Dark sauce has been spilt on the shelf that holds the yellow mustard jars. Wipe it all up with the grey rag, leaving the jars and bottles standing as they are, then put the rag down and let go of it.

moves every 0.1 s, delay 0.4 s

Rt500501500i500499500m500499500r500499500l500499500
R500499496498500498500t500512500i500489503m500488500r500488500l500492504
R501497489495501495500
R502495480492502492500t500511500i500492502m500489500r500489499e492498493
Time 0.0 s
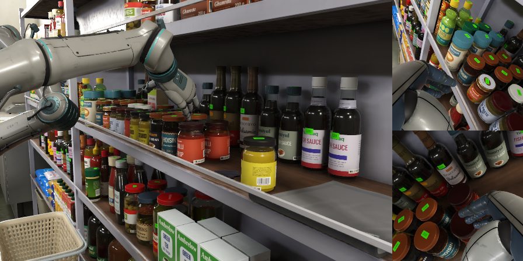C509 R482517475461544581589539522093t515490622i521603619m504605623r487605619l472601598e419508370 L382507575581557514533475409093t515510622i521397619m504395623r487394619l472398598e403529504

R502494474489503490500t500510500i500491502m500490500r500491499l501495502e494503489
R503494470488503489500t500505500i500490501m500499500l501494503e495506487
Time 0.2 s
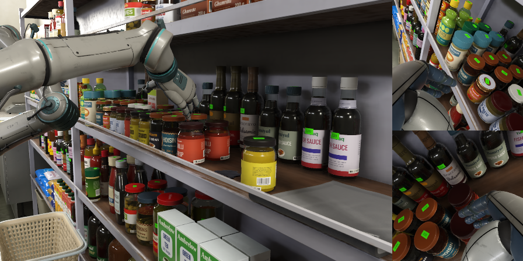C509 R482517475461545580589539522093t515491622i521603619m504604623r487605620l472601599e419508370 L382507575581557514533475409093t515510622i521397619m504395623r487394619l472398598e403529504

R504494469487503488500t501515500i500486501m500498500r500496500e496507487
R503494471487502488500t500501500i500499500m500497500l500499500e498508488
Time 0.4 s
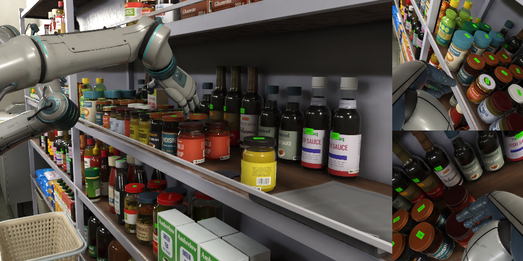C509 R483516472464550579591536519079t515500622i521594622m504595623r488594620l472595602e418507369 L382507575581557514533475409093t515510622i521397619m504395623r487394619l472398598e403529504

R503494471487502488500t500500499m500496500l500499500e499510488
R503494470487503487500t500503499i500499500e500511488
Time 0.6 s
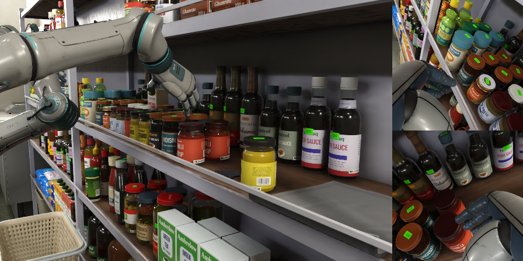C509 R483516467468557576594531516072t515504622i521592622m504591623r488591619l472593603e416507367 L382507575581557514533475409093t515510622i521397619m504395623r487394619l472398598e403529504

R503494470487503487500t501516498i499491500m500496499e500511489
R503494471487503488500t500501500i500499500m500498500e501512490
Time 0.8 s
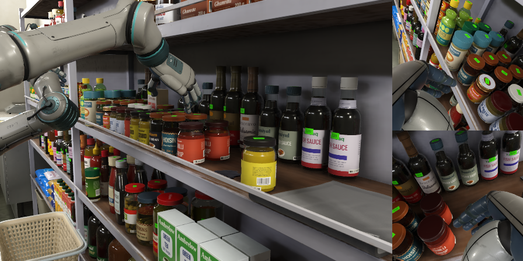C509 R485514459478569569597522510059t515512622i521581623m504590623r488587619l472589604e415509364 L382507575581557514533475409093t515510622i521397619m504395623r487394619l472398598e403529504

R502495472487503489500t500493501i500505500m500501500e503513491
R503496471487503488500t499489501m500502500e503514490
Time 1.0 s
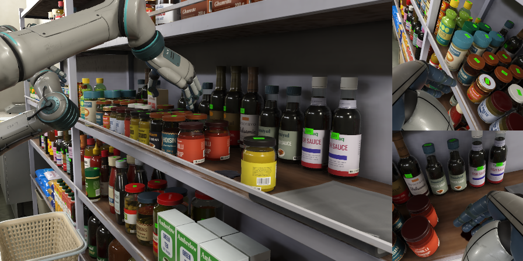C509 R486513452486577563599513506061t515510622i521585623m504587623r488587619l472589604e415511361 L382507575581557514533475409093t515510622i521397619m504395623r487394619l472398598e403529504

R503495470487503488500e503515490
R503495472488502489500e503514492
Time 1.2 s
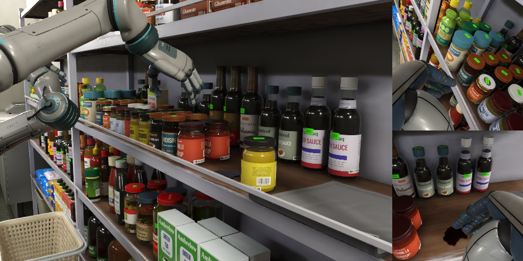C509 R487512445495583555600504503048t516519621i521579623m504585623r488587619l472588604e415514359 L382507575581557514533475409093t515510622i521397619m504395623r487394619l472398598e403529504

R502496474488502489500e502513493
R502497478489502491500e501511494
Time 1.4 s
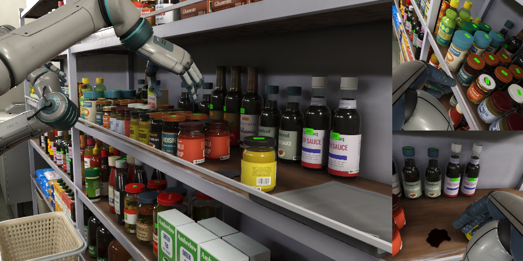C509 R488511438504588547600495501057t515512622i521584623m504586623r488587619l472588604e416517357 L382507575581557514533475409093t515510622i521397619m504395623r487394619l472398598e403529504

R502498484492502493500e500508495
R501499491495501496500e500505497
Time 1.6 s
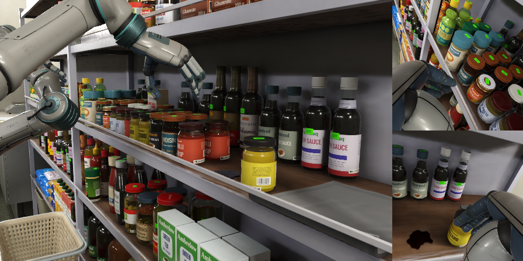C509 R489510432513591539599486499062t515509622i521586623m504586623r488587619l472588604e416520354 L382507575581557514533475409093t515510622i521397619m504395623r487394619l472398598e403529504

hold
hold
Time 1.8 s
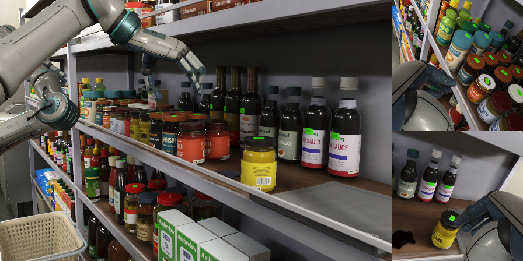C509 R489509426521593530598478499062t515509622i521586623m504586623r488587619l472588604e416523353 L382507575581557514533475409093t515510622i521397619m504395623r487394619l472398598e403529504

R500500500500500500500
hold
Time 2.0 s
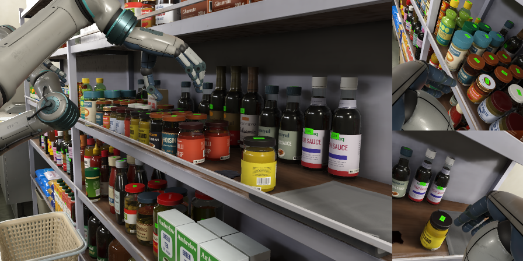C509 R490509423526593525596474499062t515509622i521586623m504587623r488587619l472588604e417525352 L382507575581557514533475409093t515510622i521397619m504395623r487394619l472398598e403529504

R502500499
R512504495501502500500
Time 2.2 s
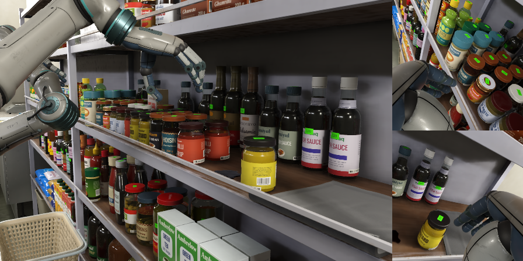C509 R490509422526593524596473500062t515509622i521586623m504587623r488587619l472588604e417525351 L382507575581557514533475409093t515510622i521397619m504395623r487394619l472398598e403529504

R523508491501505501500
R535513486501507501500
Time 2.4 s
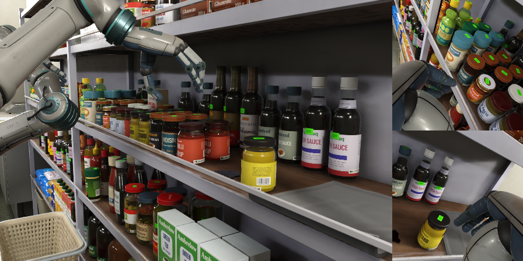C509 R490509422526593524596473500062t515509622i521586623m504587623r488587619l472588604e417525351 L382507575581557514533475409093t515510622i521397619m504395623r487394619l472398598e403529504

R541516483502508501500
R544517481502509501500
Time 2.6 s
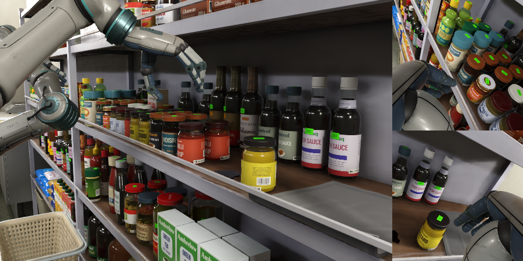C509 R490509422526593524596473500062t515509622i521586623m504587623r488587619l472588604e417525351 L382507575581557514533475409093t515510622i521397619m504395623r487394619l472398598e403529504

R545516481502509501500
R545515481502509501500
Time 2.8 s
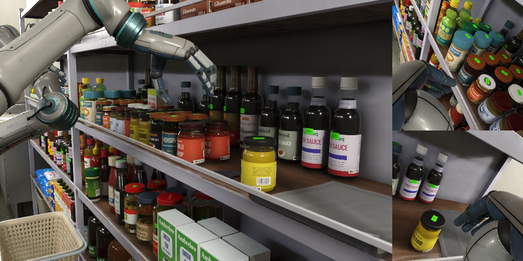C509 R495510420526593524596474496062t515509622i521586623m504587623r488587619l472588604e417525352 L381507575581557514533475409093t515510622i521397619m504395623r487394619l472398598e403529504

R545516481501509501500
R545516481501509501500e516500517
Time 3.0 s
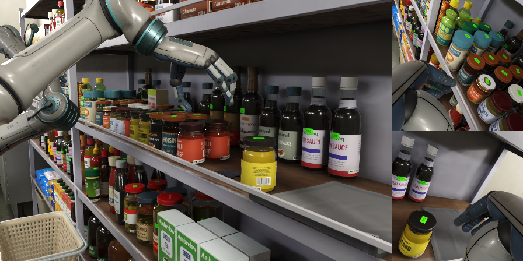C509 R504514416527593524596475490062t515509622i521586623m504587623r488587619l472588604e419526353 L382507575581557514533475409093t515510622i521397619m504395623r487394619l472398598e403529504

R545517482502509501500
R544521483502510501500
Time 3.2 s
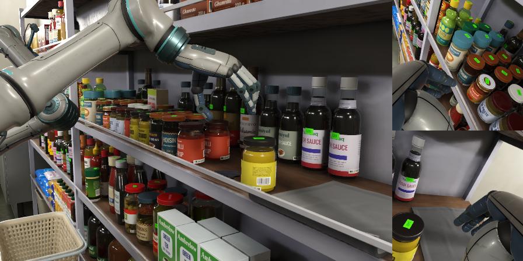C509 R516518411527593523596477482062t515509622i521586623m504587623r488587619l472588604e421525355 L382507575581557514533475409093t515510622i521397619m504395623r487394619l472398598e403529504

R542524486502511501500
R538531491503509503500
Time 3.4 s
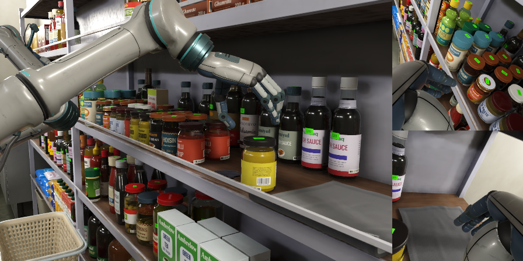C509 R523520408527593523595478477062t515509622i521586623m504587623r488587619l472588604e424524358 L382507575581557514533475409093t515510622i521397619m504395623r487394619l472398598e403529504

R532536496504505504500
R526540500505504504500
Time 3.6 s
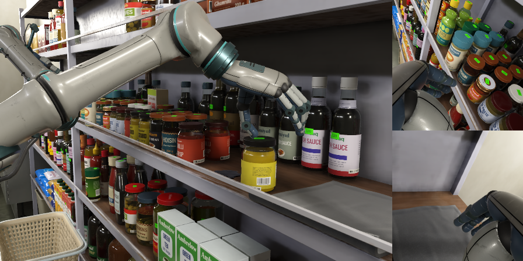C509 R533524404527594522594480471062t515509622i521586623m504587623r488587619l472588604e428525363 L382507575581557514533475409093t515510622i521397619m504395623r487394619l472398598e403529504

R519538503504504504500
R513531504503503504500
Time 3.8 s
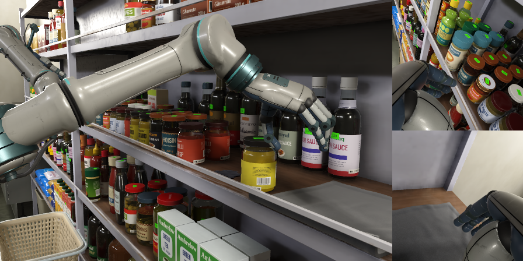C509 R542529401527594522591482463062t515509622i521586623m504587623r488587619l472588604e432524368 L382507575581557514533475409093t515510622i521397619m504395623r487394619l472398598e403529504

R508522504502502503500
R504511502501501501500
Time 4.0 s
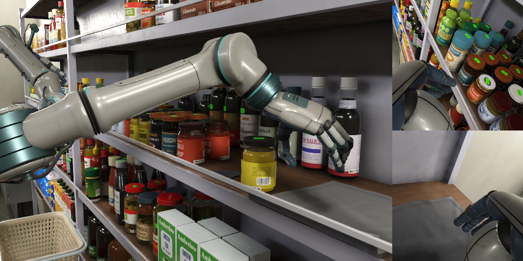C509 R550539400524594524590488459062t515509622i521586623m504587623r488587619l472588604e436526374 L382507575581557514533475409093t515510622i521397619m504395623r487394619l472398598e403529504

R501503500
hold
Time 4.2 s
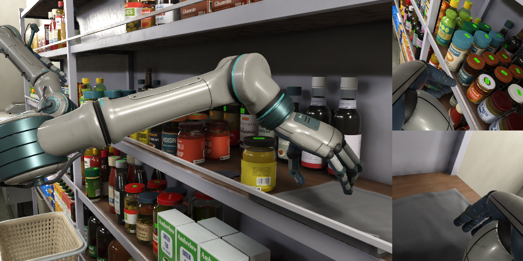C509 R553546401522594526589491456062t515509622i521586623m504587623r488587619l472588604e439528378 L382507575581557514533475409093t515510622i521397619m504395623r487394619l472398598e403529504

R500500500
hold
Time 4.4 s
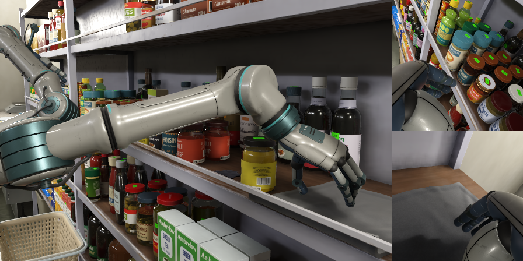C509 R555551402520594527589494455062t515509622i521586623m504587623r488587619l472588604e440530381 L382507575581557514533475409093t515510622i521397619m504395623r487394619l472398598e403529504

R500503501
R499505501
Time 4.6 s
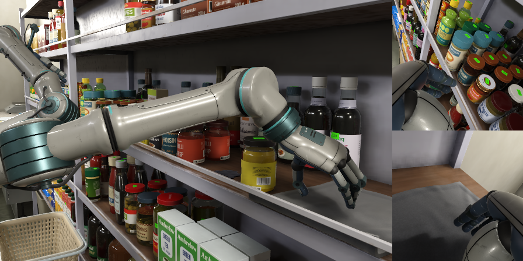C509 R556551402520594527589494455062t515509622i521586623m504587623r488587619l472588604e441530381 L382507575581557514533475409093t515510622i521397619m504395623r487394619l472398598e403529504

R499505500
R500505500
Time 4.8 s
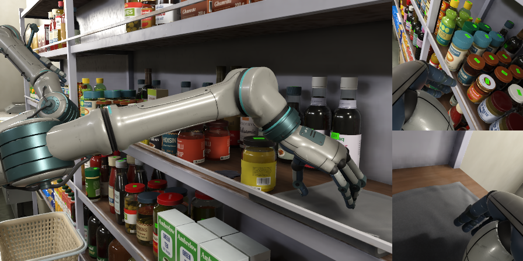C509 R556551402520594527589494455062t515509622i521586623m504587623r488587619l472588604e441530381 L382507575581557514533475409093t515510622i521397619m504395623r487394619l472398598e403529504

R500505500e501506497
R500506500e501506497
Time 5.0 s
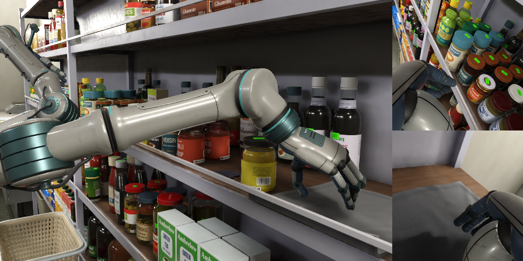C509 R555552402520594527589494455062t515509622i521586623m504587623r488587619l472588604e441530381 L382507575581557514533475409093t515510622i521397619m504395623r487394619l472398598e403529504

R500506500
R500506500
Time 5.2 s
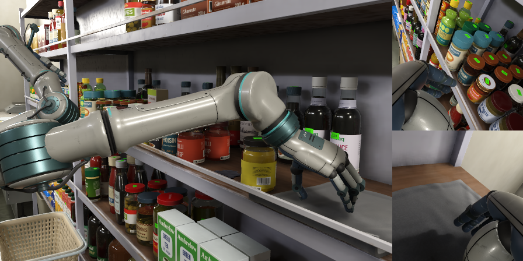C509 R555553402520594528589494455062t515509622i521586623m504587623r488587619l472588604e440531380 L382507575581557514533475409093t515510622i521397619m504395623r487394619l472398598e403529504

R500506500
R500500500
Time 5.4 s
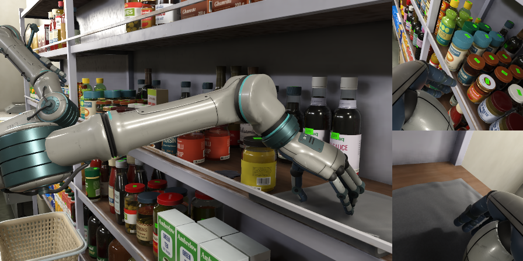C509 R555554402520594527589494455062t515509622i521586623m504587623r488587619l472588604e440532379 L382507575581557514533475409093t515510622i521397619m504395623r487394619l472398598e403529504

hold
hold
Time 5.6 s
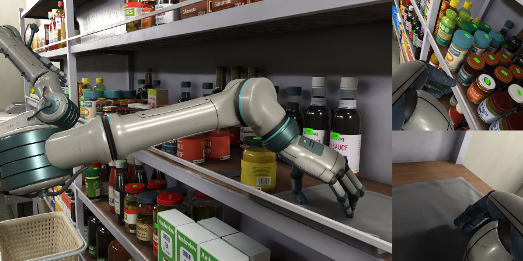C509 R555556402520594528589494455062t515509622i521586623m504587623r488587619l472588604e440532379 L382507575581557514533475409093t515510622i521397619m504395623r487394619l472398598e403529504

hold
R500500500
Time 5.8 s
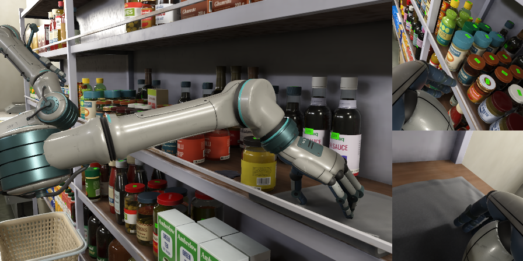C509 R555556402521594528589494455061t515510622i521586623m504587623r488588619l472588604e440533378 L381507575581557514533475409093t515510622i521397619m504395623r487394619l472398598e403529504

hold
Rt500505500i500498500m500495500r500494500l500502500
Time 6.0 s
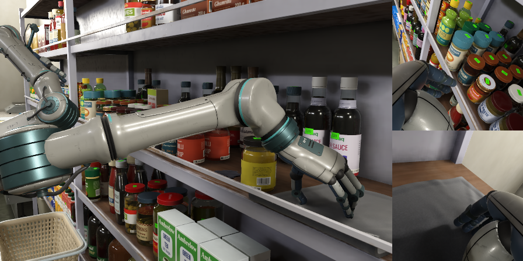C509 R555556402520594528589494455062t515509622i521586623m504587623r488587619l472588604e440532378 L382507575581557514533475409093t515510622i521397619m504395623r487394619l472398598e403529504

R500501500
Ri500498500m500495500l500501500
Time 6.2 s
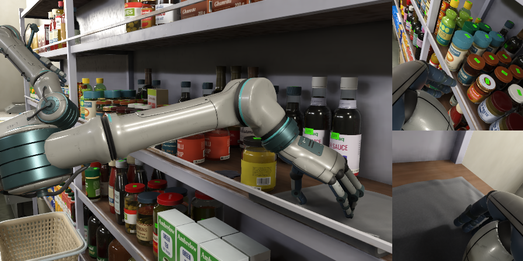C509 R555556402520594528589494455062t515509622i521586623m504587623r488587619l472588604e440532378 L382507575581557514533475409093t515510622i521397619m504395623r487394619l472398598e403529504

R500502500i500497500m500495500r500495500l500497501
Rm500495500r500495500l500496501
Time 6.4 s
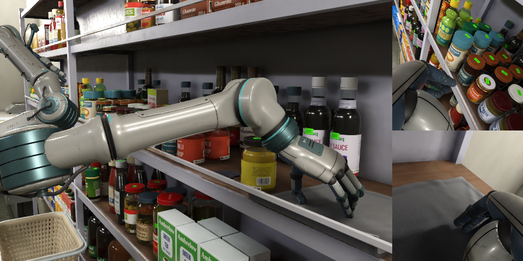C509 R555556402520594527589494455062t515509622i521586623m504587623r488587619l472588604e440532378 L382507575581557514533475409093t515510622i521397619m504395623r487394619l472398598e403529504

Rm500495500r500495500l500496501
Rt499497500i500498500m500495500r500495500
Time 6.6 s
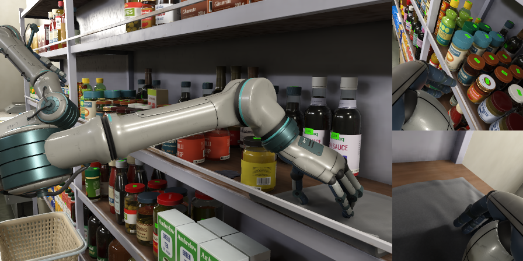C509 R555556402520594527589494455056t515512622i521584623m504583623r488583619l472590604e440532378 L382507575581557514533475409093t515510622i521397619m504395623r487394619l472398598e403529504

R501502500i500498500m500495500r500495500l500501500
Rm500495500l500501500
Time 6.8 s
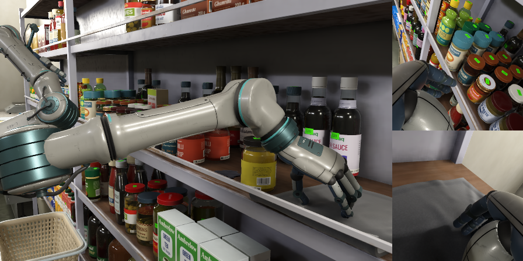C509 R555556402520594527589494455053t516513622i521583623m504580623r488582619l472588605e440532378 L382507575581557514533475409093t515510622i521397619m504395623r487394619l472398598e403529504

Ri500498500m500495500r499495500
Rm500495500l500497501
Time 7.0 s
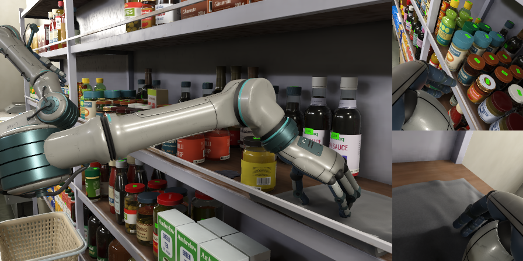C509 R555556402520594527589494455051t516513622i521582623m504577623r488579619l472585605e440532378 L382507575581557514533475409093t515510622i521397619m504395623r487394619l472398598e403529504

Rm500495500r500495500l500496501
R500502500501500501500t500499500i500498500m500495500r500495500l500496501
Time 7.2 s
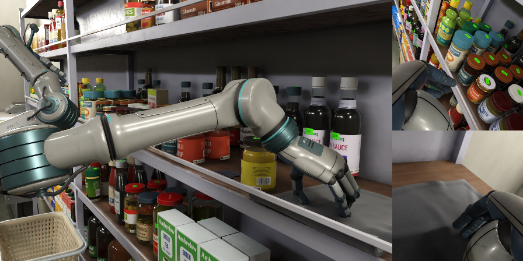C509 R555556402520594527589494455050t515512622i521580623m504574623r488577619l472586605e440532378 L382507575581557514533475409093t515510622i521397619m504395623r487394619l472398598e403529504

Rm500495500l500496501
Rm500495500r500495500
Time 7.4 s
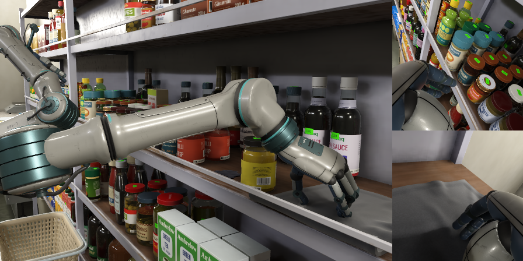C509 R555556402520594527589494455049t515511622i521579623m504572623r488575619l472586605e440532378 L382507575581557514533475409093t515510622i521397619m504395623r487394619l472398598e403529504

R501503501i500493500m500495500r500495500l500497501
Ri500492500m500494500l500496501
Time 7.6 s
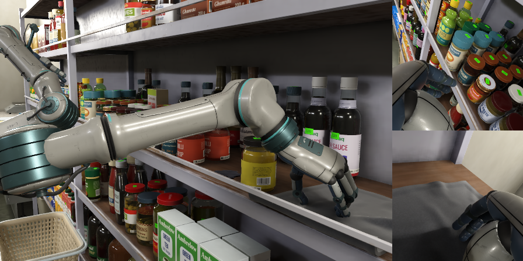C509 R555556402520594527589494455048t515511622i521579623m504569623r488573619l472583606e440532378 L382507575581557514533475409093t515510622i521397619m504395623r487394619l472398598e403529504

Ri500491500m500494500r500495500l500495501
Ri500492500m500494500r499495500l500495501
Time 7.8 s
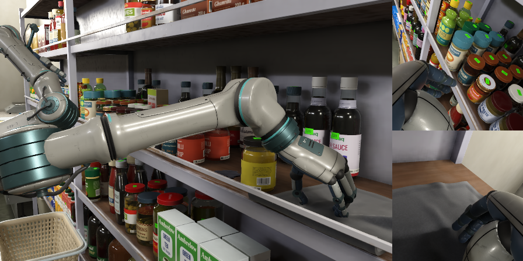C509 R555555402520594528589495455046t515511622i521578623m504567623r488571619l472581607e440532378 L382507575581557514533475409093t515510622i521397619m504395623r487394619l472398598e403529504

R500502501i500492500m500494500r499495500l500494500
Ri500492499m500494499r500495500l500495500
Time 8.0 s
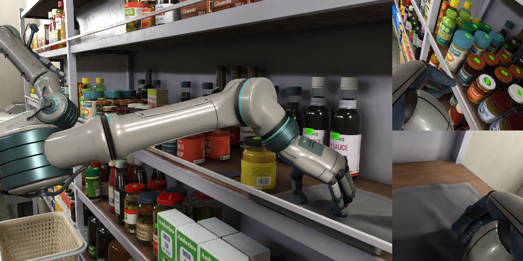C509 R555555402520594528589494455045t515511622i521576623m504565623r488570619l472580607e440532379 L382507575581557514533475409093t515510622i521397619m504395623r487394619l472398598e403529504

R500503500i500494499m500493499r500495500l500495500
Ri500495499m500494499r500495500l500493500
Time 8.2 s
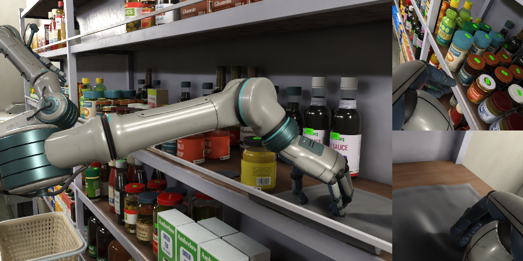C509 R555555402520594528589494455040t515510622i521570623m504561623r488568619l472577607e440532379 L381507575581557514533475409093t515510622i521397619m504395623r487394619l472398598e403529504

Ri500495499m500495500r500495500
Ri500496499m500495500r500495500l501494500
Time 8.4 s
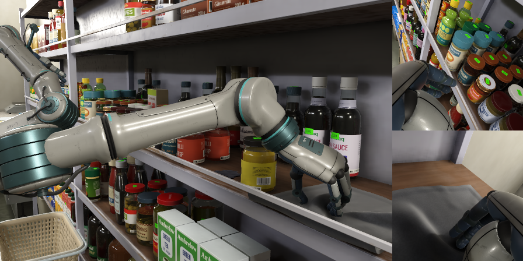C509 R555555402520594528589494455035t515510622i521564623m504557624r487564619l472572608e440532379 L382507575581557514533475409093t515510622i521397619m504395623r487394619l472398598e403529504

Ri500496499m500495500r500495500l501495500
R501502500i500496499r500495500
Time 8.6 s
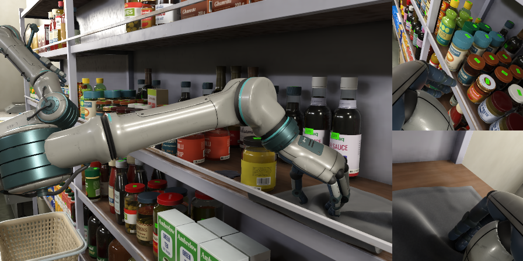C509 R555555402520594528589494455031t515510622i521560622m504554623r488561619l472570608e440532379 L382507575581557514533475409093t515510622i521397619m504395623r487394619l472398598e403529504

Rr500495500l500495500
Ri500496499r500495500l500495500
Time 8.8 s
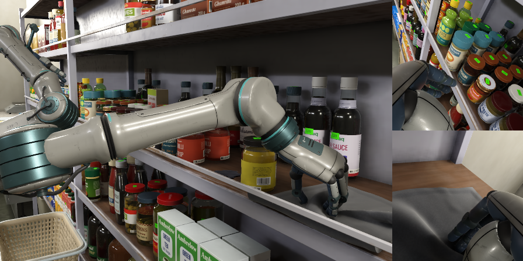C509 R555555402520594528589494455029t515510622i521557622m504551623r488559619l472565608e440532379 L381507575581557514533475409093t515510622i521397619m504395623r487394619l472398598e403529504

R500503501i500496499r500495500l500495500
Ri500496499r500495500l500495499
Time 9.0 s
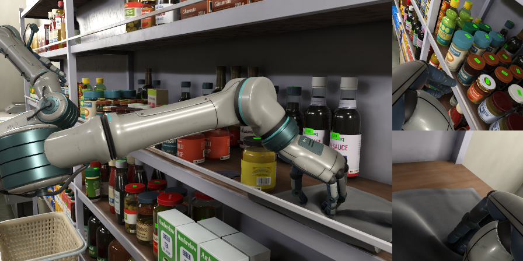C509 R555555402520594528589494455026t515510622i521555621m504548623r488556619l473562608e440532379 L382507575581557514533475409093t515510622i521397619m504395623r487394619l472398598e403529504

Rt500513498i500496498m500497498l500493499
R501502500t501526495i499491496m501494496
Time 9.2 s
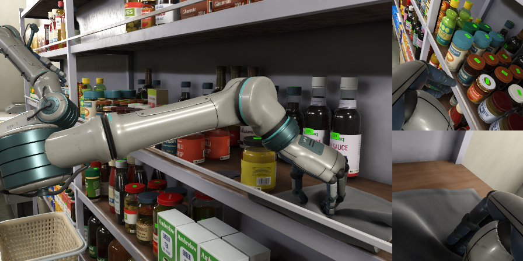C509 R555555402520594528589495455024t515510622i521553620m504547623r488553619l473560608e440532379 L382507575581557514533475409093t515510622i521397619m504395623r487394619l472398598e403529504

Rt503534491i499487494m501491495
Ri499489494
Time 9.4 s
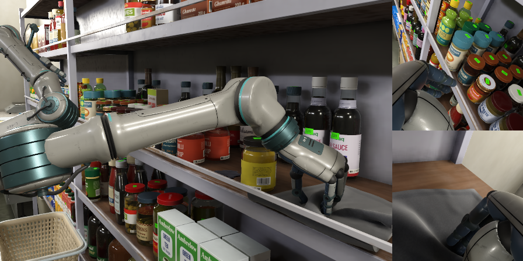C509 R555555402520594528589495455023t515510622i521551620m504547623r488551620l473557607e440532379 L382507575581557514533475409093t515510622i521397619m504395623r487394619l472398598e403529504

Rt502523492i499488494m500495497
Rt502524491
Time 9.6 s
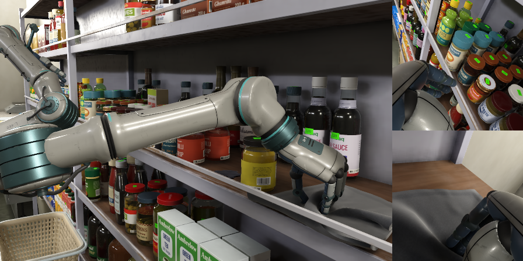C509 R555555402520594528589495455015t515516621i521547618m504545622r488547619l472552607e440532379 L381507575581557514533475409093t515510622i521397619m504395623r487394619l472398598e403529504

R501503500500500500500t503524491
Rt503525490
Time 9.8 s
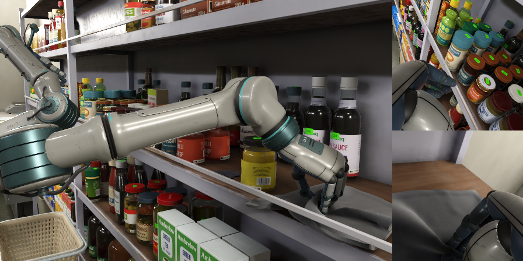C509 R555555402520594528589495455001t516527620i520544617m505543621r488547619l472550606e441532379 L382507575581557514533475409093t515510622i521397619m504395623r487394619l472398598e403529504

R500498500t503526489
R497489499498498498500
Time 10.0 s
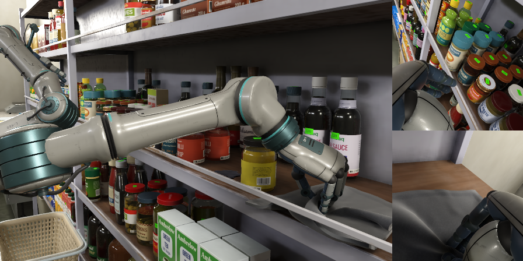C509 R555555402520594528589495455001t516528620i520544617m505543621r488547619l472550606e441532379 L382507575581557514533475409093t515510622i521397619m504395623r487394619l472398598e403529504

R495478499496496495500t503527489
R491464497494495492500m500493496
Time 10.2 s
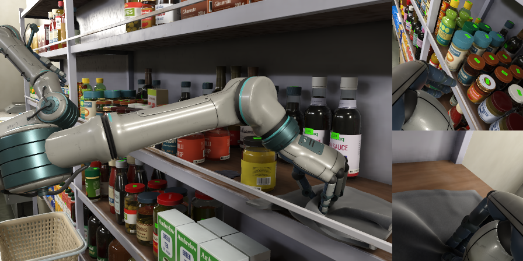C509 R555555402520594528589494455001t516529620i521545618m505544621r488547619l472550606e441532379 L382507575581557514533475409093t515510622i521397619m504395623r487394619l472398598e403529504

R487453497492494490500
R482450498491493489500e483490479
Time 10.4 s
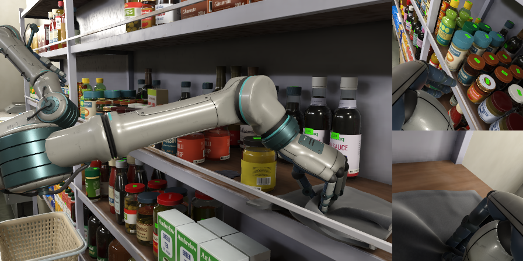C509 R555555402520594528589495455001t516529620i521545618m505545621r488547619l472550606e441532379 L382507575581557514533475409093t515510622i521397619m504395623r487394619l472398598e403529504

R477453501491492489500e484493477
R471456504493491492500
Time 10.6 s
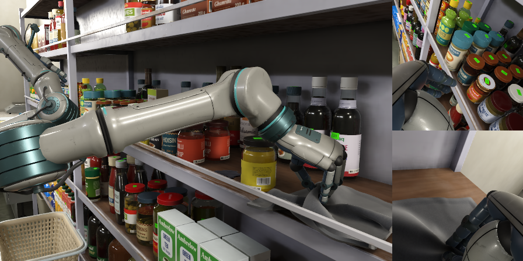C509 R554549401523594524590488459001t516530620i521546618m505545622r488547619l472550606e439530377 L382507575581557514533475409093t515510622i521397619m504395623r487394619l472398598e403529504

R466461507495490495500
R461467510496490497500
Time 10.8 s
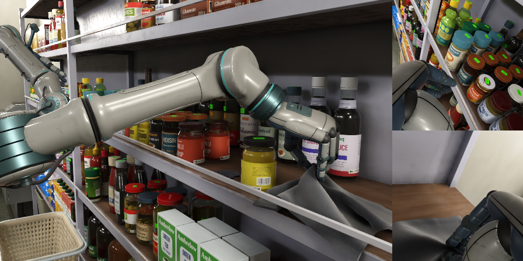C509 R551538401530593520591478464001t516530620i521546618m505545622r488547619l472550606e436527373 L382507575581557514533475409093t515510622i521397619m504395623r487394619l472398598e403529504

R457472512496490498500
R457476516496490499500
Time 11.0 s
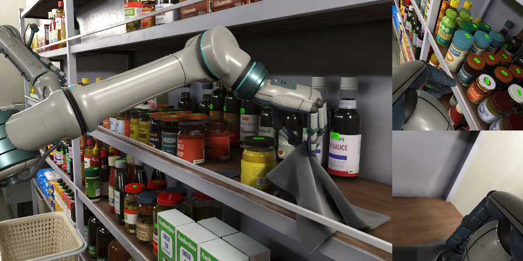C509 R546528401536592515591469471000t517530620i521546618m505545622r488547619l472550606e432526368 L382507575581557514533475409093t515510622i521397619m504395623r487394619l472398598e403529504

R458478521496489499500
R460483528496489499500e493499494
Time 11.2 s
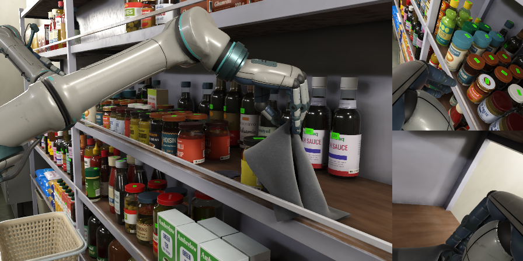C509 R538520402539591515591465479000t517530620i521546618m505545622r488547619l473550606e429524364 L382507575581557514533475409093t515510622i521397619m504395623r487394619l472398598e403529504

R464488534497491500500e497497499
R467493542497491500500e499493504
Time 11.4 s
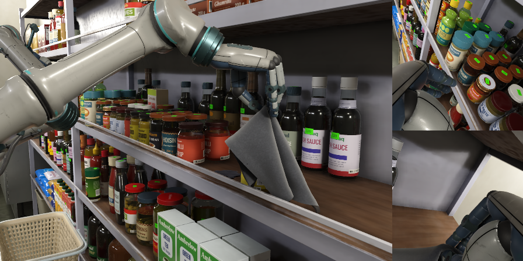C509 R528514405539591515592462487000t517530620i521547618m505545622r488547619l473550606e425524360 L382507575581557514533475409093t515510622i521397619m504395623r487394619l472398598e403529504

R473497546496491500500
R479502549496491500500
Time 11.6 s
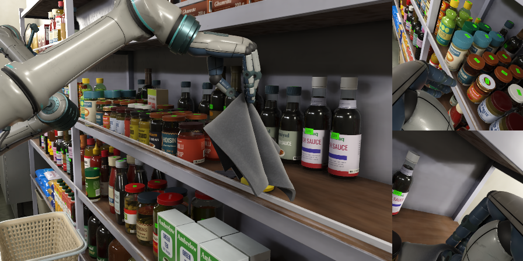C509 R521510409540591515592461494000t517530620i521547618m505545622r488547619l473550606e422524357 L382507575581557514533475409093t515510622i521397619m504395623r487394619l472398598e403529504

R486505550496491499500
R499510549496492499500
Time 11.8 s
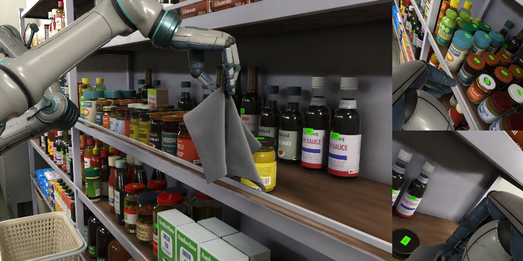C509 R513507416540591515592460501000t517530620i521547618m505545622r488547619l473550606e421524356 L382507575581557514533475409093t515510622i521397619m504395623r487394619l472398598e403529504

R512514547497494500500e515491527
R522519544497495500500e519495530
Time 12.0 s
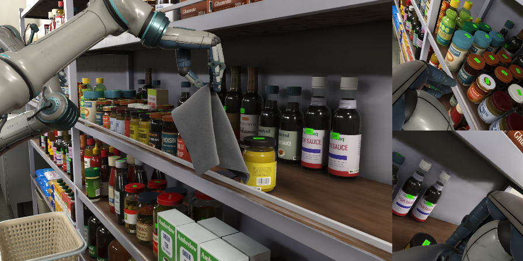C509 R506507428539591515591460510000t517530620i521547618m505545622r488547619l473550606e421521358 L382507575581557514533475409093t515510622i521397619m504395623r487394619l472398598e403529504

R528524539497495500500
R526531532497495502500
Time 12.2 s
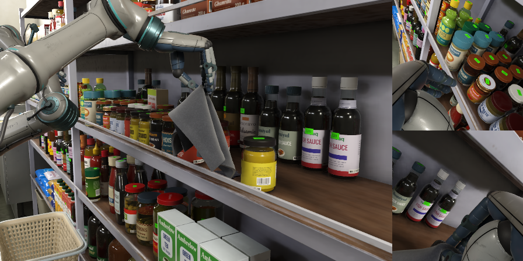C509 R504508439539591514590459517000t518531620i521547618m505544621r488547619l473550606e422518361 L382507575581557514533475409093t515510622i521397619m504395623r487394619l472398598e403529504

R520539524497496504500
R510545513497497505500
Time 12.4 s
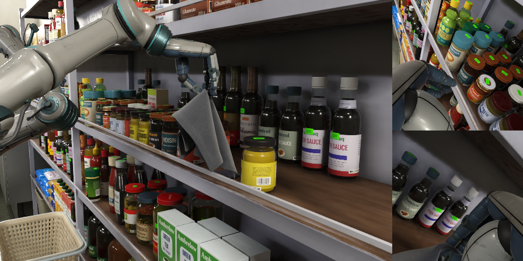C509 R506510446538591514589460521000t518531620i521547618m505544621r488547619l473550606e425516367 L381507575581557514533475409093t515510622i521397619m504395623r487394619l472398598e403529504

R504550505497498507500e509514500
R500548500498499508500e508516496
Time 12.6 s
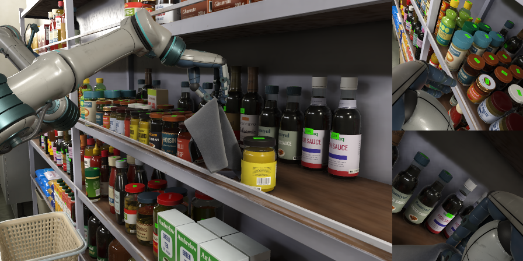C509 R513517457536592512589462526000t518531620i521547618m505544621r488547619l473550606e429515374 L382507575581557514533475409093t515510622i521397619m504395623r487394619l472398598e403529504

R499545498498499507500
R498537498498499506500
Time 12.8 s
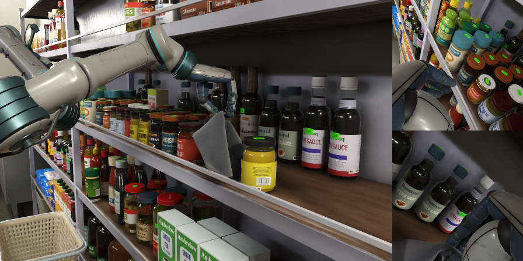C509 R516526462533594511589466529000t518530620i521547618m505544621r488547619l473550606e432516378 L382507575581557514533475409093t515510622i521397619m504395623r487394619l472398598e403529504

R498527499498499504500
R499513499499499502500
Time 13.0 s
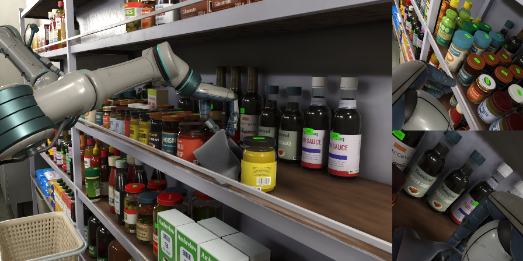C509 R517537462527596509591471531000t518530620i521547618m505544621r488547619l473550606e434519379 L382507575581557514533475409093t515510622i521397619m504395623r487394619l472398598e403529504

hold
hold
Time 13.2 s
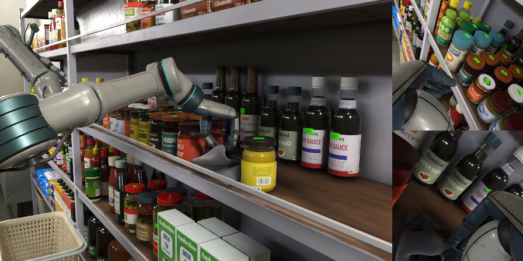C509 R516547462522597508592476532000t518530620i521547618m505544621r488547619l473550606e435522378 L382507575581557514533475409093t515510622i521397619m504395623r487394619l472398598e403529504

hold
R504501505501500499500
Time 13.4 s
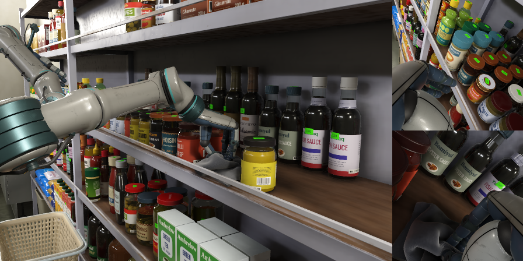C509 R516551461520598507592479533000t518530620i521546618m505544621r488547619l473550606e435523377 L382507575581557514533475409093t515510622i521397619m504395623r487394619l472398598e403529504

R511503512501501497500
R514505514501501496500
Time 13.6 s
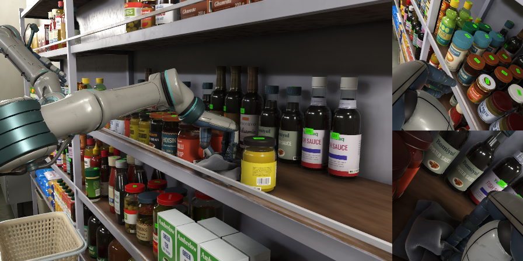C509 R516552461519598507592479533000t518530620i521546618m505544621r488547619l473550606e435523377 L382507575581557514533475409093t515510622i521397619m504395623r487394619l472398598e403529504

R512505512501500497500
R505504504
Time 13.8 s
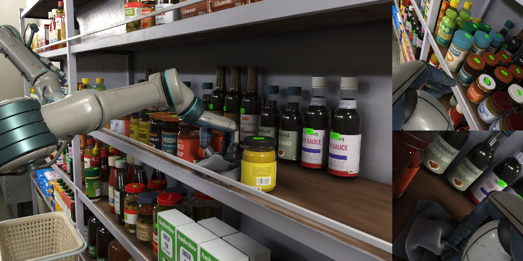C509 R516552461519598507592479533000t518530620i521546618m505544621r488547619l473550606e435523377 L382507575581557514533475409093t515510622i521397619m504395623r487394619l472398598e403529504

R496504494500500501500
R488504488499500503500
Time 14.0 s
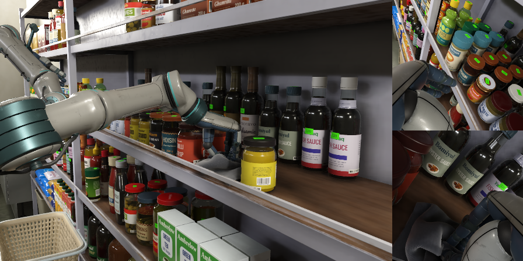C509 R518552464522597508592477532000t518530620i521547618m505544621r488547619l473550606e436523379 L382507575581557514533475409093t515510622i521397619m504395623r487394619l472398598e403529504

R480504486498500505500
R476503487498500506500
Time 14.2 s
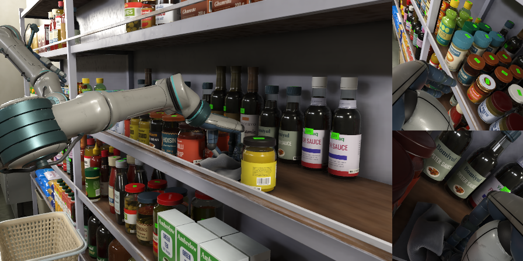C509 R521553467524597508591475532000t518530620i521547618m505544621r488547619l473550606e437523382 L382507575581557514533475409093t515510622i521397619m504395623r487394619l472398598e403529504

R477503490498500506500
R484503496
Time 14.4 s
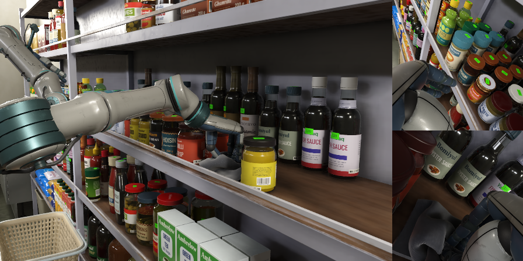C509 R519554465523597508592476532000t518530620i521547618m505544621r488547620l473550606e437523381 L382507575581557514533475409093t515510622i521397619m504395623r487394619l472398598e403529504

R494504503
R506505509500500499500
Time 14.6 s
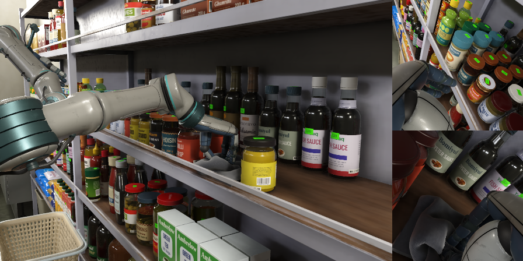C509 R514554462519598507592480533000t518530620i521547618m505544621r488548620l473550606e436523377 L382507575581557514533475409093t515510622i521397619m504395623r487394619l472398598e403529504

R518505515502500496500
R529505518502500493500
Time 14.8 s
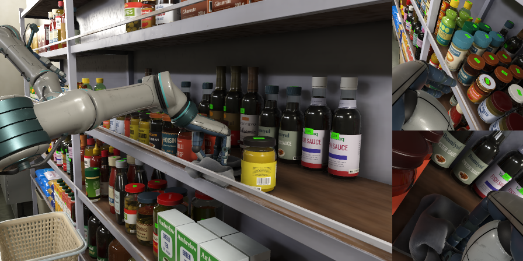C509 R510554460516599506593483533000t518530620i521547618m505544621r488548620l473550606e434522375 L382507575581557514533475409093t515510622i521397619m504395623r487394619l472398598e403529504

R536506516503500492500
R534506510503500493500
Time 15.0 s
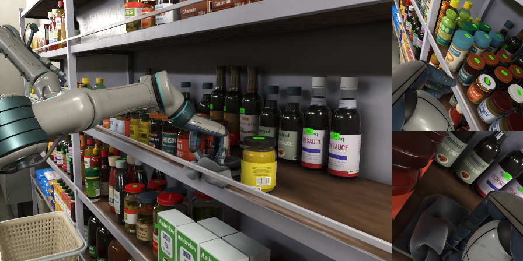C509 R509555461516599506593483533000t518530620i521546618m505544621r488547620l473550606e434522374 L381507574581557514533475409093t515510622i521397619m504395623r487394619l472398598e403529504

R527505502502500495500
R514505493500500498500
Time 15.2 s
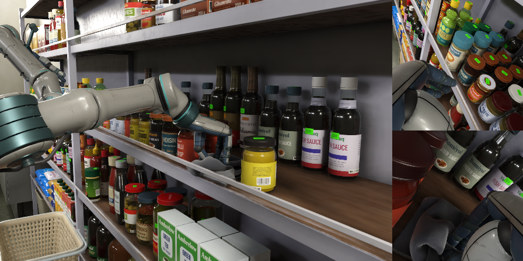C509 R514555464520598507592479532000t518530620i521547618m505544621r488547619l473550606e435522377 L381507574581557514533475409093t515510622i521397619m504395623r487394619l472398598e403529504

R499506484499500502500
R485506477498500506500
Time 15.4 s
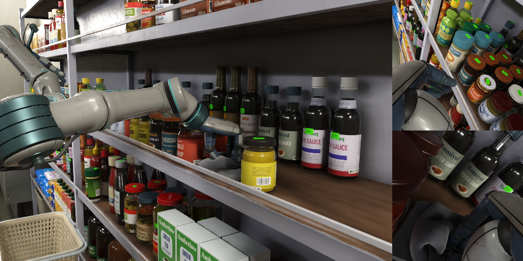C509 R521555467525596509591473532000t518530620i521547618m505544621r488547619l473550606e437522382 L381507575581557514533475409093t515510622i521397619m504395623r487394619l472398598e403529504

R473506473497500508500
R469505475497500509500
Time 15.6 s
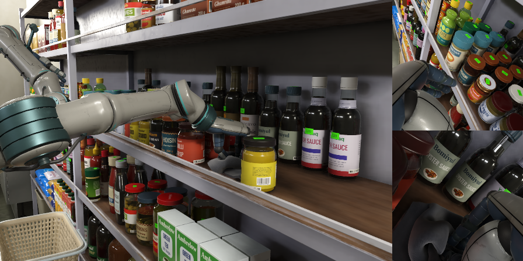C509 R525555468528596510590471532000t518531620i521547618m505544621r488547619l473550606e438523384 L381507575581557514533475409093t515510622i521397619m504395623r487394619l472398598e403529504

R472505483497500508500
R481505493498500506500
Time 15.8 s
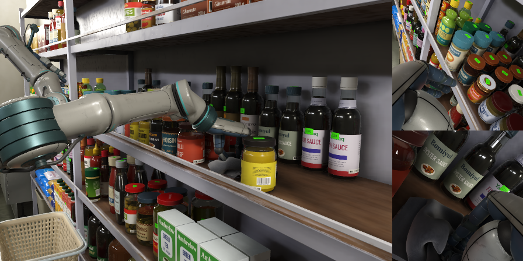C509 R525555465527596510590472532000t518531620i521547618m505544621r488548620l473550606e437523382 L381507575581557514533475409093t515510622i521397619m504395623r487394619l472398598e403529504

R493505503499500503500
R507505512500500499500
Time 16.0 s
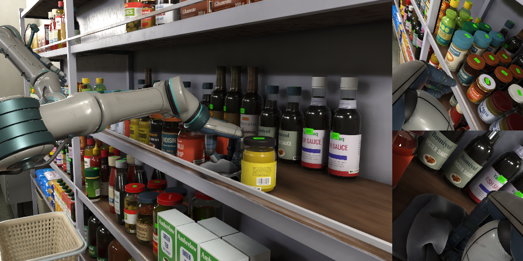C509 R519555460522597508592477533000t518531620i521547618m505544621r488548620l473550606e435523376 L382507575581557514533475409093t515510622i521397619m504395623r487394619l472398598e403529504

R520506521502500495500
R530506525503500492500
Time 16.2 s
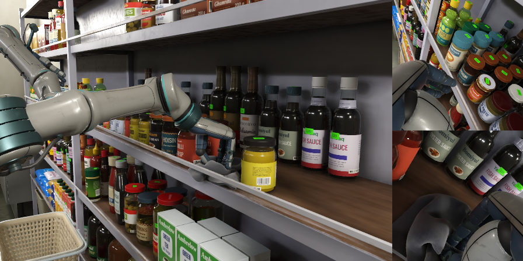C509 R512555455516599506593483533000t518531620i521547618m505544621r488548620l473550606e433522372 L381507575581557514533475409093t515510622i521397619m504395623r487394619l472398598e403529504

R534506524503500491500
R530506517502500493500
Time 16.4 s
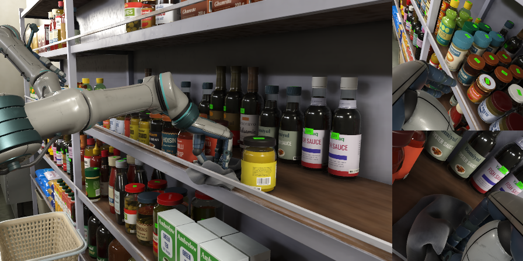C509 R511555456515599506593484533000t518530620i521547618m505544621r488547620l473550606e432522372 L381507575581557514533475409093t515510622i521397619m504395623r487394619l472398598e403529504

R522506509501500495500
R508506499501500499500
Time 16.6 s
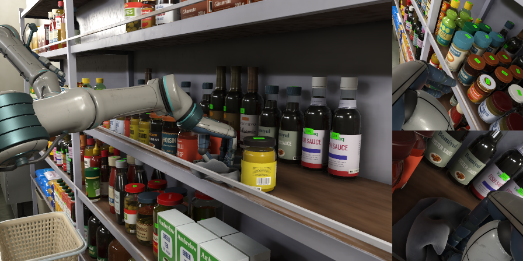C509 R516555461520598508592479532000t518531620i521547618m505544621r488547619l473550606e434521376 L381507574581557514533475409093t515510622i521397619m504395623r487394619l472398598e403529504

R493507491500500503500
R480507485498500506500
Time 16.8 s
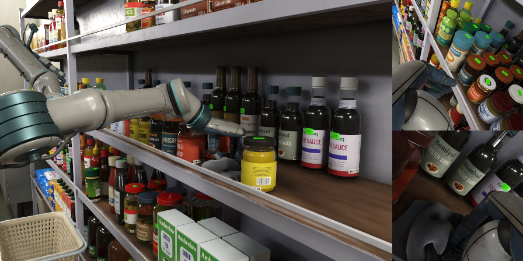C509 R523555466526596509591473532000t518531620i521547618m505544621r488547619l473550606e436521381 L381507575581557514533475409093t515510622i521397619m504395623r487394619l472398598e403529504

R469506482497500508500
R465506483497500509500
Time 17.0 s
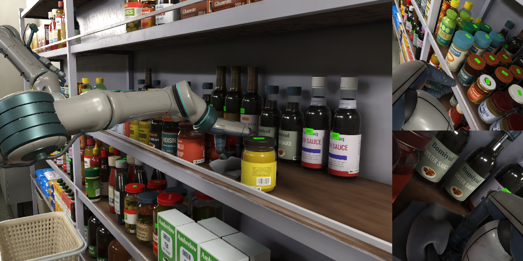C509 R526555467528596510590470532000t518531620i521547618m505544621r488547619l473550606e437521384 L381507575581557514533475409093t515510622i521397619m504395623r487394619l472398598e403529504

R468506489497500508500
R478505497497500506500
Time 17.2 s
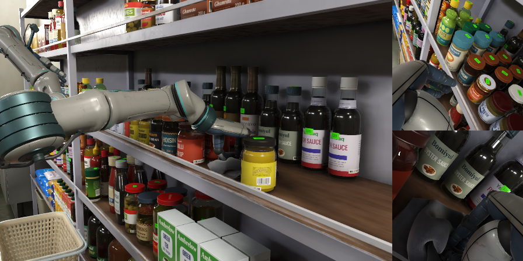C509 R523555465525596510591473532000t518531620i521547619m505544621r488548620l473550606e437521383 L382507575581557514533475409093t515510622i521397619m504395623r487394619l472398598e403529504

R491505506499500503500
R506505515500500499500
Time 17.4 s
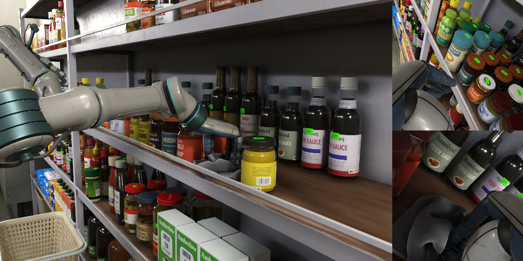C509 R516555461520598508592478533000t518531620i521547618m505544621r488548620l473550606e434520378 L382507575581557514533475409093t515510622i521397619m504395623r487394619l472398598e403529504

R520506521502500495500
R530507523503500493500
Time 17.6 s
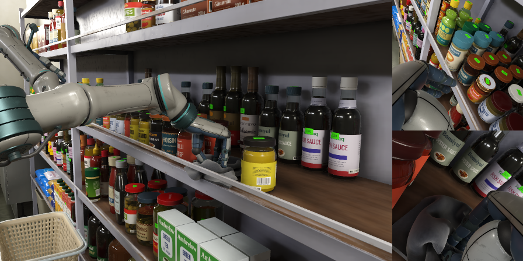C509 R509555459516599506593483533000t518531620i521547618m505544621r488548620l473550606e432519374 L381507575581557514533475409093t515510622i521397619m504395623r487394619l472398598e403529504

R536507521503500492500
R533506514502500493500
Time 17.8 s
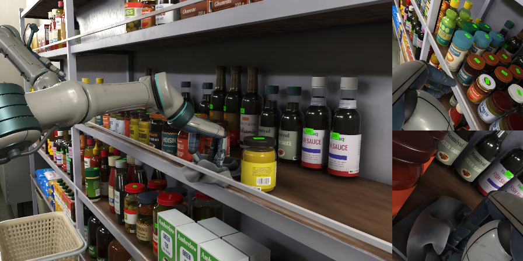C509 R509555460515599506593484533000t518531620i521547618m505544621r488547620l473550606e431518375 L381507574581557514533475409093t515510622i521397619m504395623r487394619l472398598e403529504

R524506505502500495500
R511507494501500498500
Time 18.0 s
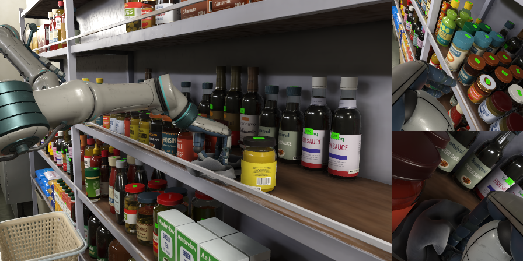C509 R513555465520598507592479533000t518531620i521547618m505544621r488547619l473550606e433518379 L381507574581557514533475409093t515510622i521397619m504395623r487394619l472398598e403529504

R498507484499500502500
R493507482498500504500
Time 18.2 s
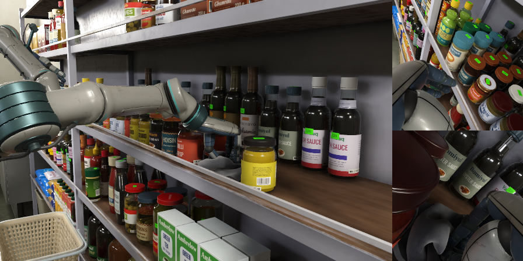C509 R520555469525596509591473532000t518531620i521547618m505544621r488547619l473550606e435518384 L381507575581557514533475409093t515510622i521397619m504395623r487394619l472398598e403529504

R495506489
hold
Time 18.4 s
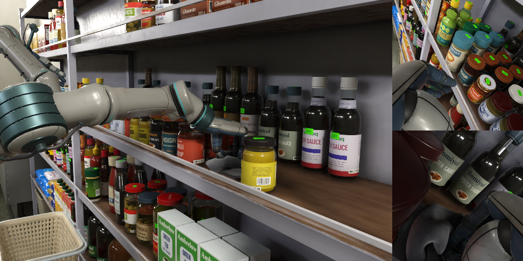C509 R524555470528596510590471532000t518531620i521547619m505544621r488547619l473550606e436519387 L381507575581557514533475409093t515510622i521397619m504395623r487394619l472398598e403529504

hold
hold
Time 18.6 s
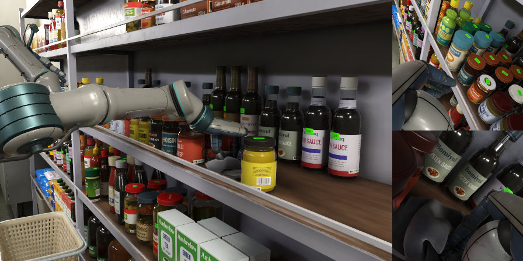C509 R523555467526596509591472532000t518531620i521547619m505544621r488548620l473550606e436519384 L381507575581557514533475409093t515510622i521397619m504395623r487394619l472398598e403529504

R501491499501500499500
R500480498502501498500
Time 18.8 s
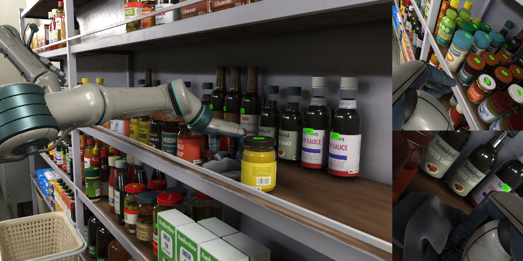C509 R522555465525596509591474532000t518531620i521547619m505544621r488548620l473550606e435519382 L381507575581557514533475409093t515510622i521397619m504395623r487394619l472398598e403529504

R499465498502501497500
R497452498502501496500e493490500
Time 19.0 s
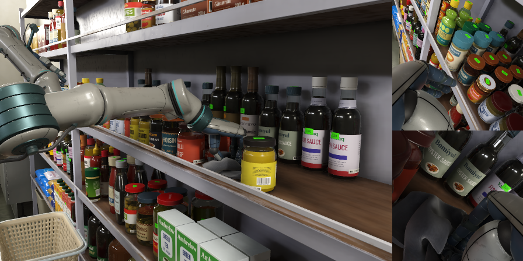C509 R522555465525596509591474532000t518531620i521547619m505544621r488548620l473550606e435519382 L381507575581557514533475409093t515510622i521397619m504395623r487394619l472398598e403529504

R494447498503501496500e493490500
R493448495503502496500e491489499
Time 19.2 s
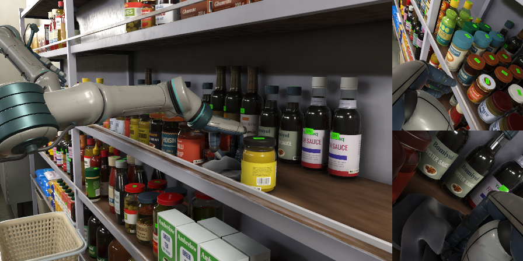C509 R522553465526596510591473532000t518531620i521547619m505544621r488548620l473550606e434518382 L382507575581557514533475409093t515510622i521397619m504395623r487394619l472398598e403529504

R488452489504503497500
R481457482504504498500
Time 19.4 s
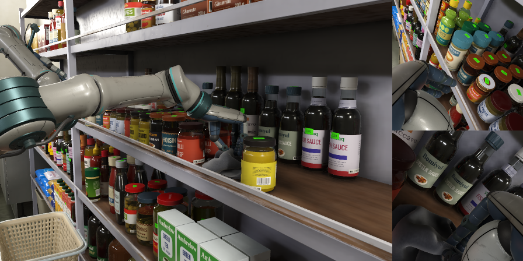C509 R522544464528595511590470531000t518531620i521547619m505544621r488547620l473550606e433516382 L382507575581557514533475409093t515510622i521397619m504395623r487394619l472398598e403529504

R473465475504505500500
R468472470505505502500
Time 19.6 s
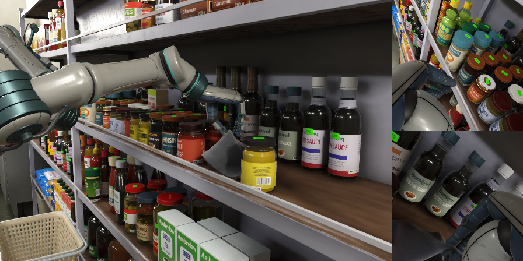C509 R521533464531594513590467529000t518531620i521547619m505544621r488547620l473550606e431514382 L382507575581557514533475409093t515510622i521397619m504395623r487394619l472398598e403529504

R468478465505506503500e482502469
R470483460505507503500e487511467
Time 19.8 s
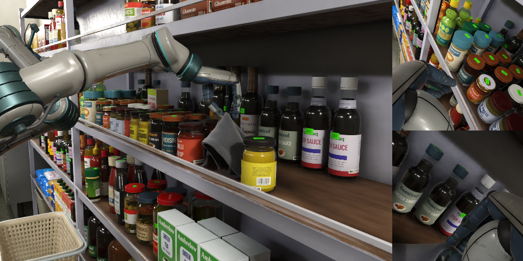C509 R518523461533593515590464526000t518531620i521547619m505544621r488547620l473550606e429511381 L382507575581557514533475409093t515510622i521397619m504395623r487394619l472398598e403529504

R475490456505506504500e493521468
R481494454505506506500e499527472
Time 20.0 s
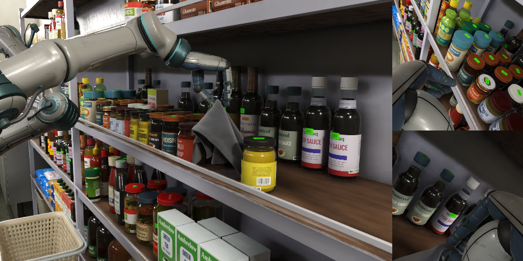C509 R511516455534593516590463521000t518531620i521547619m505544621r488547620l473550606e425509376 L382507575581557514533475409093t515510622i521397619m504395623r487394619l472398598e403529504

R487498454504506506500e500527476
R491501457504506506500e499524480
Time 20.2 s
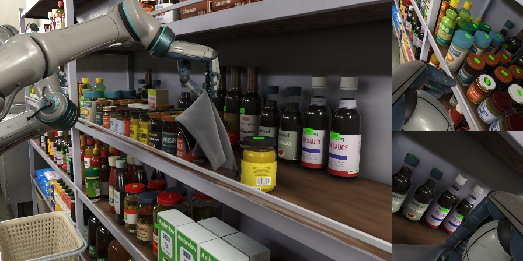C509 R504511447533592519592464515000t517531620i521547619m505544621r488547620l473550606e420509370 L382507575581557514533475409093t515510622i521397619m504395623r487394619l472398598e403529504

R493502464503505505500e498519485
R495501474502503504500
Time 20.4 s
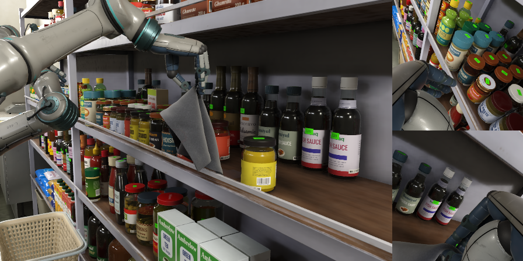C509 R499509438532592521593466510000t517531620i521547619m505544621r488547620l473550606e418514362 L382507575581557514533475409093t515510622i521397619m504395623r487394619l472398598e403529504

R497501487
R499500496
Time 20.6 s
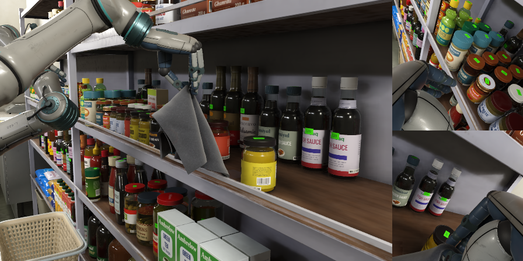C509 R497508430530593523595468506000t517531620i521547619m505544621r488547620l473550606e418520356 L382507575581557514533475409093t515510622i521397619m504395623r487394619l472398598e403529504

hold
hold
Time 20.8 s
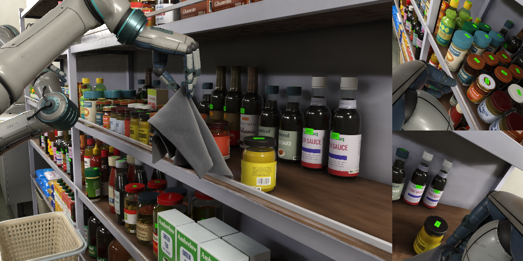C509 R495508421527593524596472500000t517531620i521547619m505544621r488547620l473550606e418525353 L382507575581557514533475409093t515510622i521397619m504395623r487394619l472398598e403529504

hold
hold
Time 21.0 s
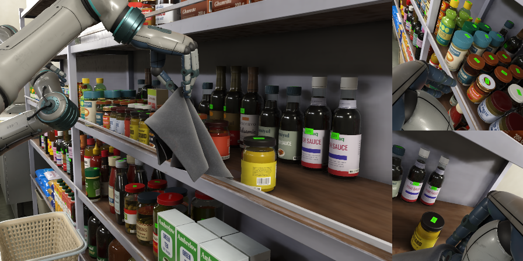C509 R494508419526593525596473500000t517531620i521547619m505544621r488547620l473550606e417526351 L382507575581557514533475409093t515510622i521397619m504395623r487394619l472398598e403529504

hold
hold
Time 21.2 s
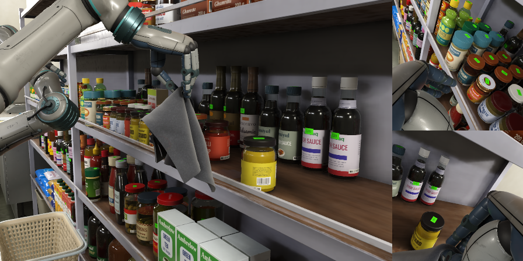C509 R494508419526593525596473500000t517531620i521547619m505544621r488547620l473550606e417526351 L382507575581557514533475409093t515510622i521397619m504395623r487394619l472398598e403529504

hold
hold
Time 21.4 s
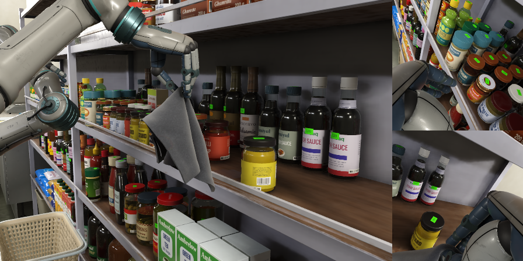C509 R494508419526593525596473500000t517531620i521547619m505544621r488547620l473550606e417526351 L382507575581557514533475409093t515510622i521397619m504395623r487394619l472398598e403529504

hold
hold
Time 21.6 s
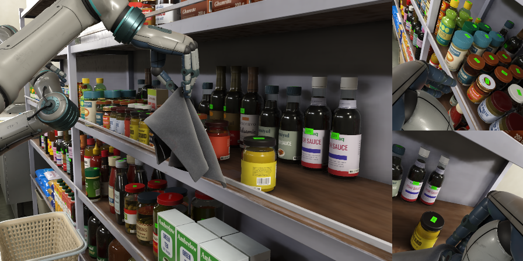C509 R494508419526593525596473500000t517531620i521547619m505544621r488547620l473550606e417526352 L382507575581557514533475409093t515510622i521397619m504395623r487394619l472398598e403529504

hold
hold
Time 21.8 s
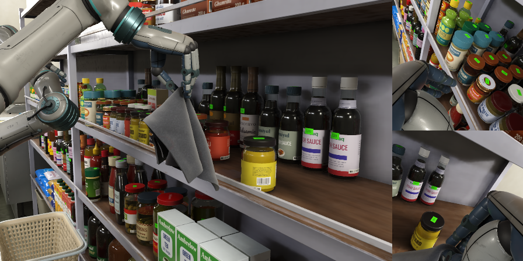C509 R494508419526593525596473500000t517531620i521547619m505544621r488547620l473550606e417526352 L382507575581557514533475409093t515510622i521397619m504395623r487394619l472398598e403529504

hold
hold
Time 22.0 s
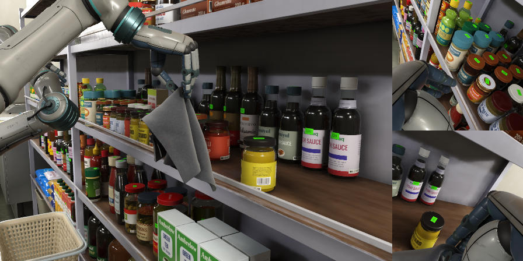C509 R494508419526593525596473500000t517531620i521547619m505544621r488547620l473550606e417526352 L382507575581557514533475409093t515510622i521397619m504395623r487394619l472398598e403529504

hold
hold
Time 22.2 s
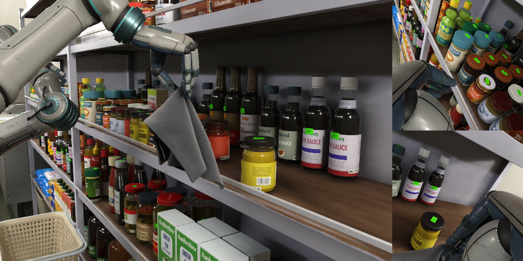C509 R494508419526593525596473500000t517531620i521547619m505544621r488547620l473550606e417526352 L382507575581557514533475409093t515510622i521397619m504395623r487394619l472398598e403529504

hold
hold
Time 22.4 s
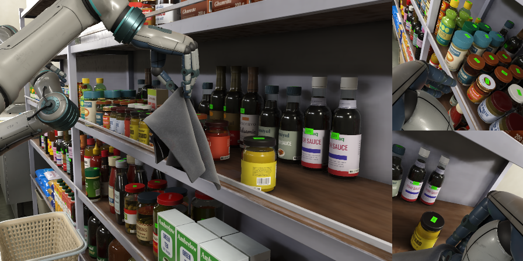C509 R494508419526593525596473500000t517531620i521547619m505544621r488547620l473550606e417526352 L382507575581557514533475409093t515510622i521397619m504395623r487394619l472398598e403529504

hold
hold
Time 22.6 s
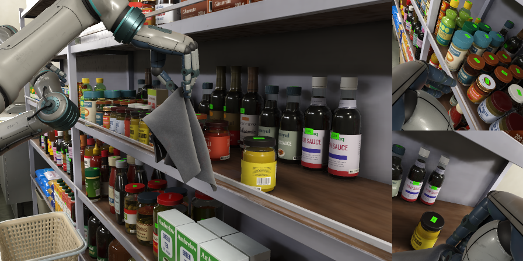C509 R494508419526593525596473500000t517531620i521547619m505544621r488547620l473550606e417526352 L382507575581557514533475409093t515510622i521397619m504395623r487394619l472398598e403529504

hold
hold
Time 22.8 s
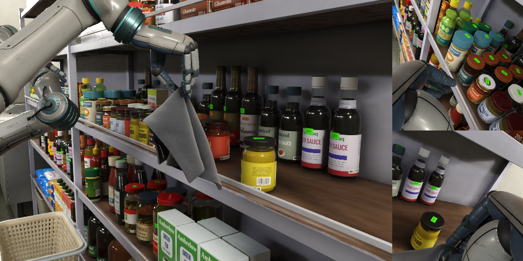C509 R494508419526593525596473500000t517531620i521547619m505544621r488547620l473550606e417526352 L382507575581557514533475409093t515510622i521397619m504395623r487394619l472398598e403529504

hold
hold
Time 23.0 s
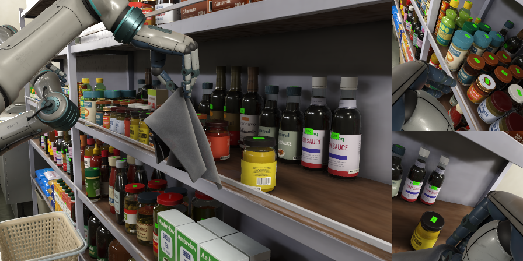C509 R494508419526593525596473500000t517531620i521547619m505544621r488547620l473550606e417526352 L382507575581557514533475409093t515510622i521397619m504395623r487394619l472398598e403529504

hold
hold
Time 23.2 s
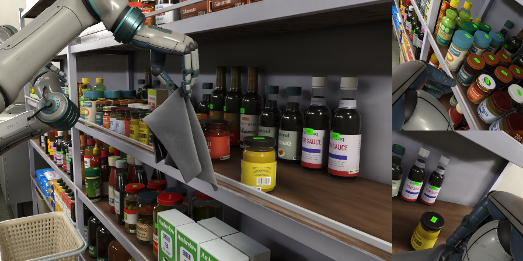C509 R494508419526593525596473500000t517531620i521547619m505544621r488547620l473550606e417526352 L382507575581557514533475409093t515510622i521397619m504395623r487394619l472398598e403529504

hold
hold
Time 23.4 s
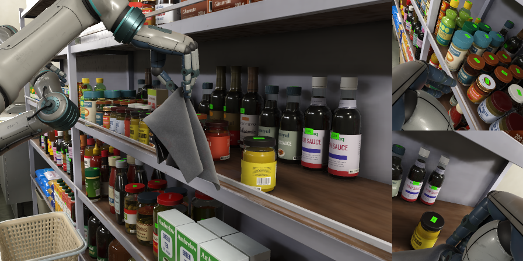C509 R494508419526593525596473500000t517531620i521547619m505544621r488547620l473550606e417526352 L382507575581557514533475409093t515510622i521397619m504395623r487394619l472398598e403529504

hold
hold
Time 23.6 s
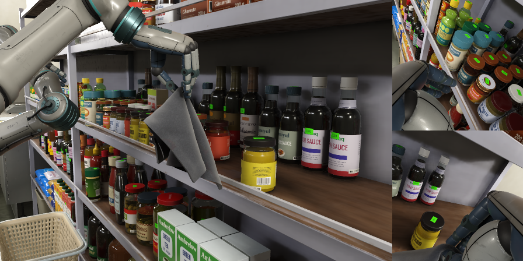C509 R494508419526593525596473500000t517531620i521547619m505544621r488547620l473550606e417526352 L382507575581557514533475409093t515510622i521397619m504395623r487394619l472398598e403529504

hold
hold
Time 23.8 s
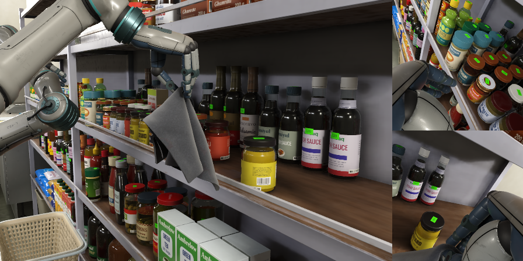C509 R494508419526593525596473500000t517531620i521547619m505544621r488547620l473550606e417526352 L382507575581557514533475409093t515510622i521397619m504395623r487394619l472398598e403529504

hold
hold
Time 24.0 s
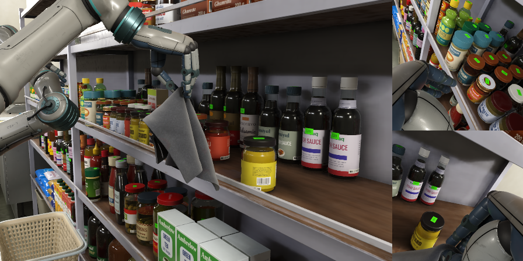C509 R494508419526593525596473500000t517531620i521547619m505544621r488547620l473550606e417526352 L382507575581557514533475409093t515510622i521397619m504395623r487394619l472398598e403529504

hold
hold
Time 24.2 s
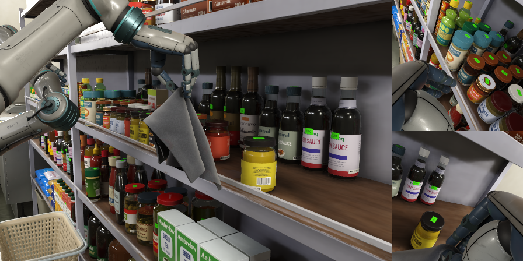C509 R494508419526593525596473500000t517531620i521547619m505544621r488547620l473550606e417526352 L382507575581557514533475409093t515510622i521397619m504395623r487394619l472398598e403529504

hold
hold
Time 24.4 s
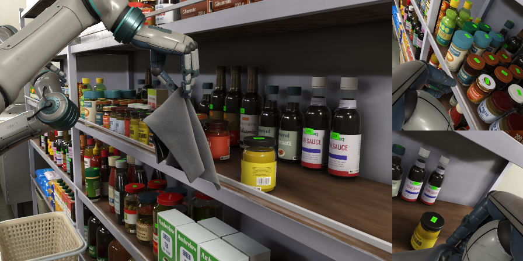C509 R494508419526593525596473500000t517531620i521547619m505544621r488547620l473550606e417526352 L382507575581557514533475409093t515510622i521397619m504395623r487394619l472398598e403529504

hold
hold
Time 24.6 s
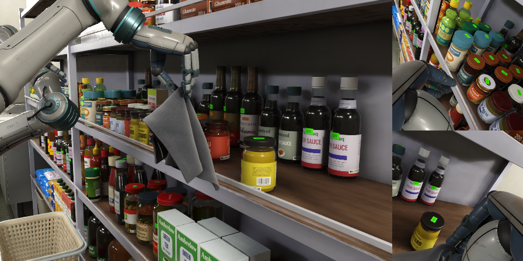C509 R494508419526593525596473500000t517531620i521547619m505544621r488547620l473550606e417526352 L382507575581557514533475409093t515510622i521397619m504395623r487394619l472398598e403529504

R510500493500502499500
R520499484500503498500
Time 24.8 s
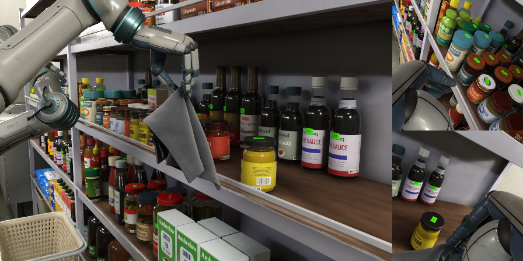C509 R494508419526593525596473500000t517531620i521547619m505544621r488547620l473550606e417526352 L382507575581557514533475409093t515510622i521397619m504395623r487394619l472398598e403529504

R530498476500504498500
R538498472500505497500
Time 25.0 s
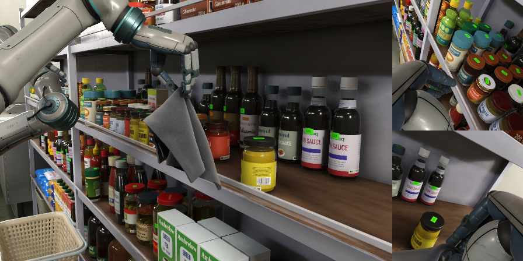C509 R494508419526593525596473500000t517531620i521547619m505544621r488547620l473550606e417526352 L382507575581557514533475409093t515510622i521397619m504395623r487394619l472398598e403529504

R542500473500506496500
R544502476500506496500
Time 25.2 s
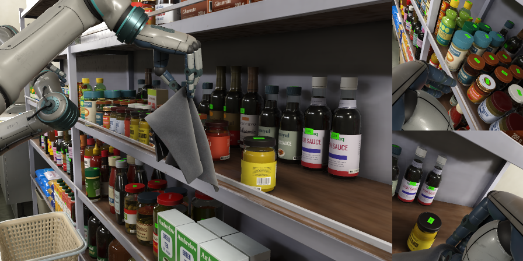C509 R497508417527593524596472498000t517531620i521547619m505544621r488547620l473550606e417526352 L382507575581557514533475409093t515510622i521397619m504395623r487394619l472398598e403529504

R546505482499506495500
R548508488499506494500e515500515
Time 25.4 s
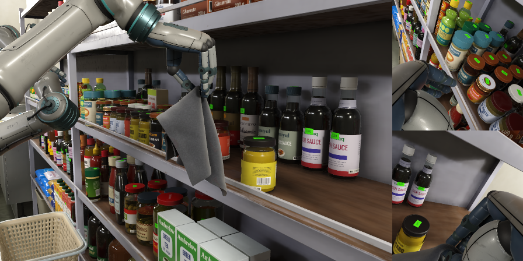C509 R504507411529593523596471495000t517531620i521547619m505544621r488547620l473550606e418526352 L382507575581557514533475409093t515510622i521397619m504395623r487394619l472398598e403529504

R550511494500506494500
R550513499500506494500
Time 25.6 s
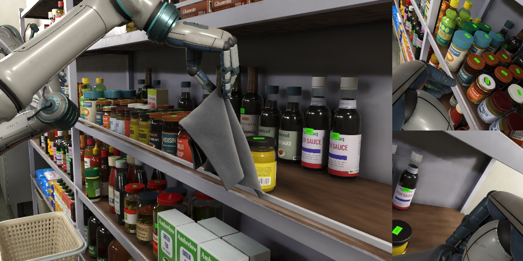C509 R514507405533592522594468491000t517531620i521547619m505544622r488547620l473550606e419526353 L382507575581557514533475409093t515510622i521397619m504395623r487394619l472398598e403529504

R548514502500506493500
R546516503500505494500
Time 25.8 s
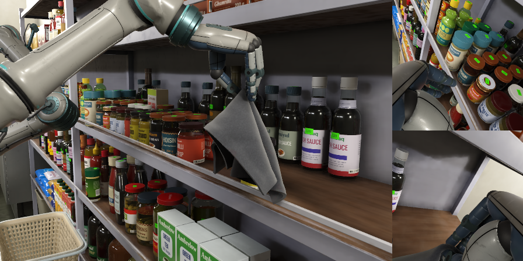C509 R521508403535591521594466489000t517531620i521547619m505545622r488547620l473550606e422525356 L382507575581557514533475409093t515510622i521397619m504395623r487394619l472398598e403529504

R544522502500505495500
R539531502500505497500
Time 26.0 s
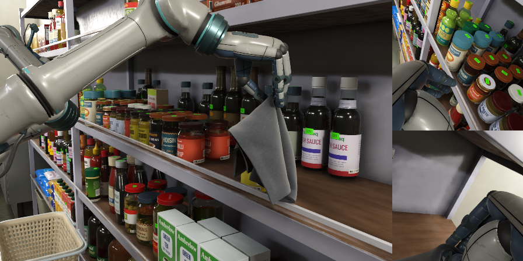C509 R535511401540590519591462484000t517531620i521547619m505545622r488547620l473550606e426524360 L382507575581557514533475409093t515510622i521397619m504395623r487394619l472398598e403529504

R530540502501503502500
R521545502502502506500e514517516
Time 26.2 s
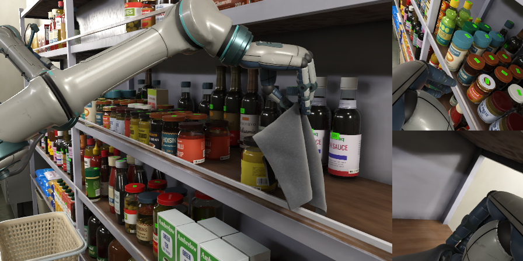C509 R545514401545588517589459480000t517531620i521547619m505545622r488547620l473550606e429524366 L382507575581557514533475409093t515510622i521397619m504395623r487394619l472398598e403529504

R513546502502502507500
R507542501501501507500
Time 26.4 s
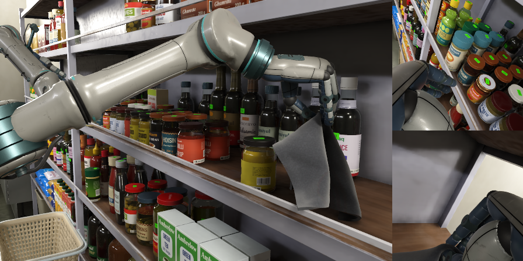C509 R553518401547587516587457478000t517531620i521547619m505545622r488547620l473550606e433524372 L382507575581557514533475409093t515510622i521397619m504395623r487394619l472398598e403529504

R504534501501501505500
R503526501501501504500
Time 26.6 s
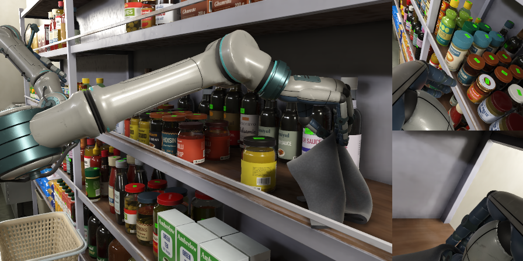C509 R559526402546587515588458476000t517531620i521547619m505545622r488547620l473550606e437526377 L382507575581557514533475409093t515510622i521397619m504395623r487394619l472398598e403529504

R501514501
hold
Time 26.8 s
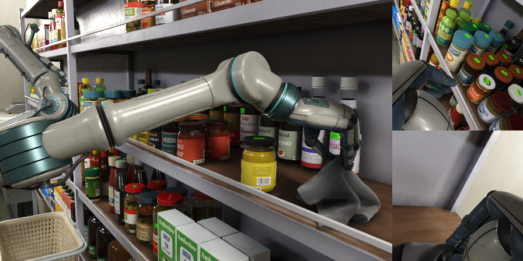C509 R562536402541590516589464474000t517531620i521547619m505545622r488547620l473550606e440530379 L382507575581557514533475409093t515510622i521397619m504395623r487394619l472398598e403529504

hold
hold
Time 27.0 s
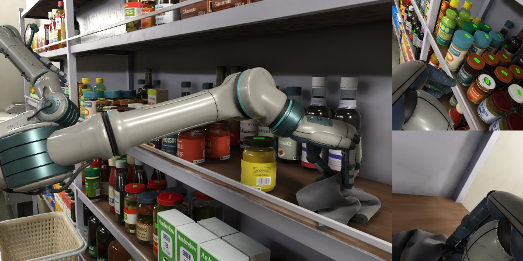C509 R563544402537591516591468473000t517531620i521547619m505545622r488547620l473550606e441532380 L382507575581557514533475409093t515510622i521397619m504395623r487394619l472398598e403529504

Rt502525490
R501499500500499500500t501520493i499491496m500499499r499505501l498504501
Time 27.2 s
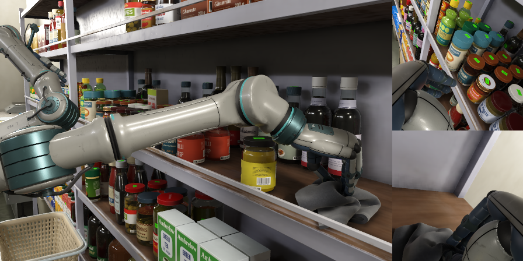C509 R563548403536592517591469473000t517531620i521547619m505545622r488547620l473550606e441533380 L382507575581557514533475409093t515510622i521397619m504395623r487394619l472398598e403529504

R501498501t500503499i500513504m499519503r498521503l496519502
R500498501t499481502i501536505m499536503r498538501l498533500
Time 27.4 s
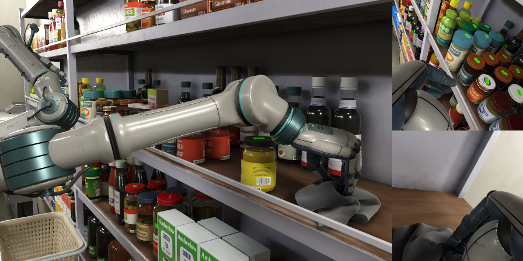C509 R563548403536592517591469473000t517531620i521547619m505545622r488547620l473550606e441533380 L382507575581557514533475409093t515510622i521397619m504395623r487394619l472398598e403529504

Rt499474502i501541504m500543502r500534499l501533497
R500498499t499474501i500531500m500527498r502520498
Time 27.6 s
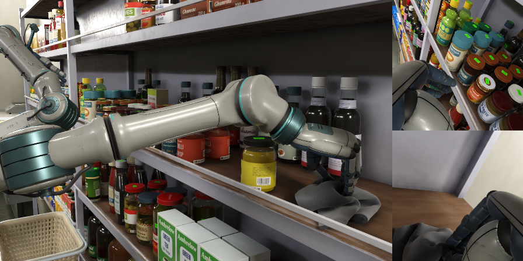C509 R563548403536592517591469473000t516531620i521547619m505545622r488547620l472550606e441533380 L382507575581557514533475409093t515510622i521397619m504395623r487394619l472398598e403529504

R500497499i499513499m500513498r502509498l502510497
R498493500m500503498r501505499l501505498
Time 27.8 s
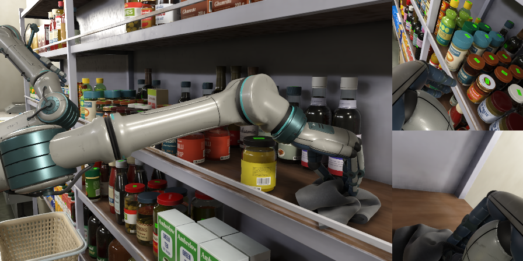C509 R564547403536592517591469473002t516532620i520549619m504549623r487554621l470556607e441533381 L382507575581557514533475409093t515510622i521397619m504395623r487394619l472398598e403529504

R494485501499499500500
R488471500499499499500
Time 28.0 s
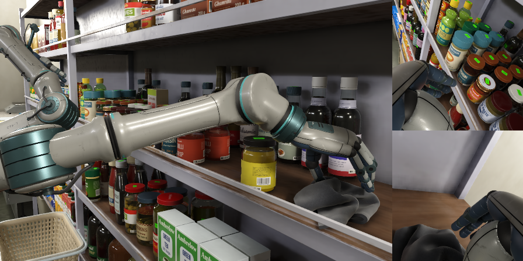C509 R563547403536592517591469473044t516518622i522577624m504577626r486580622l470580607e441533381 L382507575581557514533475409093t515510622i521397619m504395623r487394619l472398598e403529504

R482459501499499499500
R474457503498499499500e488486487
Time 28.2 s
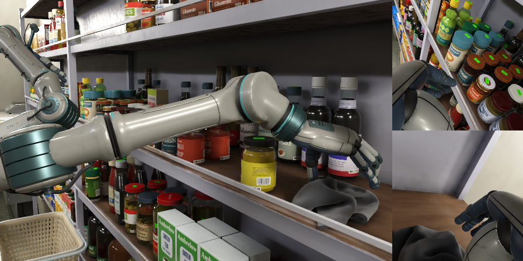C509 R563547403536592517591469473067t515507622i521590623m504589624r488587620l471588605e441532381 L382507575581557514533475409093t515510622i521397619m504395623r487394619l472398598e403529504

R467461505498498499500
R461470507499496500500
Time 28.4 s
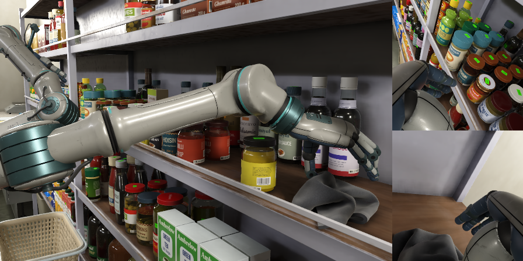C509 R562544403536592517592469474070t515505622i521590623m504590623r488590620l472590604e441531381 L382507575581557514533475409093t515510622i521397619m504395623r487394619l472398598e403529504

R456477509500493502500
R454484510501492503500
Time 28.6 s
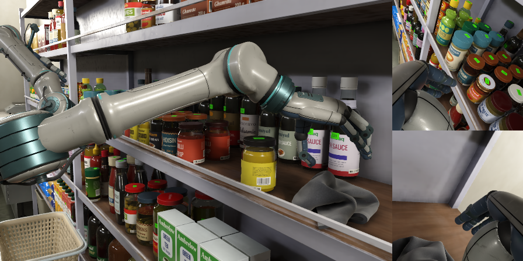C509 R557532403537592516591468475070t515505622i521590623m504590623r488590620l472591604e439528379 L382507575581557514533475409093t515510622i521397619m504395623r487394619l472398598e403529504

R452487512501493503500
R451489513501494503500e485506477
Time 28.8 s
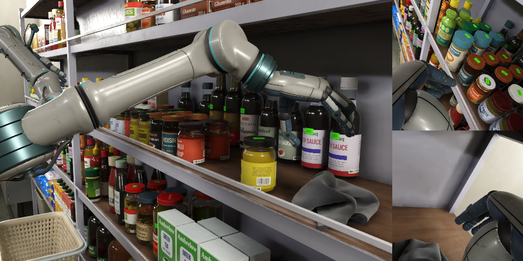C509 R550524404538591515591466477070t515505622i521590623m504590623r488590620l472591604e435525374 L382507575581557514533475409093t515510622i521397619m504395623r487394619l472398598e403529504

R451488513501494503500
R451488512500493502500
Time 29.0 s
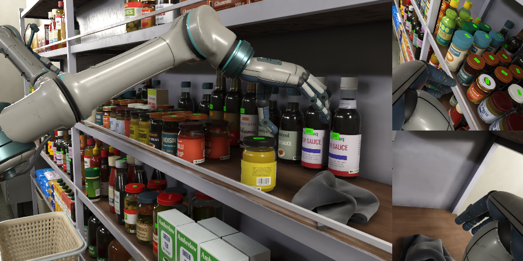C509 R540520406536592517593467482070t515505621i521590623m504590623r488590620l472591604e431524368 L382507575581557514533475409093t515510622i521397619m504395623r487394619l472398598e403529504

R451488512500493502500
R454489512501494503500
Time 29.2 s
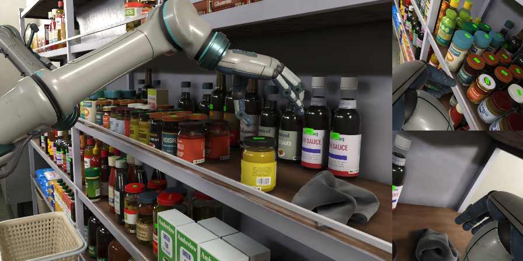C509 R529517409534592519594468486070t515505621i521590623m504590623r488590620l472591604e427524362 L382507575581557514533475409093t515510622i521397619m504395623r487394619l472398598e403529504

R458490511501495503500
R467492509500495502500
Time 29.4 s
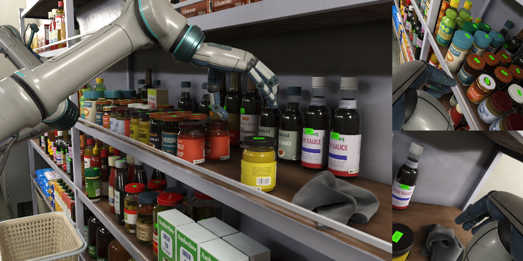C509 R518515412532592521595469490070t515505621i521590623m504590623r488590620l472591604e424526357 L382507575581557514533475409093t515510622i521397619m504395623r487394619l472398598e403529504

R476494507500496502500
R488498503
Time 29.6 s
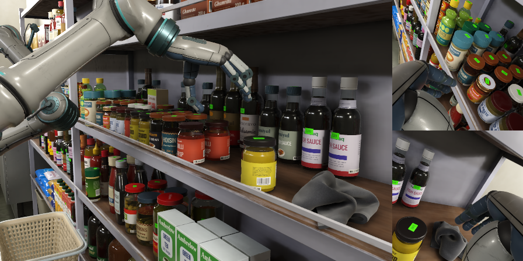C509 R508512414530593522595470495070t515505621i521590623m504590623r488590620l472591604e420527354 L382507575581557514533475409093t515510622i521397619m504395623r487394619l472398598e403529504

hold
hold
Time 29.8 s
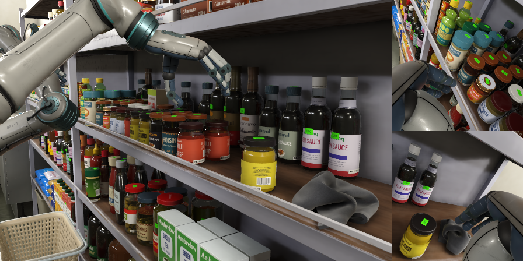C509 R499510417529593524596471498070t515505621i521590623m504590623r488590620l472591604e418527352 L382507575581557514533475409093t515510622i521397619m504395623r487394619l472398598e403529504

hold
hold
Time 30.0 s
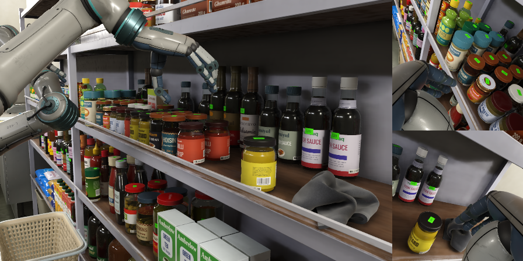C509 R495509418528593524596472499070t515505621i521590623m504590623r488590620l472591604e417527351 L382507575581557514533475409093t515510622i521397619m504395623r487394619l472398598e403529504

hold
hold
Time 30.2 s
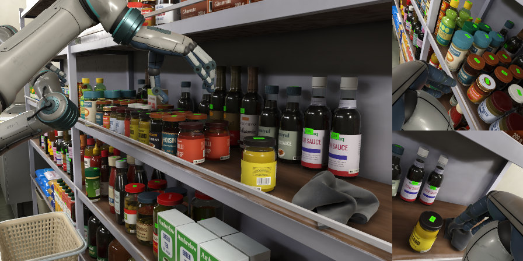C509 R494509418527593525596472500070t515505621i521590623m504590623r488590620l472591604e417527351 L382507575581557514533475409093t515510622i521397619m504395623r487394619l472398598e403529504

R500500500
hold
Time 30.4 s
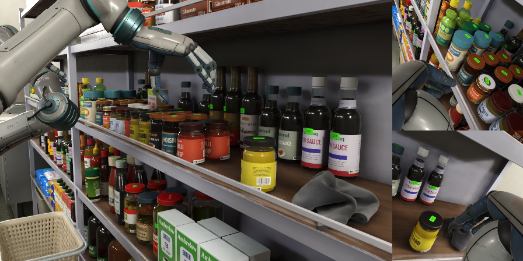C509 R494509418527593525596473500070t515505621i521590623m504590623r488590620l472591604e417527351 L382507575581557514533475409093t515510622i521397619m504395623r487394619l472398598e403529504

hold
hold
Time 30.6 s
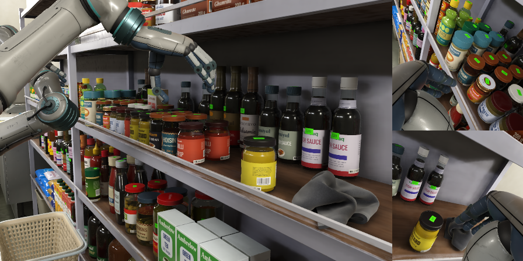C509 R494509418526593525596473500070t515505621i521590623m504590623r488590620l472591604e417527351 L382507575581557514533475409093t515510622i521397619m504395623r487394619l472398598e403529504

hold
hold
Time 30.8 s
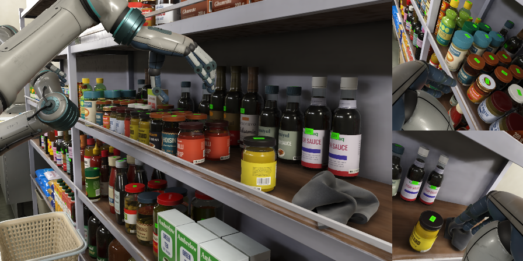C509 R494509418526593525596473500070t515505621i521590623m504590623r488590620l472591604e417527351 L382507575581557514533475409093t515510622i521397619m504395623r487394619l472398598e403529504

hold
hold
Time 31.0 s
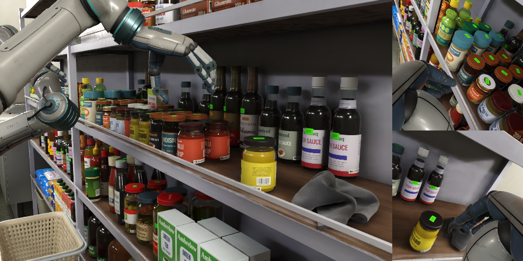C509 R494509418526593525596473500070t515505621i521590623m504590623r488590620l472591604e417527351 L382507575581557514533475409093t515510622i521397619m504395623r487394619l472398598e403529504

hold
hold
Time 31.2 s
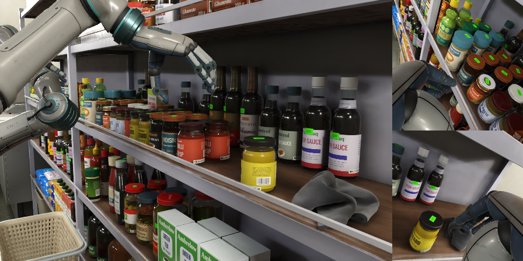C509 R494509418526593525596473500070t515505621i521590623m504590623r488590620l472591604e417527351 L382507575581557514533475409093t515510622i521397619m504395623r487394619l472398598e403529504

hold
hold
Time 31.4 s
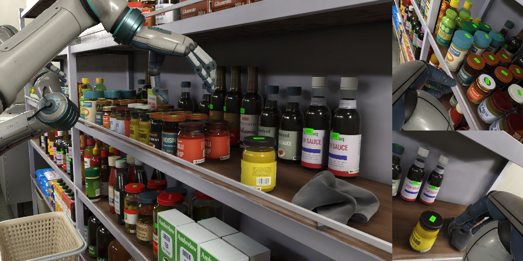C509 R494509418526593525596473500070t515505621i521590623m504590623r488590620l472591604e417527351 L382507575581557514533475409093t515510622i521397619m504395623r487394619l472398598e403529504

done
